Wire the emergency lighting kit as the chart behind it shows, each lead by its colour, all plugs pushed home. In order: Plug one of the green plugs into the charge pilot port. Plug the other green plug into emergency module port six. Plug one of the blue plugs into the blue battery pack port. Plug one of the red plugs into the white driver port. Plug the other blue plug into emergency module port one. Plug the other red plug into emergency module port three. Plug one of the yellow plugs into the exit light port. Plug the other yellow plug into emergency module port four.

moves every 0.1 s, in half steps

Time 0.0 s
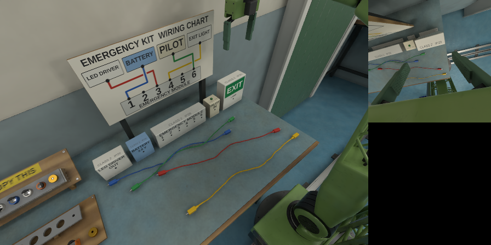C548 R542573410500600500583500556104e606541318

hold
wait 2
R500502500e502490498
Re503484496
Re503480496
Re503478494
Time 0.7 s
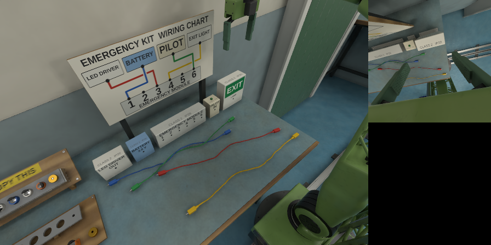C548 R542573410500600500583500556104e607538318

Re503474494
Re505472495
Re505470495
Re505466495
Re505462495
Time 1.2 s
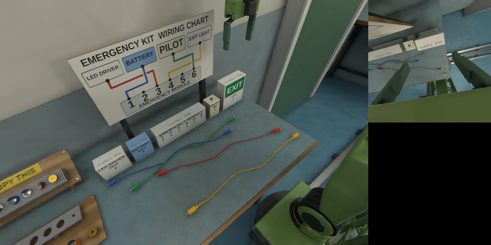C548 R542573410500600500583500556104e608530316

Re503460494
Re503460496
Re503460496
Re503460496
Re502460498
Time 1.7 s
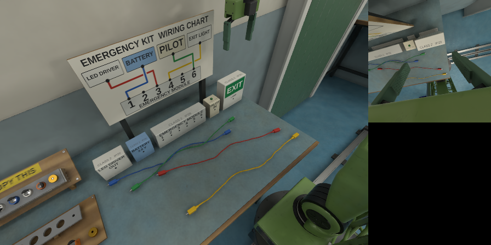C548 R542573410500600500583500556104e608518315

Re500460498
Re500460498
Re500460500
Re500460500
Re500460500
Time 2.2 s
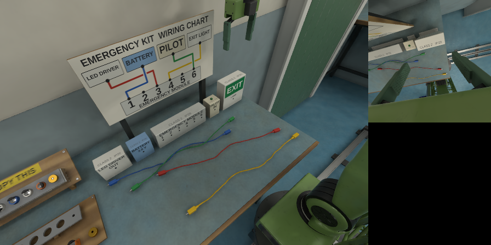C548 R542573410500600500583500556104e608507315

Re500460502
Re498460502
Re498460502
Re497460504
Re497460504
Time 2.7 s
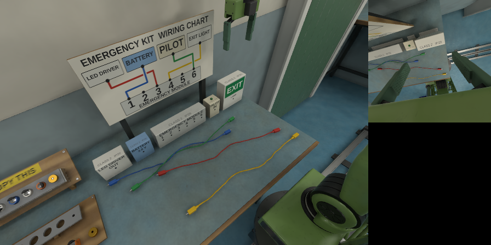C548 R542573410500600500583500556104e608496316

Re497468504
R500498500e498476502
Re500482502
Re500484502
hold
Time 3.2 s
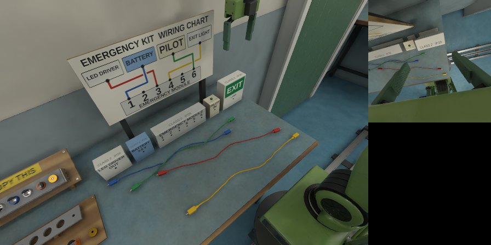C548 R542573410500600500583500556104e607489317

R500498500
Re500496500
hold
hold
hold
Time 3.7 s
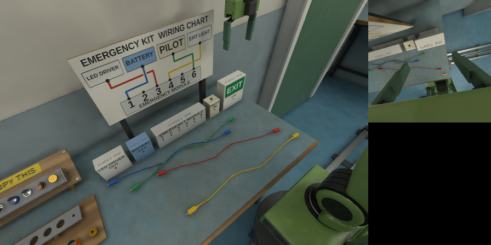C548 R542573410500600500583500556104e607488317

hold
R500500500
hold
Re500492502
R500500500e498486502
Re497482504
Re497482504
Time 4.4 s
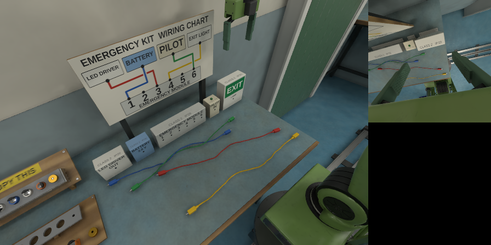C548 R542573410500600500583500556104e607486317

Re497478504
Re497474506
R500502500e495470505
Re495468507
Re495466507
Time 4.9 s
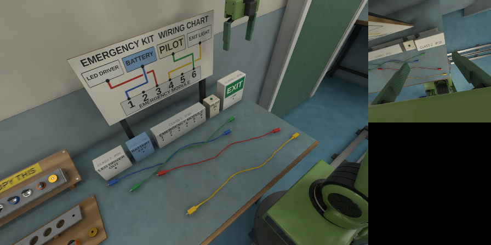C548 R542574410500600500583500556104e606478319

Re494464509
Re492462511
Re492462511
Re492462511
Re492462511
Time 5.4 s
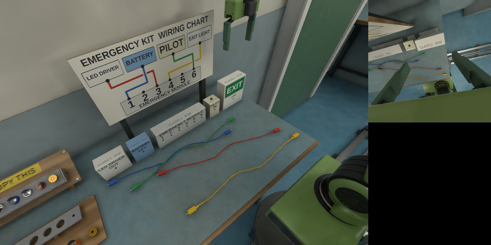C548 R542574410500600500583500556104e604468322

Re492462513
Re492462513
Re490462515
Re490462515
Re490462515
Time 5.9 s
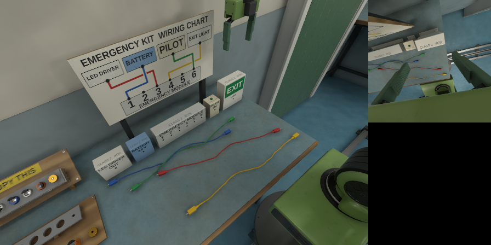C548 R542574410500600500583500556104e601457326

Re490464515
R500498500e490464515
Re489464517
Re487464518
Re487466518
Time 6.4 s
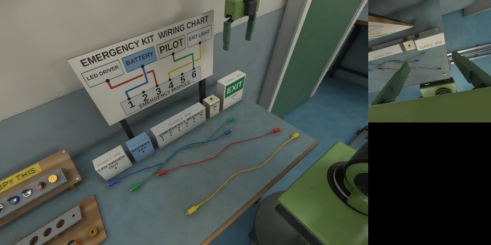C548 R542574410500600500583500556104e598447330

Re490472515
R500498500e492478511
Re494484509
Re495486507
R500498500
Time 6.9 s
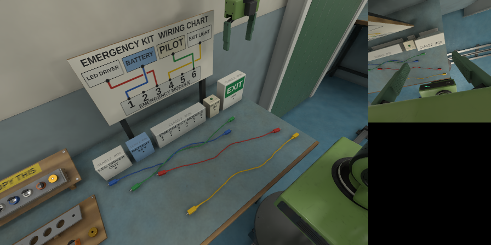C548 R542573410500600500583500556104e596441334

Re497492504
hold
hold
hold
hold
hold
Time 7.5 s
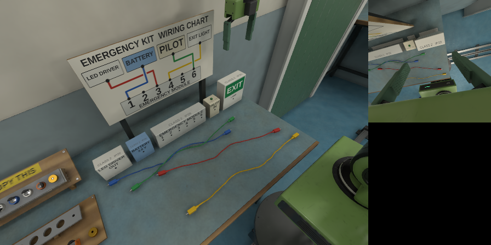C548 R542573410500600500583500556104e595440334

B500497506
B500491515
B500484526
B500478537
B499472547
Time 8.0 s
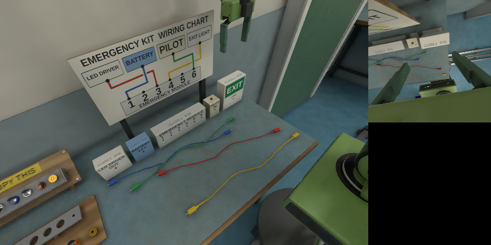C548 R538573406500600500578500563104e597440335

B497468555
B496464561
B494461567
B491460572
B490460576
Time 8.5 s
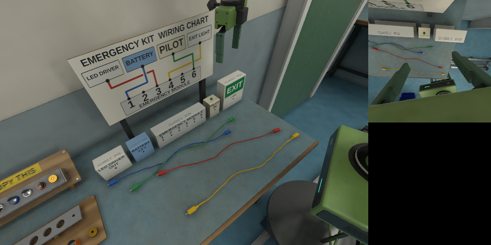C548 R529573389500600500558500581104e604440336

B487460577
B484462576
B484465575
B484469572
B483473567
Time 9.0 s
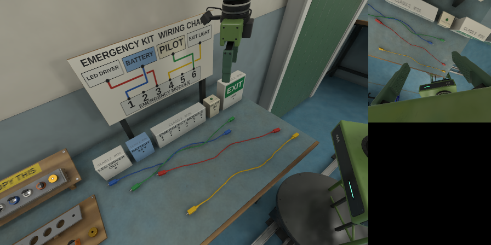C548 R527573362500600500532500595104e614440334

B484478560
B486482552
B488486544
B490489535
B492493525
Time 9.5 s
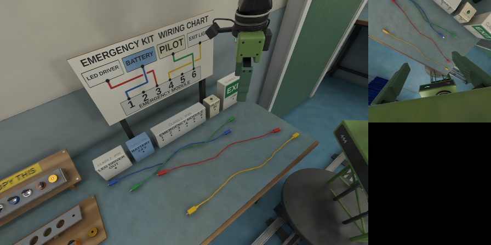C548 R531573343500600500515500599104e621440330

B496496514
hold
hold
hold
hold
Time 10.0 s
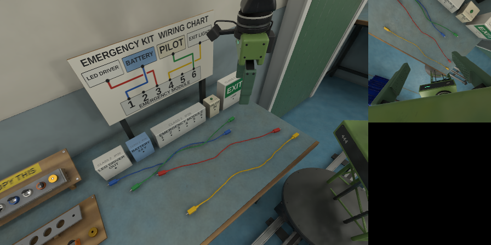C548 R531573341500600500514500599104e622440330

hold
hold
hold
R501512506500514500460
R502526514500530500460
R502540525500544500460
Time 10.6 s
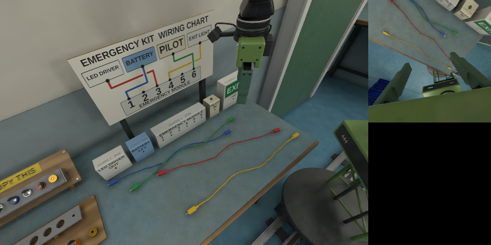C548 R531576343500600500525500597089e621441330

R506548527500556500460
R505552529500560500460
R505552531500560500465
R503550531500560500500
R503552531500560500500
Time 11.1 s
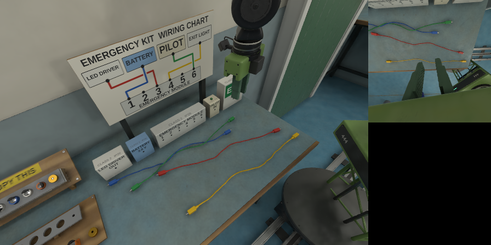C548 R532589350500600500569500572027e611444335

R505552529500560500500
R505550529502558500500
R505550531502558500500
R503552531500560500500
R503552531500560500500
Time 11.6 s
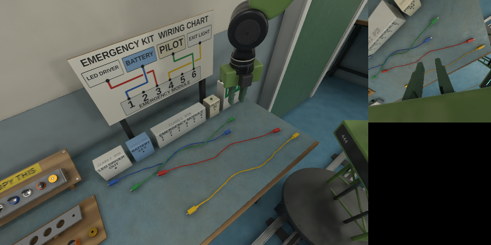C548 R534605360500600500599500516026e600449342

R505552529500560500500
R505550529500560500500
R503552531500560500500
R503552529502560500500
R505552531502560500500
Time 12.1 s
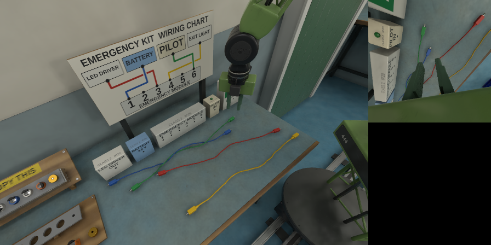C548 R535620368500600500591500459026e588455350

R505554533500558500500
R505556535500556500500
R505554535500548500500
R505548533500534500500
R504536527502518500500
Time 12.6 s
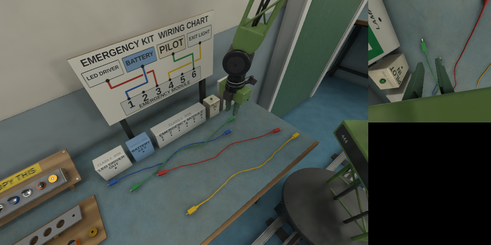C548 R536633377500600499564499423026e577464361

R503522519
R503510509
hold
R500500500
hold
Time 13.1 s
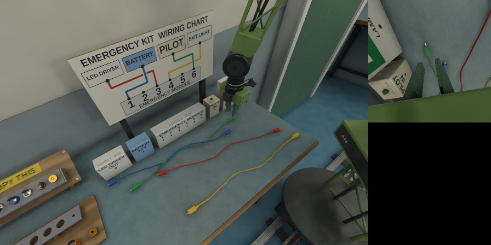C548 R537638380500600500560500420026e574466364

hold
hold
R500516500
R500532502
R498542502
R500542502
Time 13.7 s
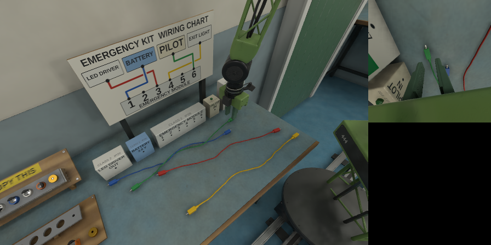C548 R537642380500600500560500420026e569470366

R500540502
R500534502
R500522500
R500514502500500500474
R500506500
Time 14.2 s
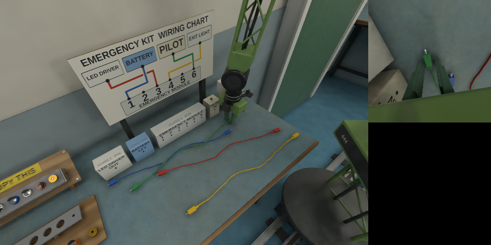C548 R537651381500600500560500420025e563476369

hold
hold
hold
hold
hold
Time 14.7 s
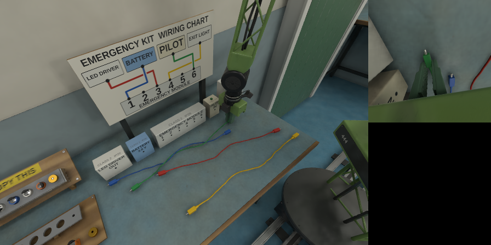C548 R537652381500600500560500420012e562476369

R505484495500498500500
R506470489500492500500
R502470490500476500500
R495482495498458500500
R490488498498448500500
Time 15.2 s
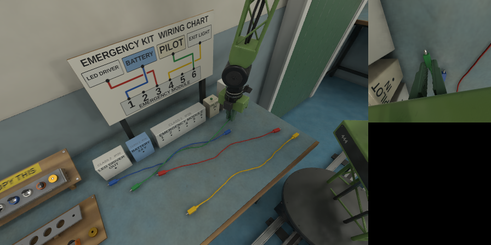C548 R537646379500600500577500436012e567472366

R488490498500444500500
R486494500500442500500
R486494502500442500500
R488496502500442500500
R488496502500442500500
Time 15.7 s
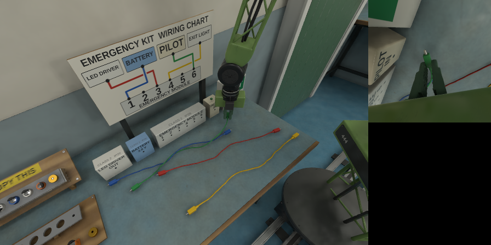C548 R533644379500600500599499488012e567471365

R486496502500442502500
R486496502500440502500
R485496504500440500500
R485498504500444500500
R487498504500452500500
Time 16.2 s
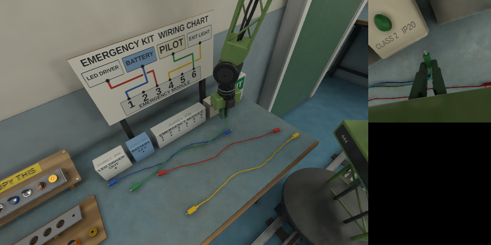C548 R529643380500600500591500542012e567472365

R487498504500462500500
R489498508500476500500
R490498511500488500500
R495500507500494500500
hold
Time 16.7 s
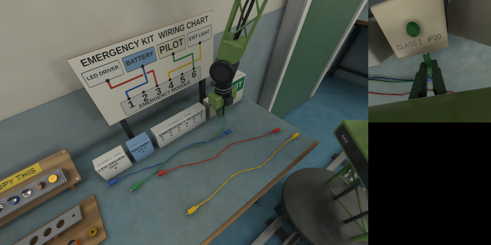C548 R527643382500600500582500557012e566472366

hold
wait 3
R501498506
R500498510
R498498514
R494500513
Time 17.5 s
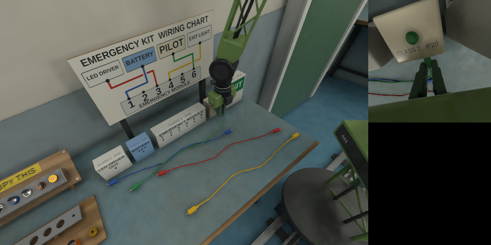C548 R526643384500600500582500557012e567472367

R492500513
R490500515
R490500515
R489500517
hold
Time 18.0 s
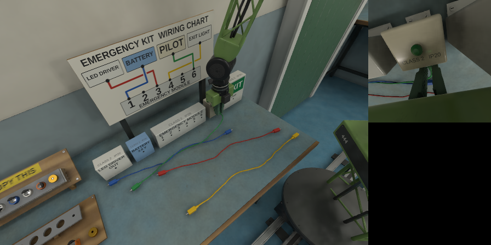C548 R525643386501600499582500557012e566473368

hold
R497500504
R500500500504502501514
hold
R502498500
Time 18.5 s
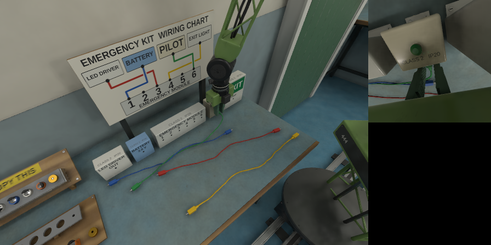C548 R525643386501600500583499556019e566473368

hold
R500496498
R503474494
R500450486500494500500
R472448459500476502500
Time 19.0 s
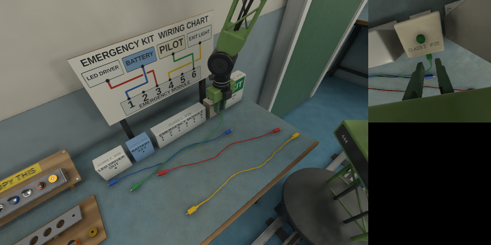C548 R525635383500600500580500560026e570469365

R439464436498458500500
R421480423500448500500
R417494422500444500500
R415502422500444500500
R413502423500444500500
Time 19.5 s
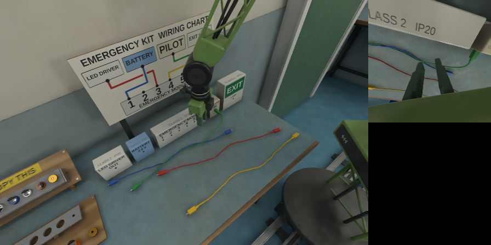C548 R504632365500600501545499589026e564470349

R415502424500442500500
R415502424498442500500
R415502424498444502500
R413502423500444502500
R413502421500444502500
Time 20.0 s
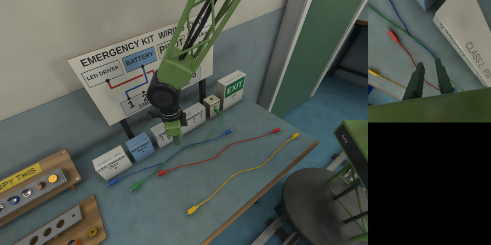C548 R478632341500600501485500599026e551478336

R415502422500444500500
R415502424500444500500
R415504424498444502500
R415508424498450502500
R417514426500460502500
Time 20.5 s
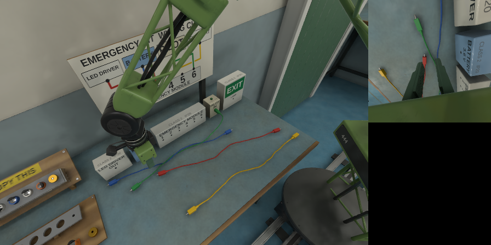C548 R456633322500600500442500581026e539489323

R431522436500478500500
R447522451500492500500
R463518468500498502500
R479512480
R491504493
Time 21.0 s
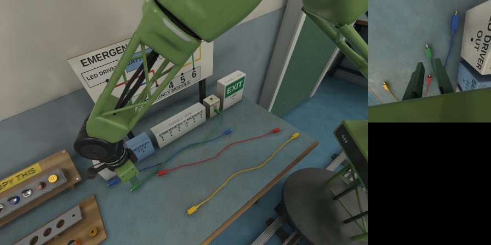C548 R442638310500600500433500574026e530500315

hold
hold
hold
hold
R498516500
R498532500
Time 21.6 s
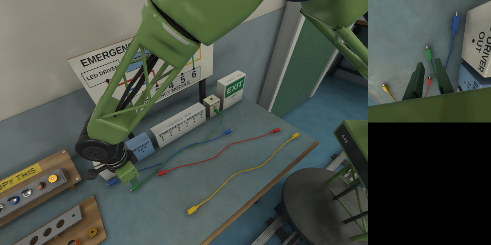C548 R442640309500600500433500574026e530501315

R498542498500502500500
R498540498
R498538498500502500500
R498534500
R500522500
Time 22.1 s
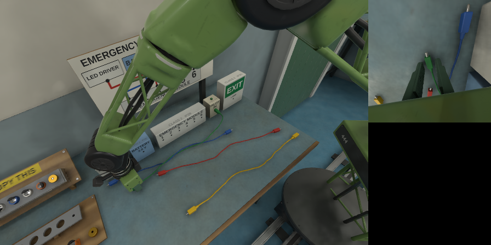C548 R441651309500600500434500575026e525507315

R500512500500500500474
hold
R500502500
hold
hold
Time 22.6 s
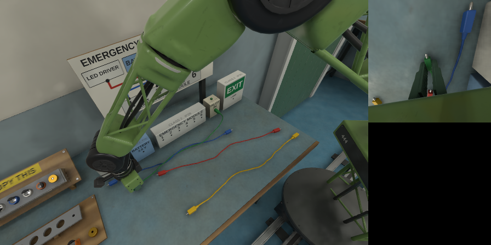C548 R442652309500600500434500575012e524508315

R502482502
R509462507500502500500
R525446522500512500500
R539446537500522500500
R559460552500536500500
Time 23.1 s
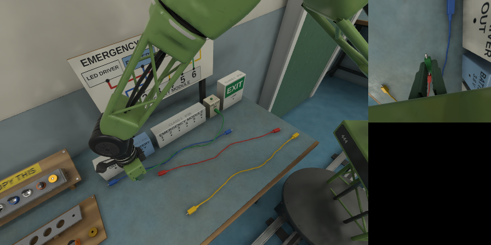C548 R447642314500600500441500581012e531499318

R573478562500550500500
R576488569500554498500
R576492569500554498500
R576496567500554500500
R576496567500554500500
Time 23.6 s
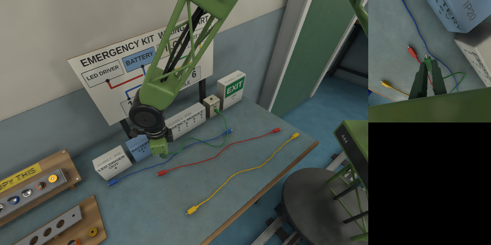C548 R470638334499600500493500600012e542486329

R576496567500556498500
R576496567500556498500
R576494567500554500500
R576494569500554498500
R576496569500554498500
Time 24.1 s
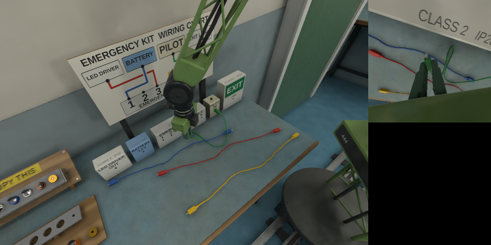C548 R491636353500600500546500589012e553477341

R576496567500554500500
R576498567500554500500
R570502568500552498500
R551518559500542498500
R529530545500526500500
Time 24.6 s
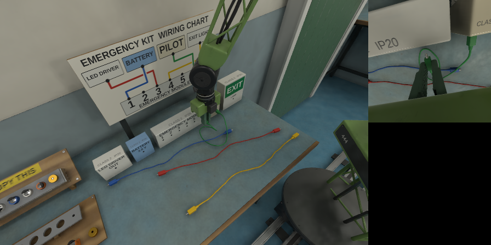C548 R509638369500600500579500561012e561473354

R510530528500512500500
R498522514
R495512503
hold
R500500500
hold
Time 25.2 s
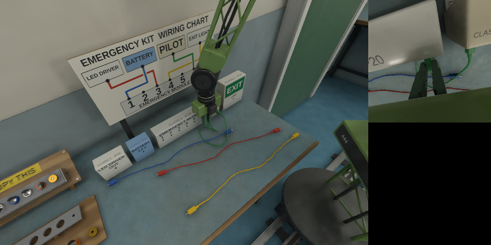C548 R510643373500600500582500557012e558476358

hold
hold
R499500506
R498500512
R496500514
R492500513
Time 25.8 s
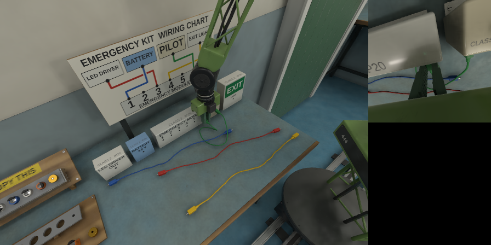C548 R509643375500600500582500557012e558476359

R492500513
R490500513
R490500515502500500500
R487500516
hold
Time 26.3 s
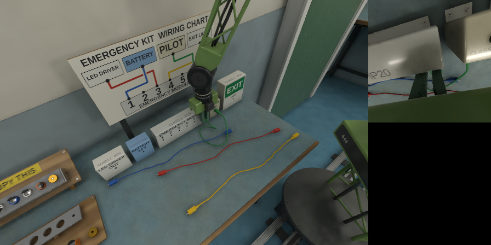C548 R508643377501600499582500557012e558477360

hold
R495500503
R500500500502500502514
R500500500
hold
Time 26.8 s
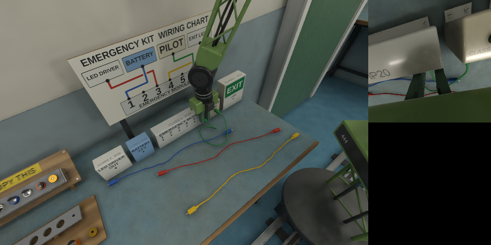C548 R508643377500600500582500557025e558477360

hold
R500496498
R503474494
R500452486502496500500
R471448465504478503500
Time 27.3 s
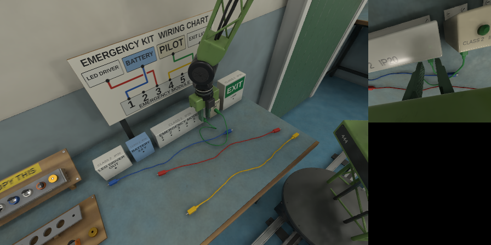C548 R507636374499600501580500560026e562473357

R438460446506460503500
R419480434508452501500
R413492434508448499494
R409502433509448497500
R411502433509448497500
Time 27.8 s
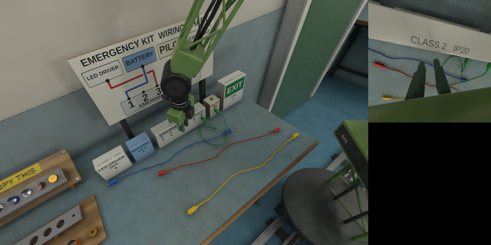C548 R486632358498600507548495588020e555476343

R411500433508450499500
R411502435510452500500
R409502435511452498500
R409502433511452498500
R409500435512454500500
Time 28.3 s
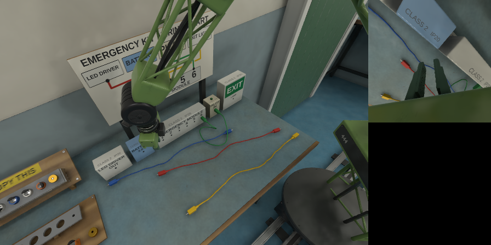C548 R461632340496599515502485599020e543485328

R409500435514456500500
R409502435514458500500
R409504435512458500500
R409506435512462500500
R411512437512470502500
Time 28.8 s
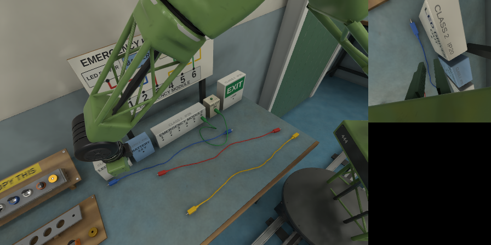C548 R433633320488596525460472588020e531499314

R426520446506482503500
R444522459502492502500
R464518472
R479512482
R491504494
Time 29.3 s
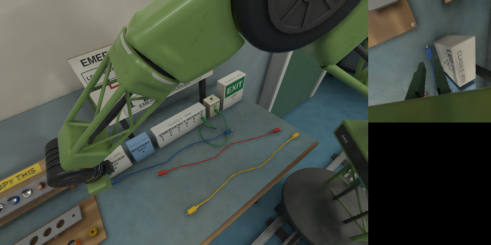C548 R421637311486596526455470584020e524510307

hold
R500500500
hold
hold
R497516506498500498500
R494532509496500497500
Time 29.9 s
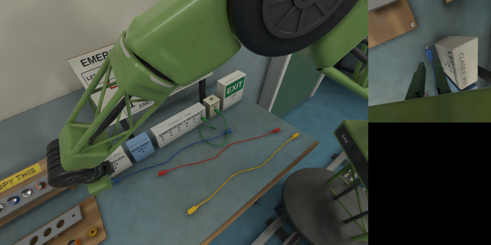C548 R421638312486596526455471585020e523511307

R492542511496500497500
R493540509496500497500
R493540507494500497500
R495534507
R497520506498500500500
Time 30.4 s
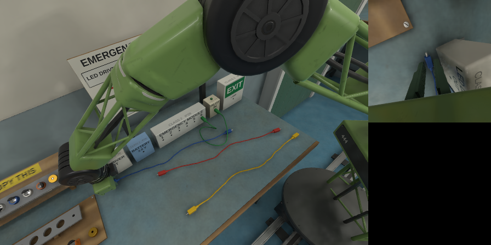C548 R419650314489597522455476586020e518518310

R497514504498500500480
R500506502
R500504500
hold
hold
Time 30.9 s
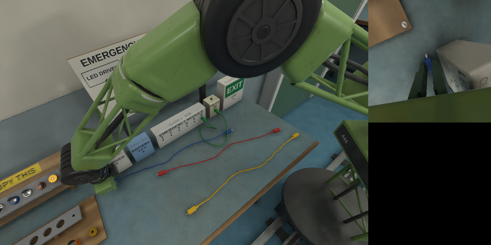C548 R418651315489597521455476586013e517520310

hold
hold
R497486491
R495466479
R490444462499502506500
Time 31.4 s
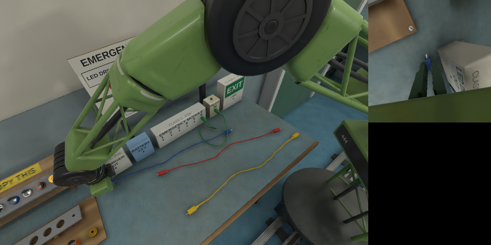C548 R417646311488597521455476586012e518518309

R484430445496506514500
R486428425489518517500
R493440414483530516500
R517466416480538509500
R545486434481542503500
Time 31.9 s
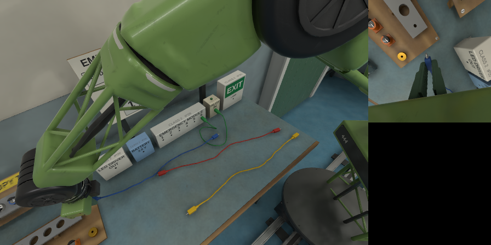C548 R417631292481597514478482596012e526509300

R558502481482548499500
R560510528483554495500
R557516562483558493500
R555518576485560494500
R555516586487562492500
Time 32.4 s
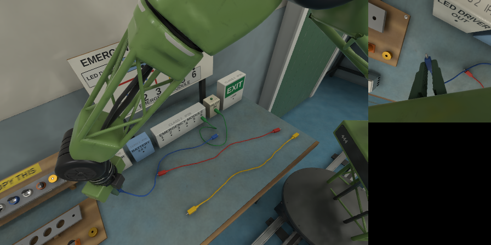C548 R434634302489599506535498594012e531500307

R555518588489564492500
R554522592489564492500
R552520593491560493500
R541520586493548493500
R527522569495532493500
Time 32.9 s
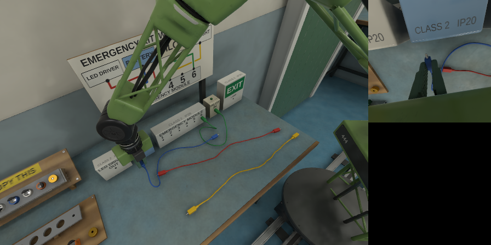C548 R448640326498600500578502562012e533497324

R517516547499518496500
R512508528501510496500
R506504513
hold
R500500500500500500500
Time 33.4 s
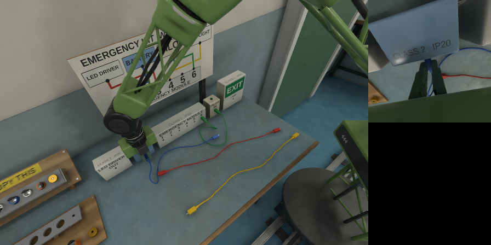C548 R450642332500600500582500557012e532498329

hold
hold
hold
hold
hold
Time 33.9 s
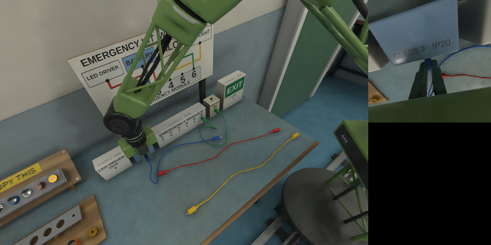C548 R450642332500600500582500557012e532498329

hold
hold
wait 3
R499498504
R498498510
R496500512
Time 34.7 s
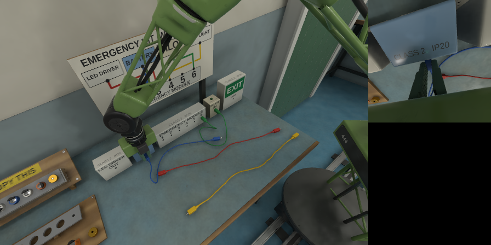C548 R450642332500600500582500557012e532498329

R492500513
R490500513
R490498515
R488498514
R488498514
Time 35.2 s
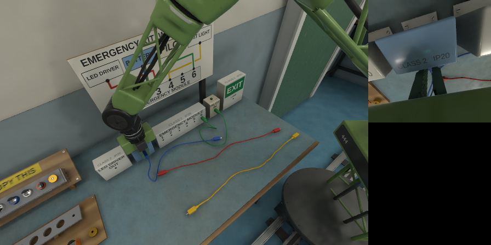C548 R448642335501600499582499557012e531499331

R490498511502500502500
hold
hold
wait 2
R495500503
R500500500502500502514
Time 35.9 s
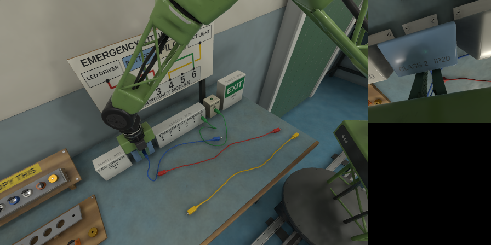C548 R448642336501600499583500556012e531499332

R500500500
hold
hold
R500496498
R503472492500498500500
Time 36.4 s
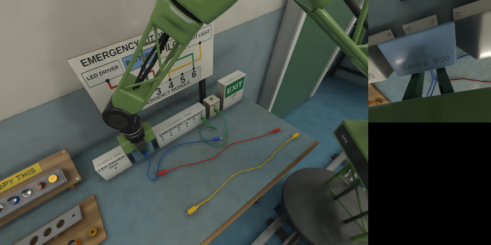C548 R448642336500600500583500556026e531499331

R510450487500492500500
R517452482500472500500
R521470481500452500500
R524484479500442500500
R523492481500440500500
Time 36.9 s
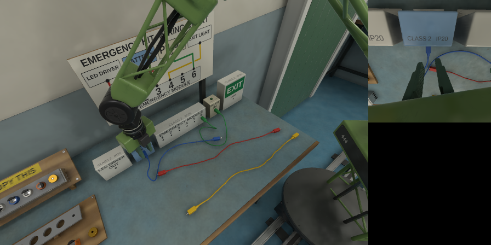C548 R452632331500600500565500576026e538491328

R521500483500442500500
R523500481500442500500
R523500481500442500500
R521504481500442500500
R523508481500440498500
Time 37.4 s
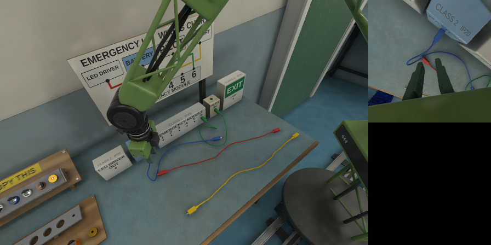C548 R459632326499600500507500600026e541487325

R523508481500442498500
R521512483500452500500
R519516485500464500500
R514522488500480500500
R511522492
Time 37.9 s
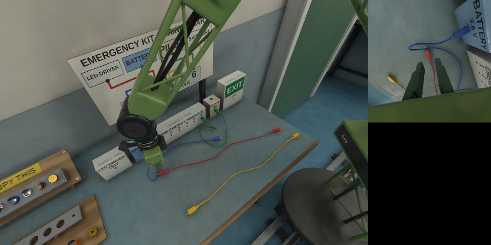C548 R464636321500600500467500595026e541487322

R505514497
hold
R500500500
hold
hold
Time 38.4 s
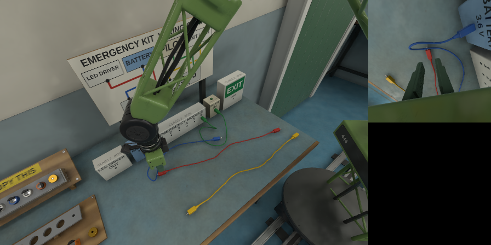C548 R465638321500600500467500595026e541488322

hold
R500516500
R502532500
R502542500
R502542500500498500500
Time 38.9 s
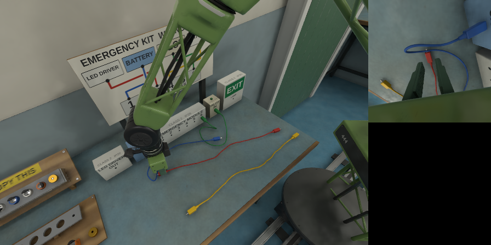C548 R465644321500600500467500595026e538491322

R502538500
R502532500
R502520500
R500512500500500500474
R500506500
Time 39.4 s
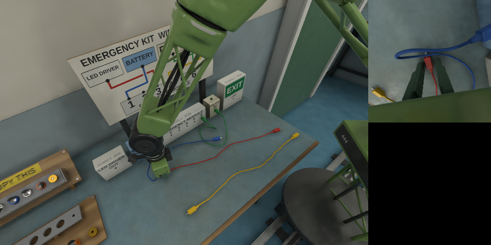C548 R465652321500600500466500594024e534495322

hold
hold
hold
hold
hold
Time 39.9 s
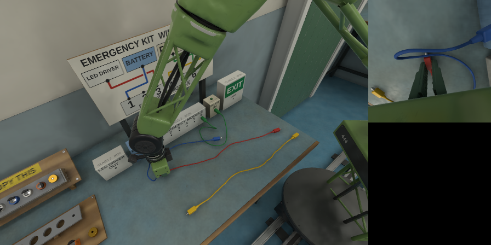C548 R465652321500600500466500594012e534495322

R517494505
R533484511500504500500
R527454510500518500500
R510428504500532500500
R489422494500544500500
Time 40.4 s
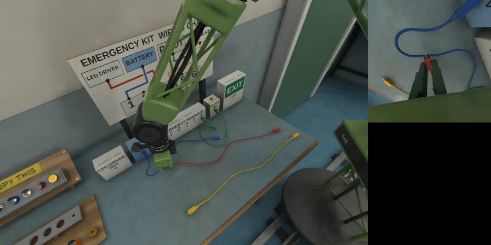C548 R470640322499600500484500599012e541487323

R465434488500552500500
R446458483500554498500
R434480481500554500500
R426498480500554500500
R424506480500554500500
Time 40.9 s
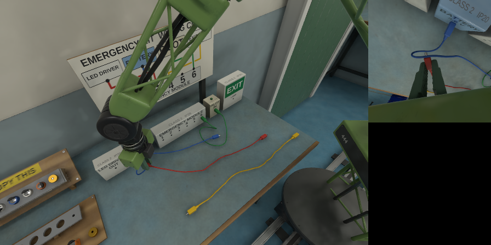C548 R453632318501600500536499593012e539490320

R422510480500554502500
R422512481500554502500
R420514481500554502500
R422520483500552502500
R436528492500542502500
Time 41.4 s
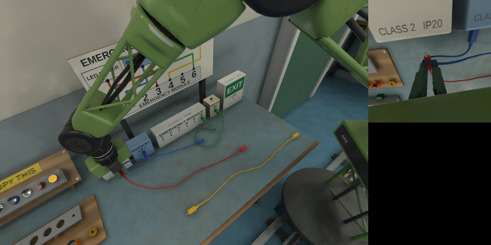C548 R432636313501600500577499564012e527505318

R453536501500528502500
R471534505500514502500
R489524506
R497510506
hold
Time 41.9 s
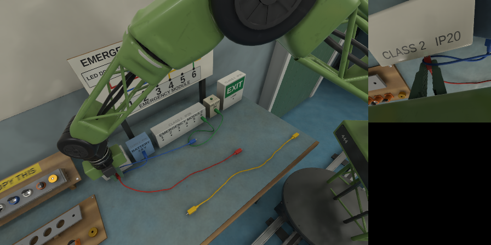C548 R427643315500600500583500556012e521513318

hold
hold
hold
R499500506
R498500510
R494500513
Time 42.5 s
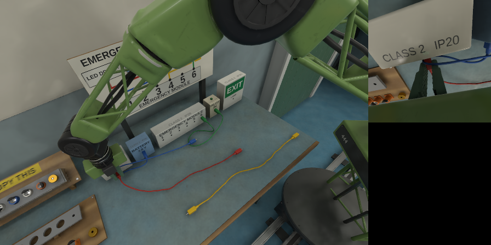C548 R426643316500600500583500556012e521513319

R492500513
R492500513
R490498515
R490500515
R488500514
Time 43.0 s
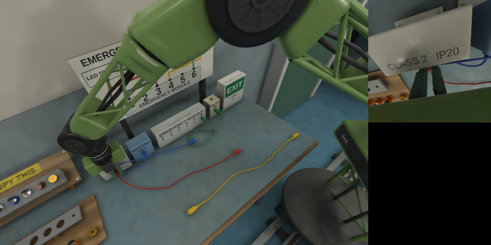C548 R425643318501600499583500556012e520514321

R490500513
hold
hold
hold
R497500504
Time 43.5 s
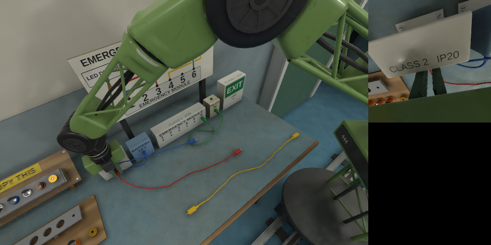C548 R425643319501600500583500557012e519515321

R500500498500500500514
R500500498500500500500
hold
hold
R500496500
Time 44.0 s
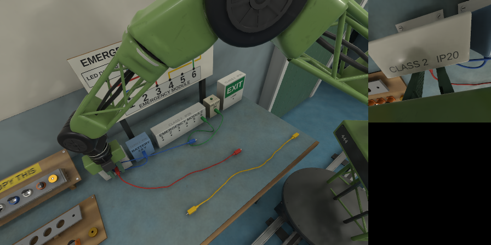C548 R425643319500600500583500557026e520514321

R505474497
R511452494502504500500
R534450505503524505500
R553462523503544507500
R563476534503552505500
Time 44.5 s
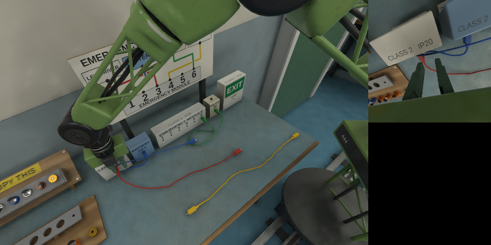C548 R432633320497600502591502541026e527503321

R563492534504554503500
R561500534504554503500
R563498536503554505500
R563500536503554505500
R563500536503554505500
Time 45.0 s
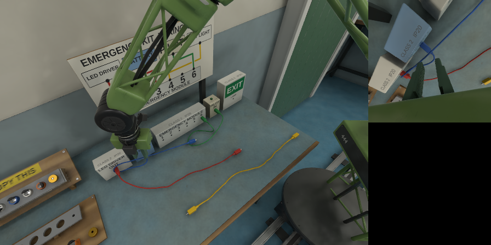C548 R449632330495600507599506490026e538491325

R561502536501554506500
R561500536501554506500
R563500536499554506500
R561500534499554508500
R563500536499554508500
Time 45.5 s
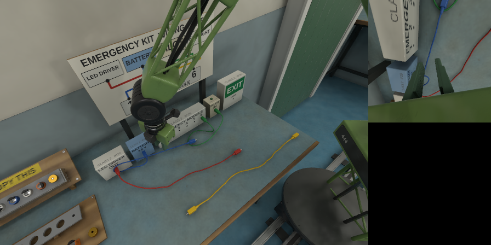C548 R467632340492599510580512441026e547482330

R563502534499552508500
R569506539497554508500
R571508540497552506500
R567516537498540500500
R560524530497524493500
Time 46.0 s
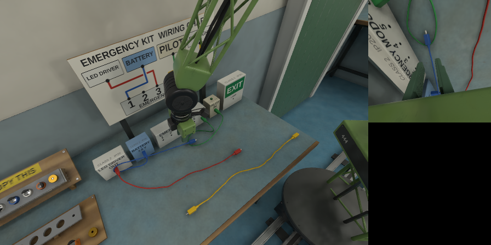C548 R486635350492599511543514411026e554476336

R541522523499510494500
R524512512
R511508506
hold
hold
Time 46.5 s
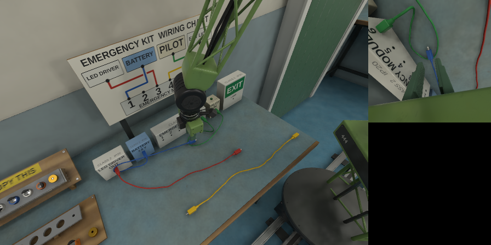C548 R492638353495599511539512409026e554476339

hold
hold
R500522502498500500500
R499544504496498497500
R499554504494496497500
R500544502496496499500
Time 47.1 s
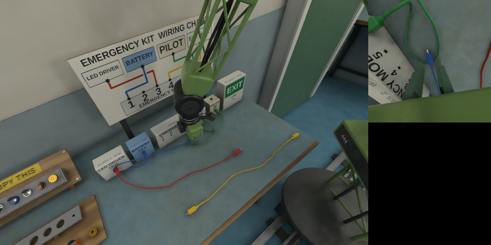C548 R492646354496600508541509409026e549481341

R500530502498498500500
R500518500498498500474
R500508500
R500506500
R500502500
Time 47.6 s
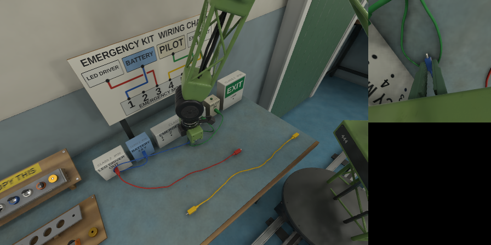C548 R492651354496600507542508410013e545484342

hold
hold
R496482497
R490464496500498500500
R483452493502484502500
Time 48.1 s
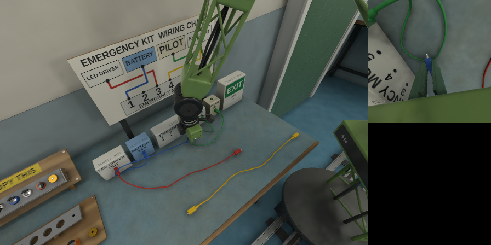C548 R491648354496600507542508410012e548482341

R475454490503470505500
R476464486504458503500
R476478486504448501500
R476486488506446499500
R478488488507446497500
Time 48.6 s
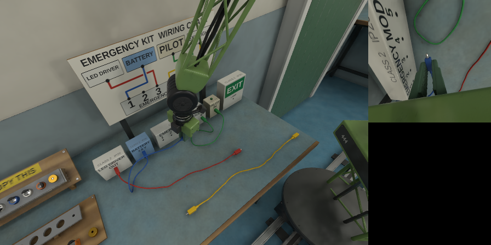C548 R484638351491599508576512436012e552478338

R478494486505446497500
R478496486505446497500
R478494488505446497500
R480496489505446495500
R480498489507446495500
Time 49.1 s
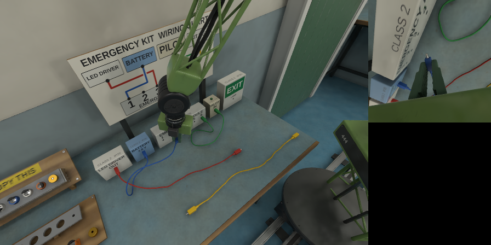C548 R479637347491599509597511478012e550479335

R478498488507446495500
R480498489505446495500
R480500489505446495500
R478502488505446495500
R477508490505448495500
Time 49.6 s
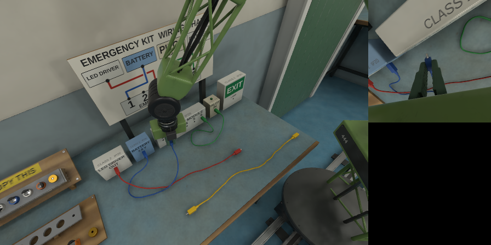C548 R472636344491599509593505536012e547482333

R480516499505460495500
R483524503503472494500
R489526506501486496500
R493522509
R497510506
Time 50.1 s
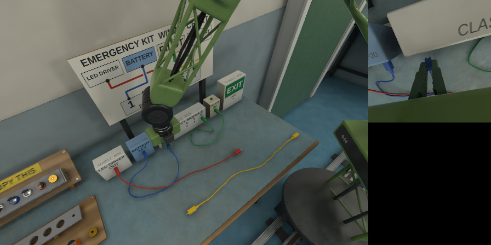C548 R468642345493599510583500556012e542487333

R498504502
hold
R500500500500498500500
hold
hold
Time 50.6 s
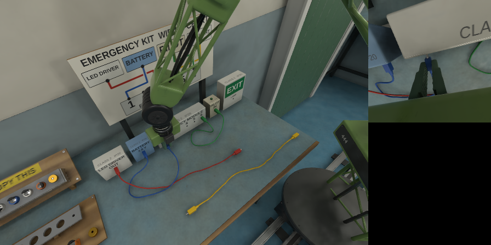C548 R468643345493599510582500557012e541487334

hold
R499500506
R496500512
R494500513
R492500513
R492500513
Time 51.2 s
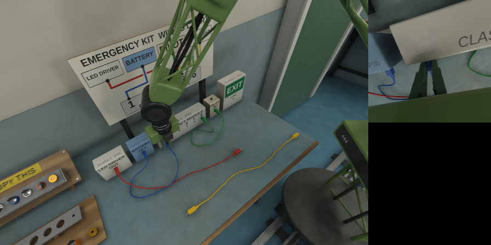C548 R467642347493599510582500557012e541488335

R489500517
R489500517
R489500517
R492500511
hold
hold
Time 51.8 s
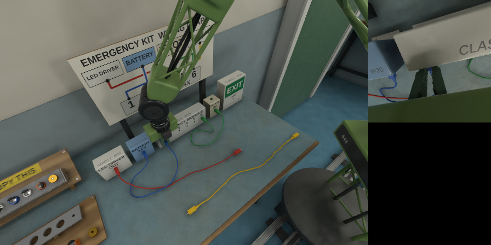C548 R466642349494599509582500557012e540489336

R497500504
R500500500502500502514
R500500498
hold
R500500500
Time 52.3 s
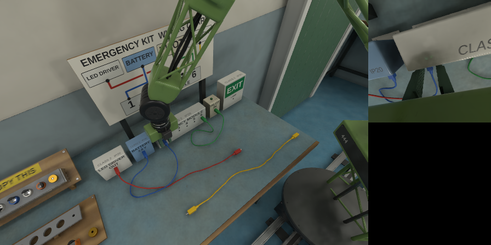C548 R466642349493599509582500557026e541488336

R502496500
R507474493500502500500
R516452486500506500500
R539450482497524504500
R563464484493544507500
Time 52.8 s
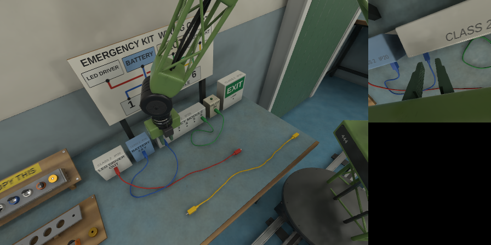C548 R469635347493599510585501553026e547482334

R573478487491554507500
R573492489491556505500
R572500491491556503500
R572500491492556501500
R572502493490556500500
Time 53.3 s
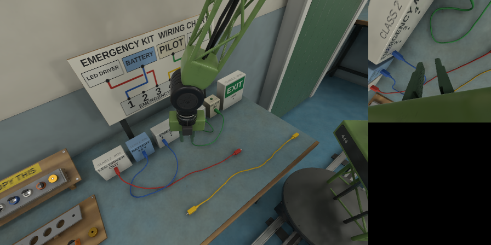C548 R491632343492599506600508497026e559472334

R572502493492558501500
R572500493492558501500
R570502491492556501500
R572502493492556499500
R574502492494558499500
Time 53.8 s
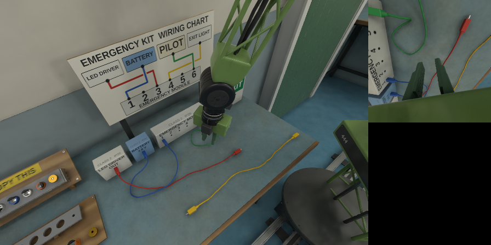C548 R511632341493600502583507444026e567466334

R578506492494558497500
R580510493495554495500
R576518494495542491500
R568522493496526489500
R549522496497512491500
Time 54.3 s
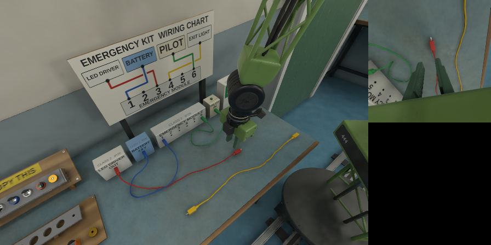C548 R532636339498600500551501414026e571463335

R529516498
R512508498
R504502499
hold
hold
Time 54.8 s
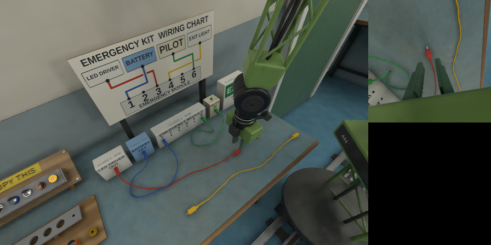C548 R536638338500600499550500413026e569464335

hold
R500516500
R500532500
R500540500
R500540500
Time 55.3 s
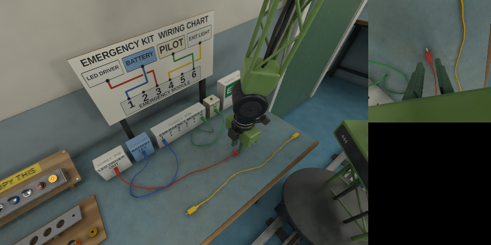C548 R536644338500600499550500413026e563468335

R500538502502498500500
R500532500
R500522500500500500500
R500512500500500500474
R500506500500500500500
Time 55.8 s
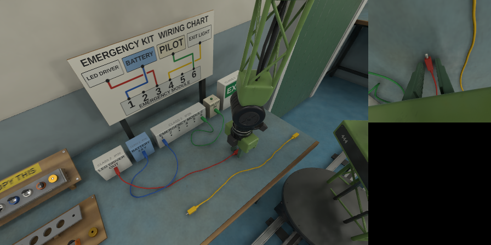C548 R536651338500600500550500414026e556474336

hold
hold
hold
hold
hold
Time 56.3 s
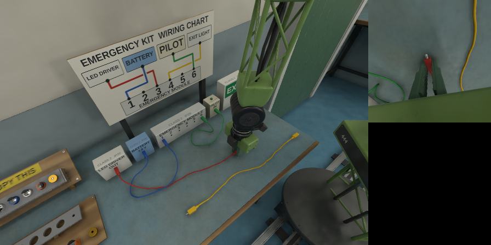C548 R536652338500600500550500414012e555475336

R496480501
R489460504500498500500
R474448508500484500500
R457450513500468500500
R447462516500454500500
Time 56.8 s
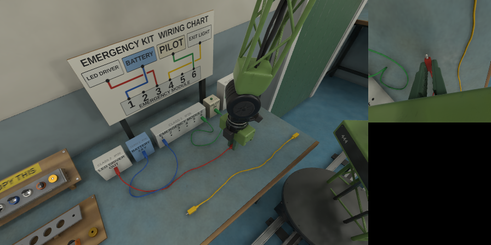C548 R530642340500600500561500421012e564468336

R441478517500446500500
R439490517500442500500
R441492517500440500500
R443494517500440500500
R443496517500442500500
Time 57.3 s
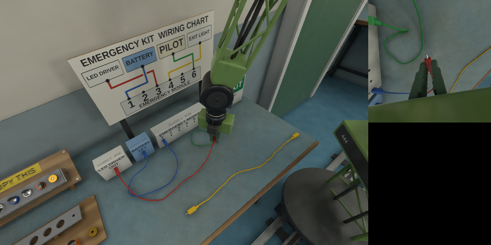C548 R515638344501600500592499460012e562470338

R443496517500442502500
R441496515500440502500
R441496515500440500500
R441498517500442500500
R442500519500442500500
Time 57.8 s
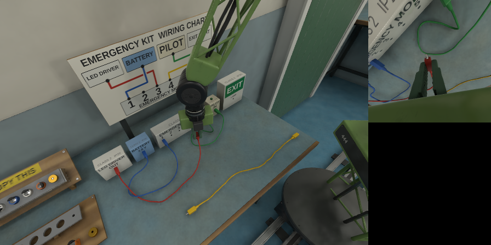C548 R497637350501600500598500522012e556474341

R442504519500444502500
R450516520500454502500
R460528520500468500500
R475528516500482500500
R490522511
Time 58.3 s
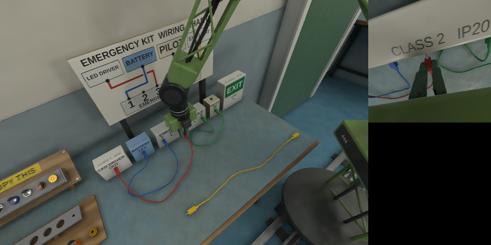C548 R485642355501600500582500557012e548482344

R497512506
hold
hold
hold
hold
R499500504
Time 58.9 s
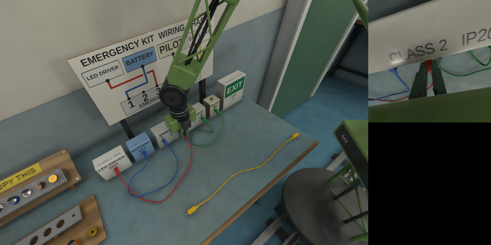C548 R485643356500600500582500557012e547483345

R498498510
R494498511
R492500513
R492502513
R492498515
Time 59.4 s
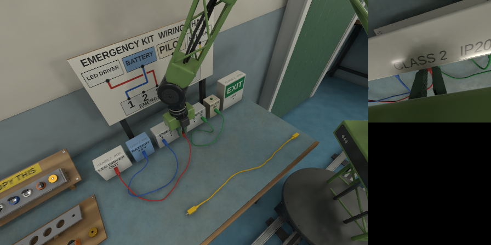C548 R484643359501600499582500557012e547484347

R490500515
R489500517
R490500513
hold
hold
R497500504
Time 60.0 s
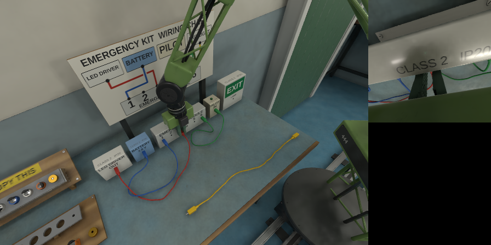C548 R483643360501600499582500557012e546484348

R500500500504500503514
R500500500
hold
hold
R500496498
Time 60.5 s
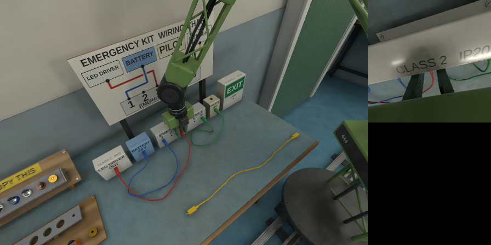C548 R483643360500600500582500557026e547484347

R503474494
R510454489500506500500
R530450478502524498500
R546464467503544496500
R553478462503552494500
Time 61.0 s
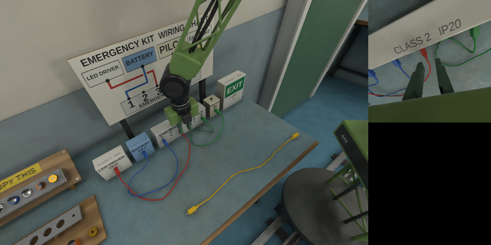C548 R489633355501600502591498541026e555476343

R554490464506554491504
R554498468508554489500
R552500468507554491500
R552502468509554491500
R554500468511554492500
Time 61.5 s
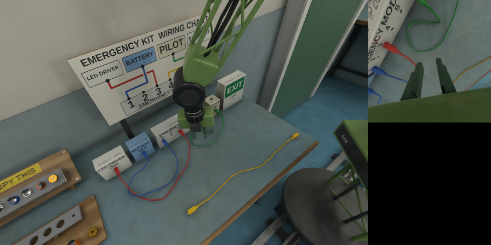C548 R504632345511599506599490489030e559472335

R552500468513554492500
R554500468513552494500
R552500466515552494500
R552500468517552495500
R551502470519550495500
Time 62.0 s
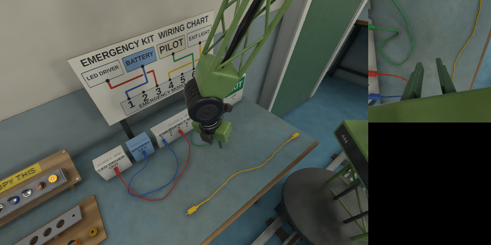C548 R518632336521597511580490440030e561470327

R551500472519548497500
R543500474516540499500
R534500479514532498500
R525500486511522498500
R516498490507514497500
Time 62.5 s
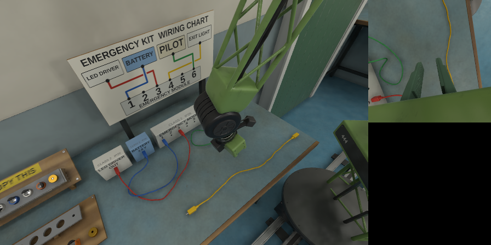C548 R528632330527595517555499417030e562469320

R507498497
R502500498
hold
hold
hold
B496497501
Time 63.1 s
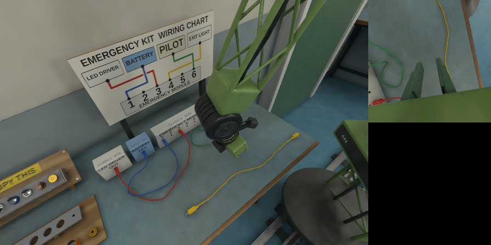C548 R530632329529594518552500415030e562469320

B488490504
B480482506
B473475508
B466469511
B460465513
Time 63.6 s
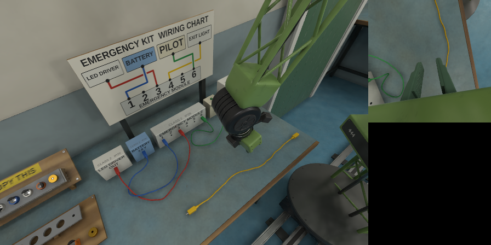C548 R543632334529594518554500416030e576469326

B456462514
B453460514
B450459515
B450459515
B451461515
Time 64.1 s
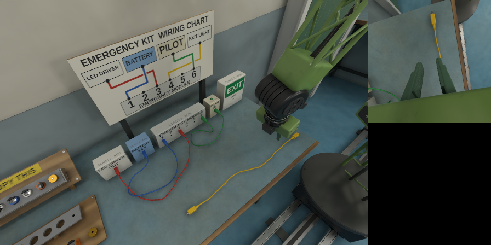C548 R569632344528594520558500419030e605469339

B453465514
B458468513
B463472511
B469478509
B477484507
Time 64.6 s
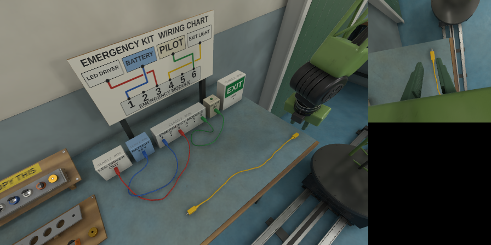C548 R596632354526594521563500422030e629469349

B485490504
B494495502
hold
hold
hold
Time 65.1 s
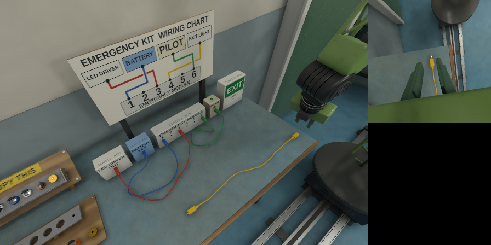C548 R600632356526594521563500423030e633469351

hold
hold
R498520498
R495544495
R491556494
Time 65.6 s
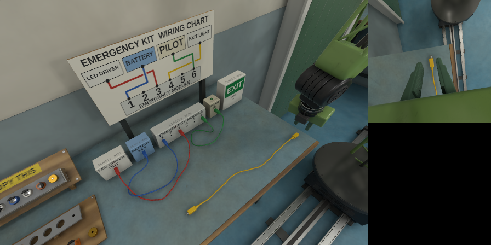C548 R599635355526594521563500423030e629472350

R493556495500502500500
R495552493
R495544495
R496528497
R496516497500500500470
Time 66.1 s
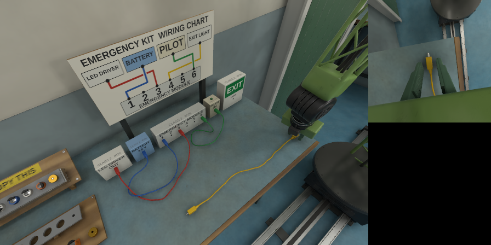C548 R597649354527594521563500422030e619481348

R498510498
R500506500
hold
hold
hold
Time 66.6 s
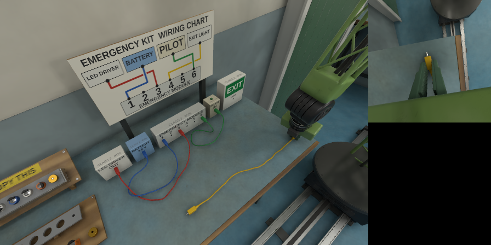C548 R597651354527594521563500422012e617482347

R497482504
R491462509500498502500
R476448521497488508500
R462448534496476512500
R452460547496462512500
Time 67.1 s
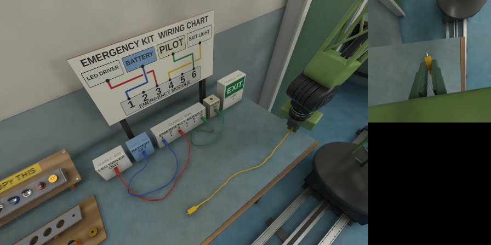C548 R592641358520596522570502428012e625474352

R443478552496450510500
R443490554499444506500
R443494554501444504500
R443496554501444504500
R443496554504444503500
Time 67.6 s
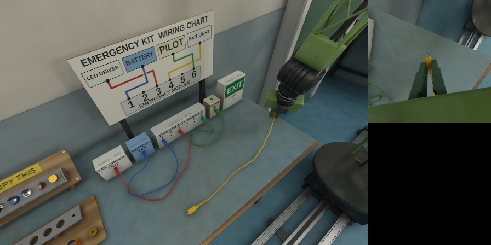C548 R578637372504597526594505467012e627473361

R445494552504444503500
R443496552506444501500
R443494554508444501500
R443496552508444501500
R445498554508444499500
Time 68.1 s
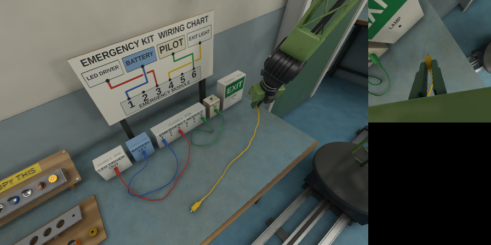C548 R561636388487595528596505526012e625474370

R445504554511448498500
R454516547509460497500
R464526537505474497500
R478528525503486496500
R490524513
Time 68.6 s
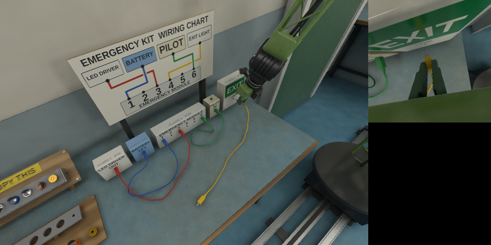C548 R550641400481594528582500557012e618480378

R497512504
hold
hold
hold
hold
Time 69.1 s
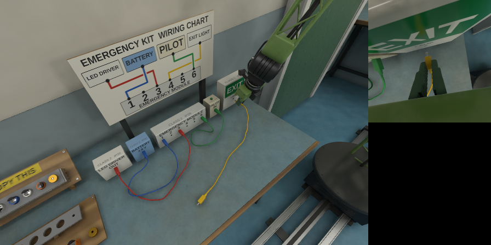C548 R550642401481594528582500557012e617481378

R496500510
R493500517
R491500517
R492498515
R492498513
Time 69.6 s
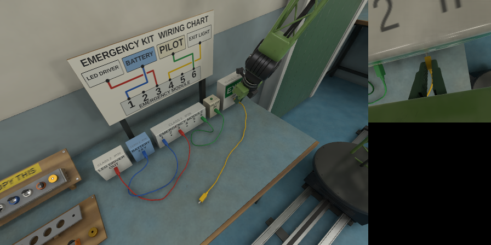C548 R548642404481594528582500557012e616482381

R492500515
R490500515
R489500517
R492500511502500502500
hold
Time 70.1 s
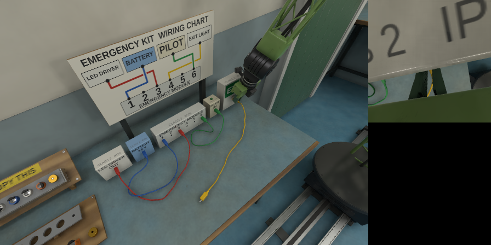C548 R547642405481594527582500557012e616482382

hold
R497500504
R500500500502502500514
R502500500
hold
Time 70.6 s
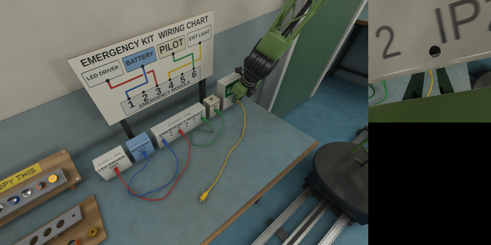C548 R547642406481594528583500556026e616482382

hold
R501496496
R508474485500498500500
R513454470500494500500
R498452439505478495500
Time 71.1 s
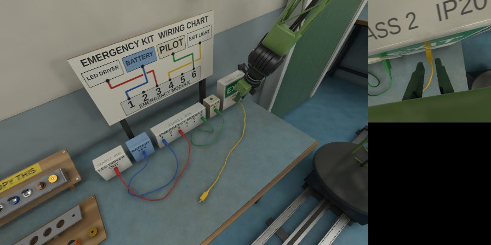C548 R549636402480594528581500558026e620478379

R474464409510458487500
R462482397511448482500
R455494400512446478500
R451504399510446475500
R452502397506446477500
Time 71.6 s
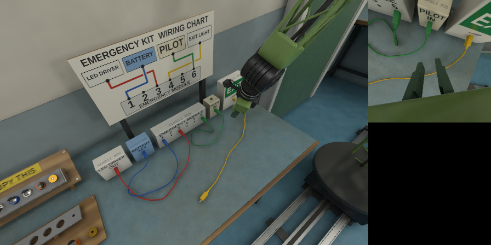C548 R537632372485595528539480590026e618480362

R453500399501448478500
R453502399500446478500
R452504397498446477500
R454504397495446479500
R454502395491444480500
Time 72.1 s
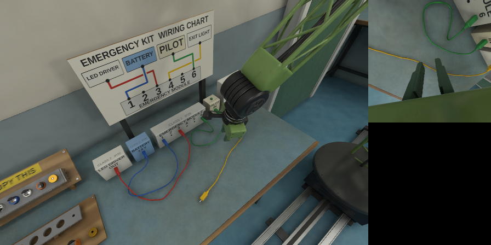C548 R523632344493598520485479597026e610489347

R452502395489444482500
R452502395486442484500
R452504395484442485500
R451508391482444489500
R449514391483450493500
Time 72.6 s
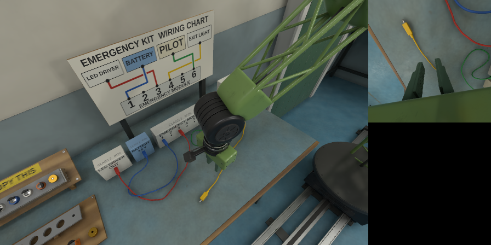C548 R509634314500600504435497576026e602502336

R456520408488466498500
R466524432494484501500
R475520455498494502500
R486512471
R494504489
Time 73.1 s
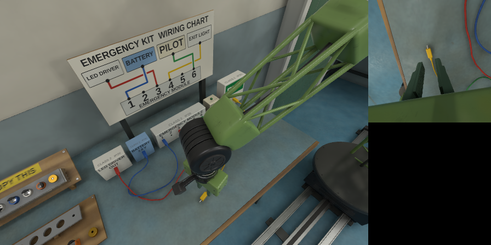C548 R502638299500600500426500567026e596513327

hold
hold
hold
hold
R500516500
R498532500
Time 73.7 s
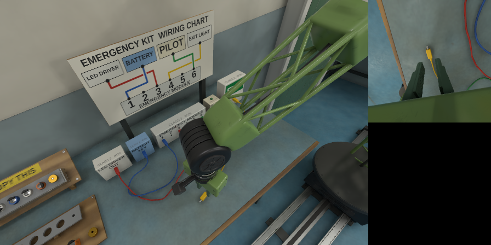C548 R502639299500600500426500567026e595514327

R498542500
R498542500500498500500
R500538500
R500532500
R500520500
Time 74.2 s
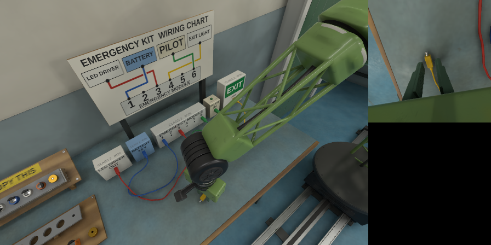C548 R502650299500600500425500567026e592520326

R500512500500500500474
R500506500
hold
hold
R500500500
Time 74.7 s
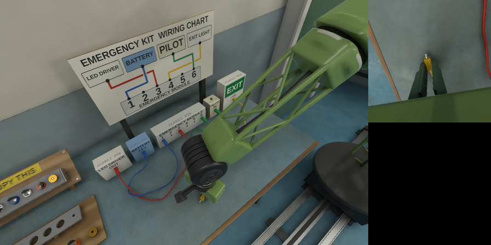C548 R502652299500600500425500567012e591521326

hold
hold
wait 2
R499480504
R498460512500502500500
R497448530500514500500
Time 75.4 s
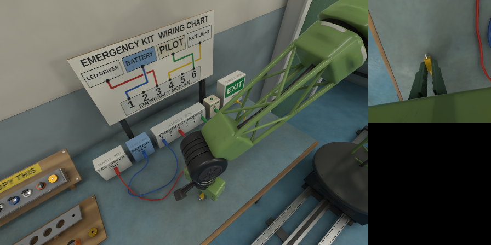C548 R501647300500600500426500567012e592518327

R495450546500530500500
R493462556498544500500
R492476562500554500500
R492492565500556500500
R492494562500556500500
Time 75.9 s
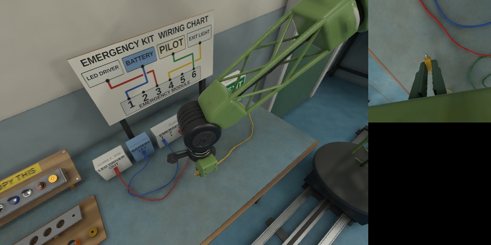C548 R500639314500600500456500590012e594512337

R492494564500558500500
R492494562500558500500
R492494564500556500500
R492496562500556500500
R494498564500558500500
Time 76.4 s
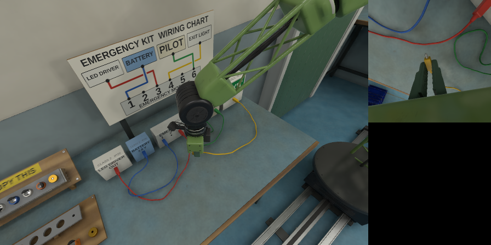C548 R498637333500600500516500599012e593510348

R494496564500558500500
R492496564500556498500
R492498562500556498500
R492500564502558500500
R490504563502556500500
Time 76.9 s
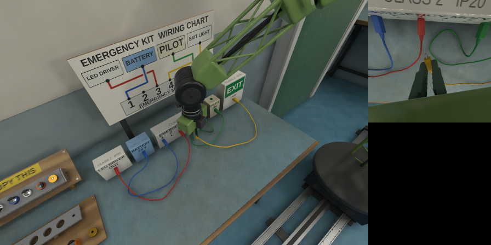C548 R496636349500600500561500579012e592510358

R489516555500544500500
R489528545500530500500
R489528529500514502500
R492522515500504502500
R497512506
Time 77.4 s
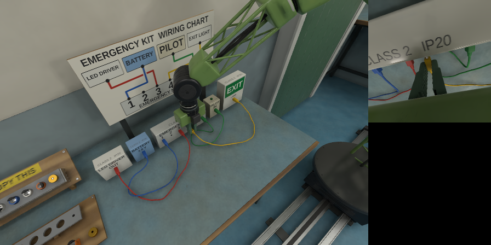C548 R493642361500600500582500557012e589514365

hold
R500500500
hold
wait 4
R498500498
hold
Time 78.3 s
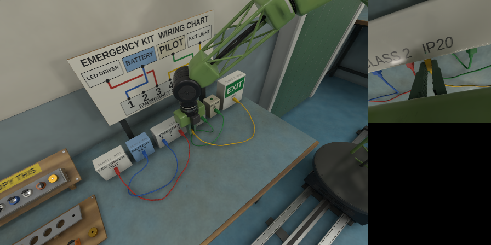C548 R493643361500600500582500557012e589514365

hold
hold
R499498506
R498498510
R496500512
R494500511
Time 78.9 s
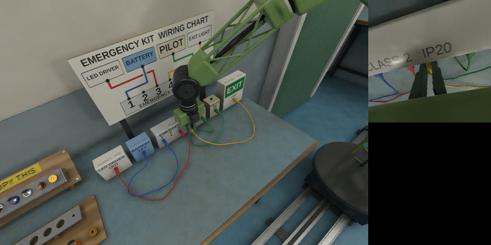C548 R493643363500600500582501557012e588515366

R492500513
R490498515
R490498515502500500500
R488500514
hold
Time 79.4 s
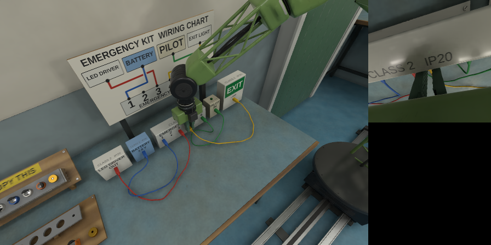C548 R491643365501600500583499556012e587516367

hold
R498500502
R500500498500500502514
hold
hold
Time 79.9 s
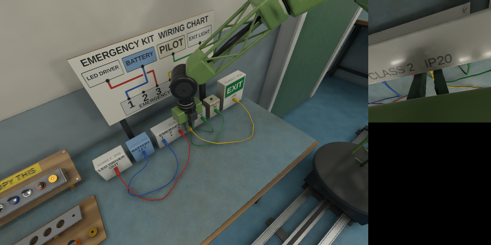C548 R491643365500600500583500556016e588516367

hold
R500496498
R503478494
R506458491
R515438480
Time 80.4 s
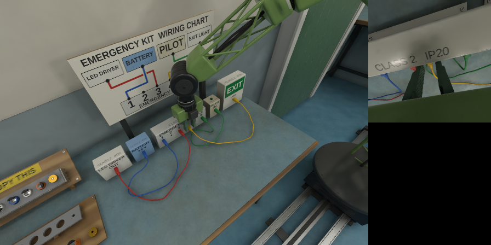C548 R492638364500600500583500556026e590513366

R523432467500500500534
R531430456
R534440451
R531450456
R526462464
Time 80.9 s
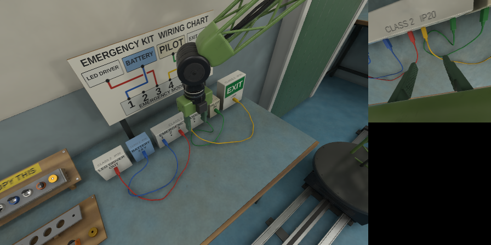C548 R500621353499600500583501556060e600499360

R518474477
R511484483
R506492491
hold
hold
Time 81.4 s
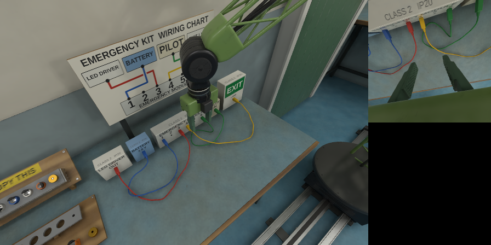C548 R502617349500600500583500556060e603496358

hold
hold
hold
hold
hold
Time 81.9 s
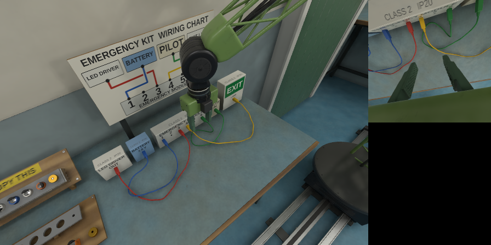C548 R502617349500600500583500556060e603496358

hold
hold
hold
hold
hold
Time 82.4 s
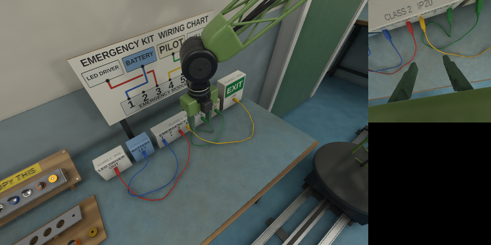C548 R502617349500600500583500556060e603496358

done
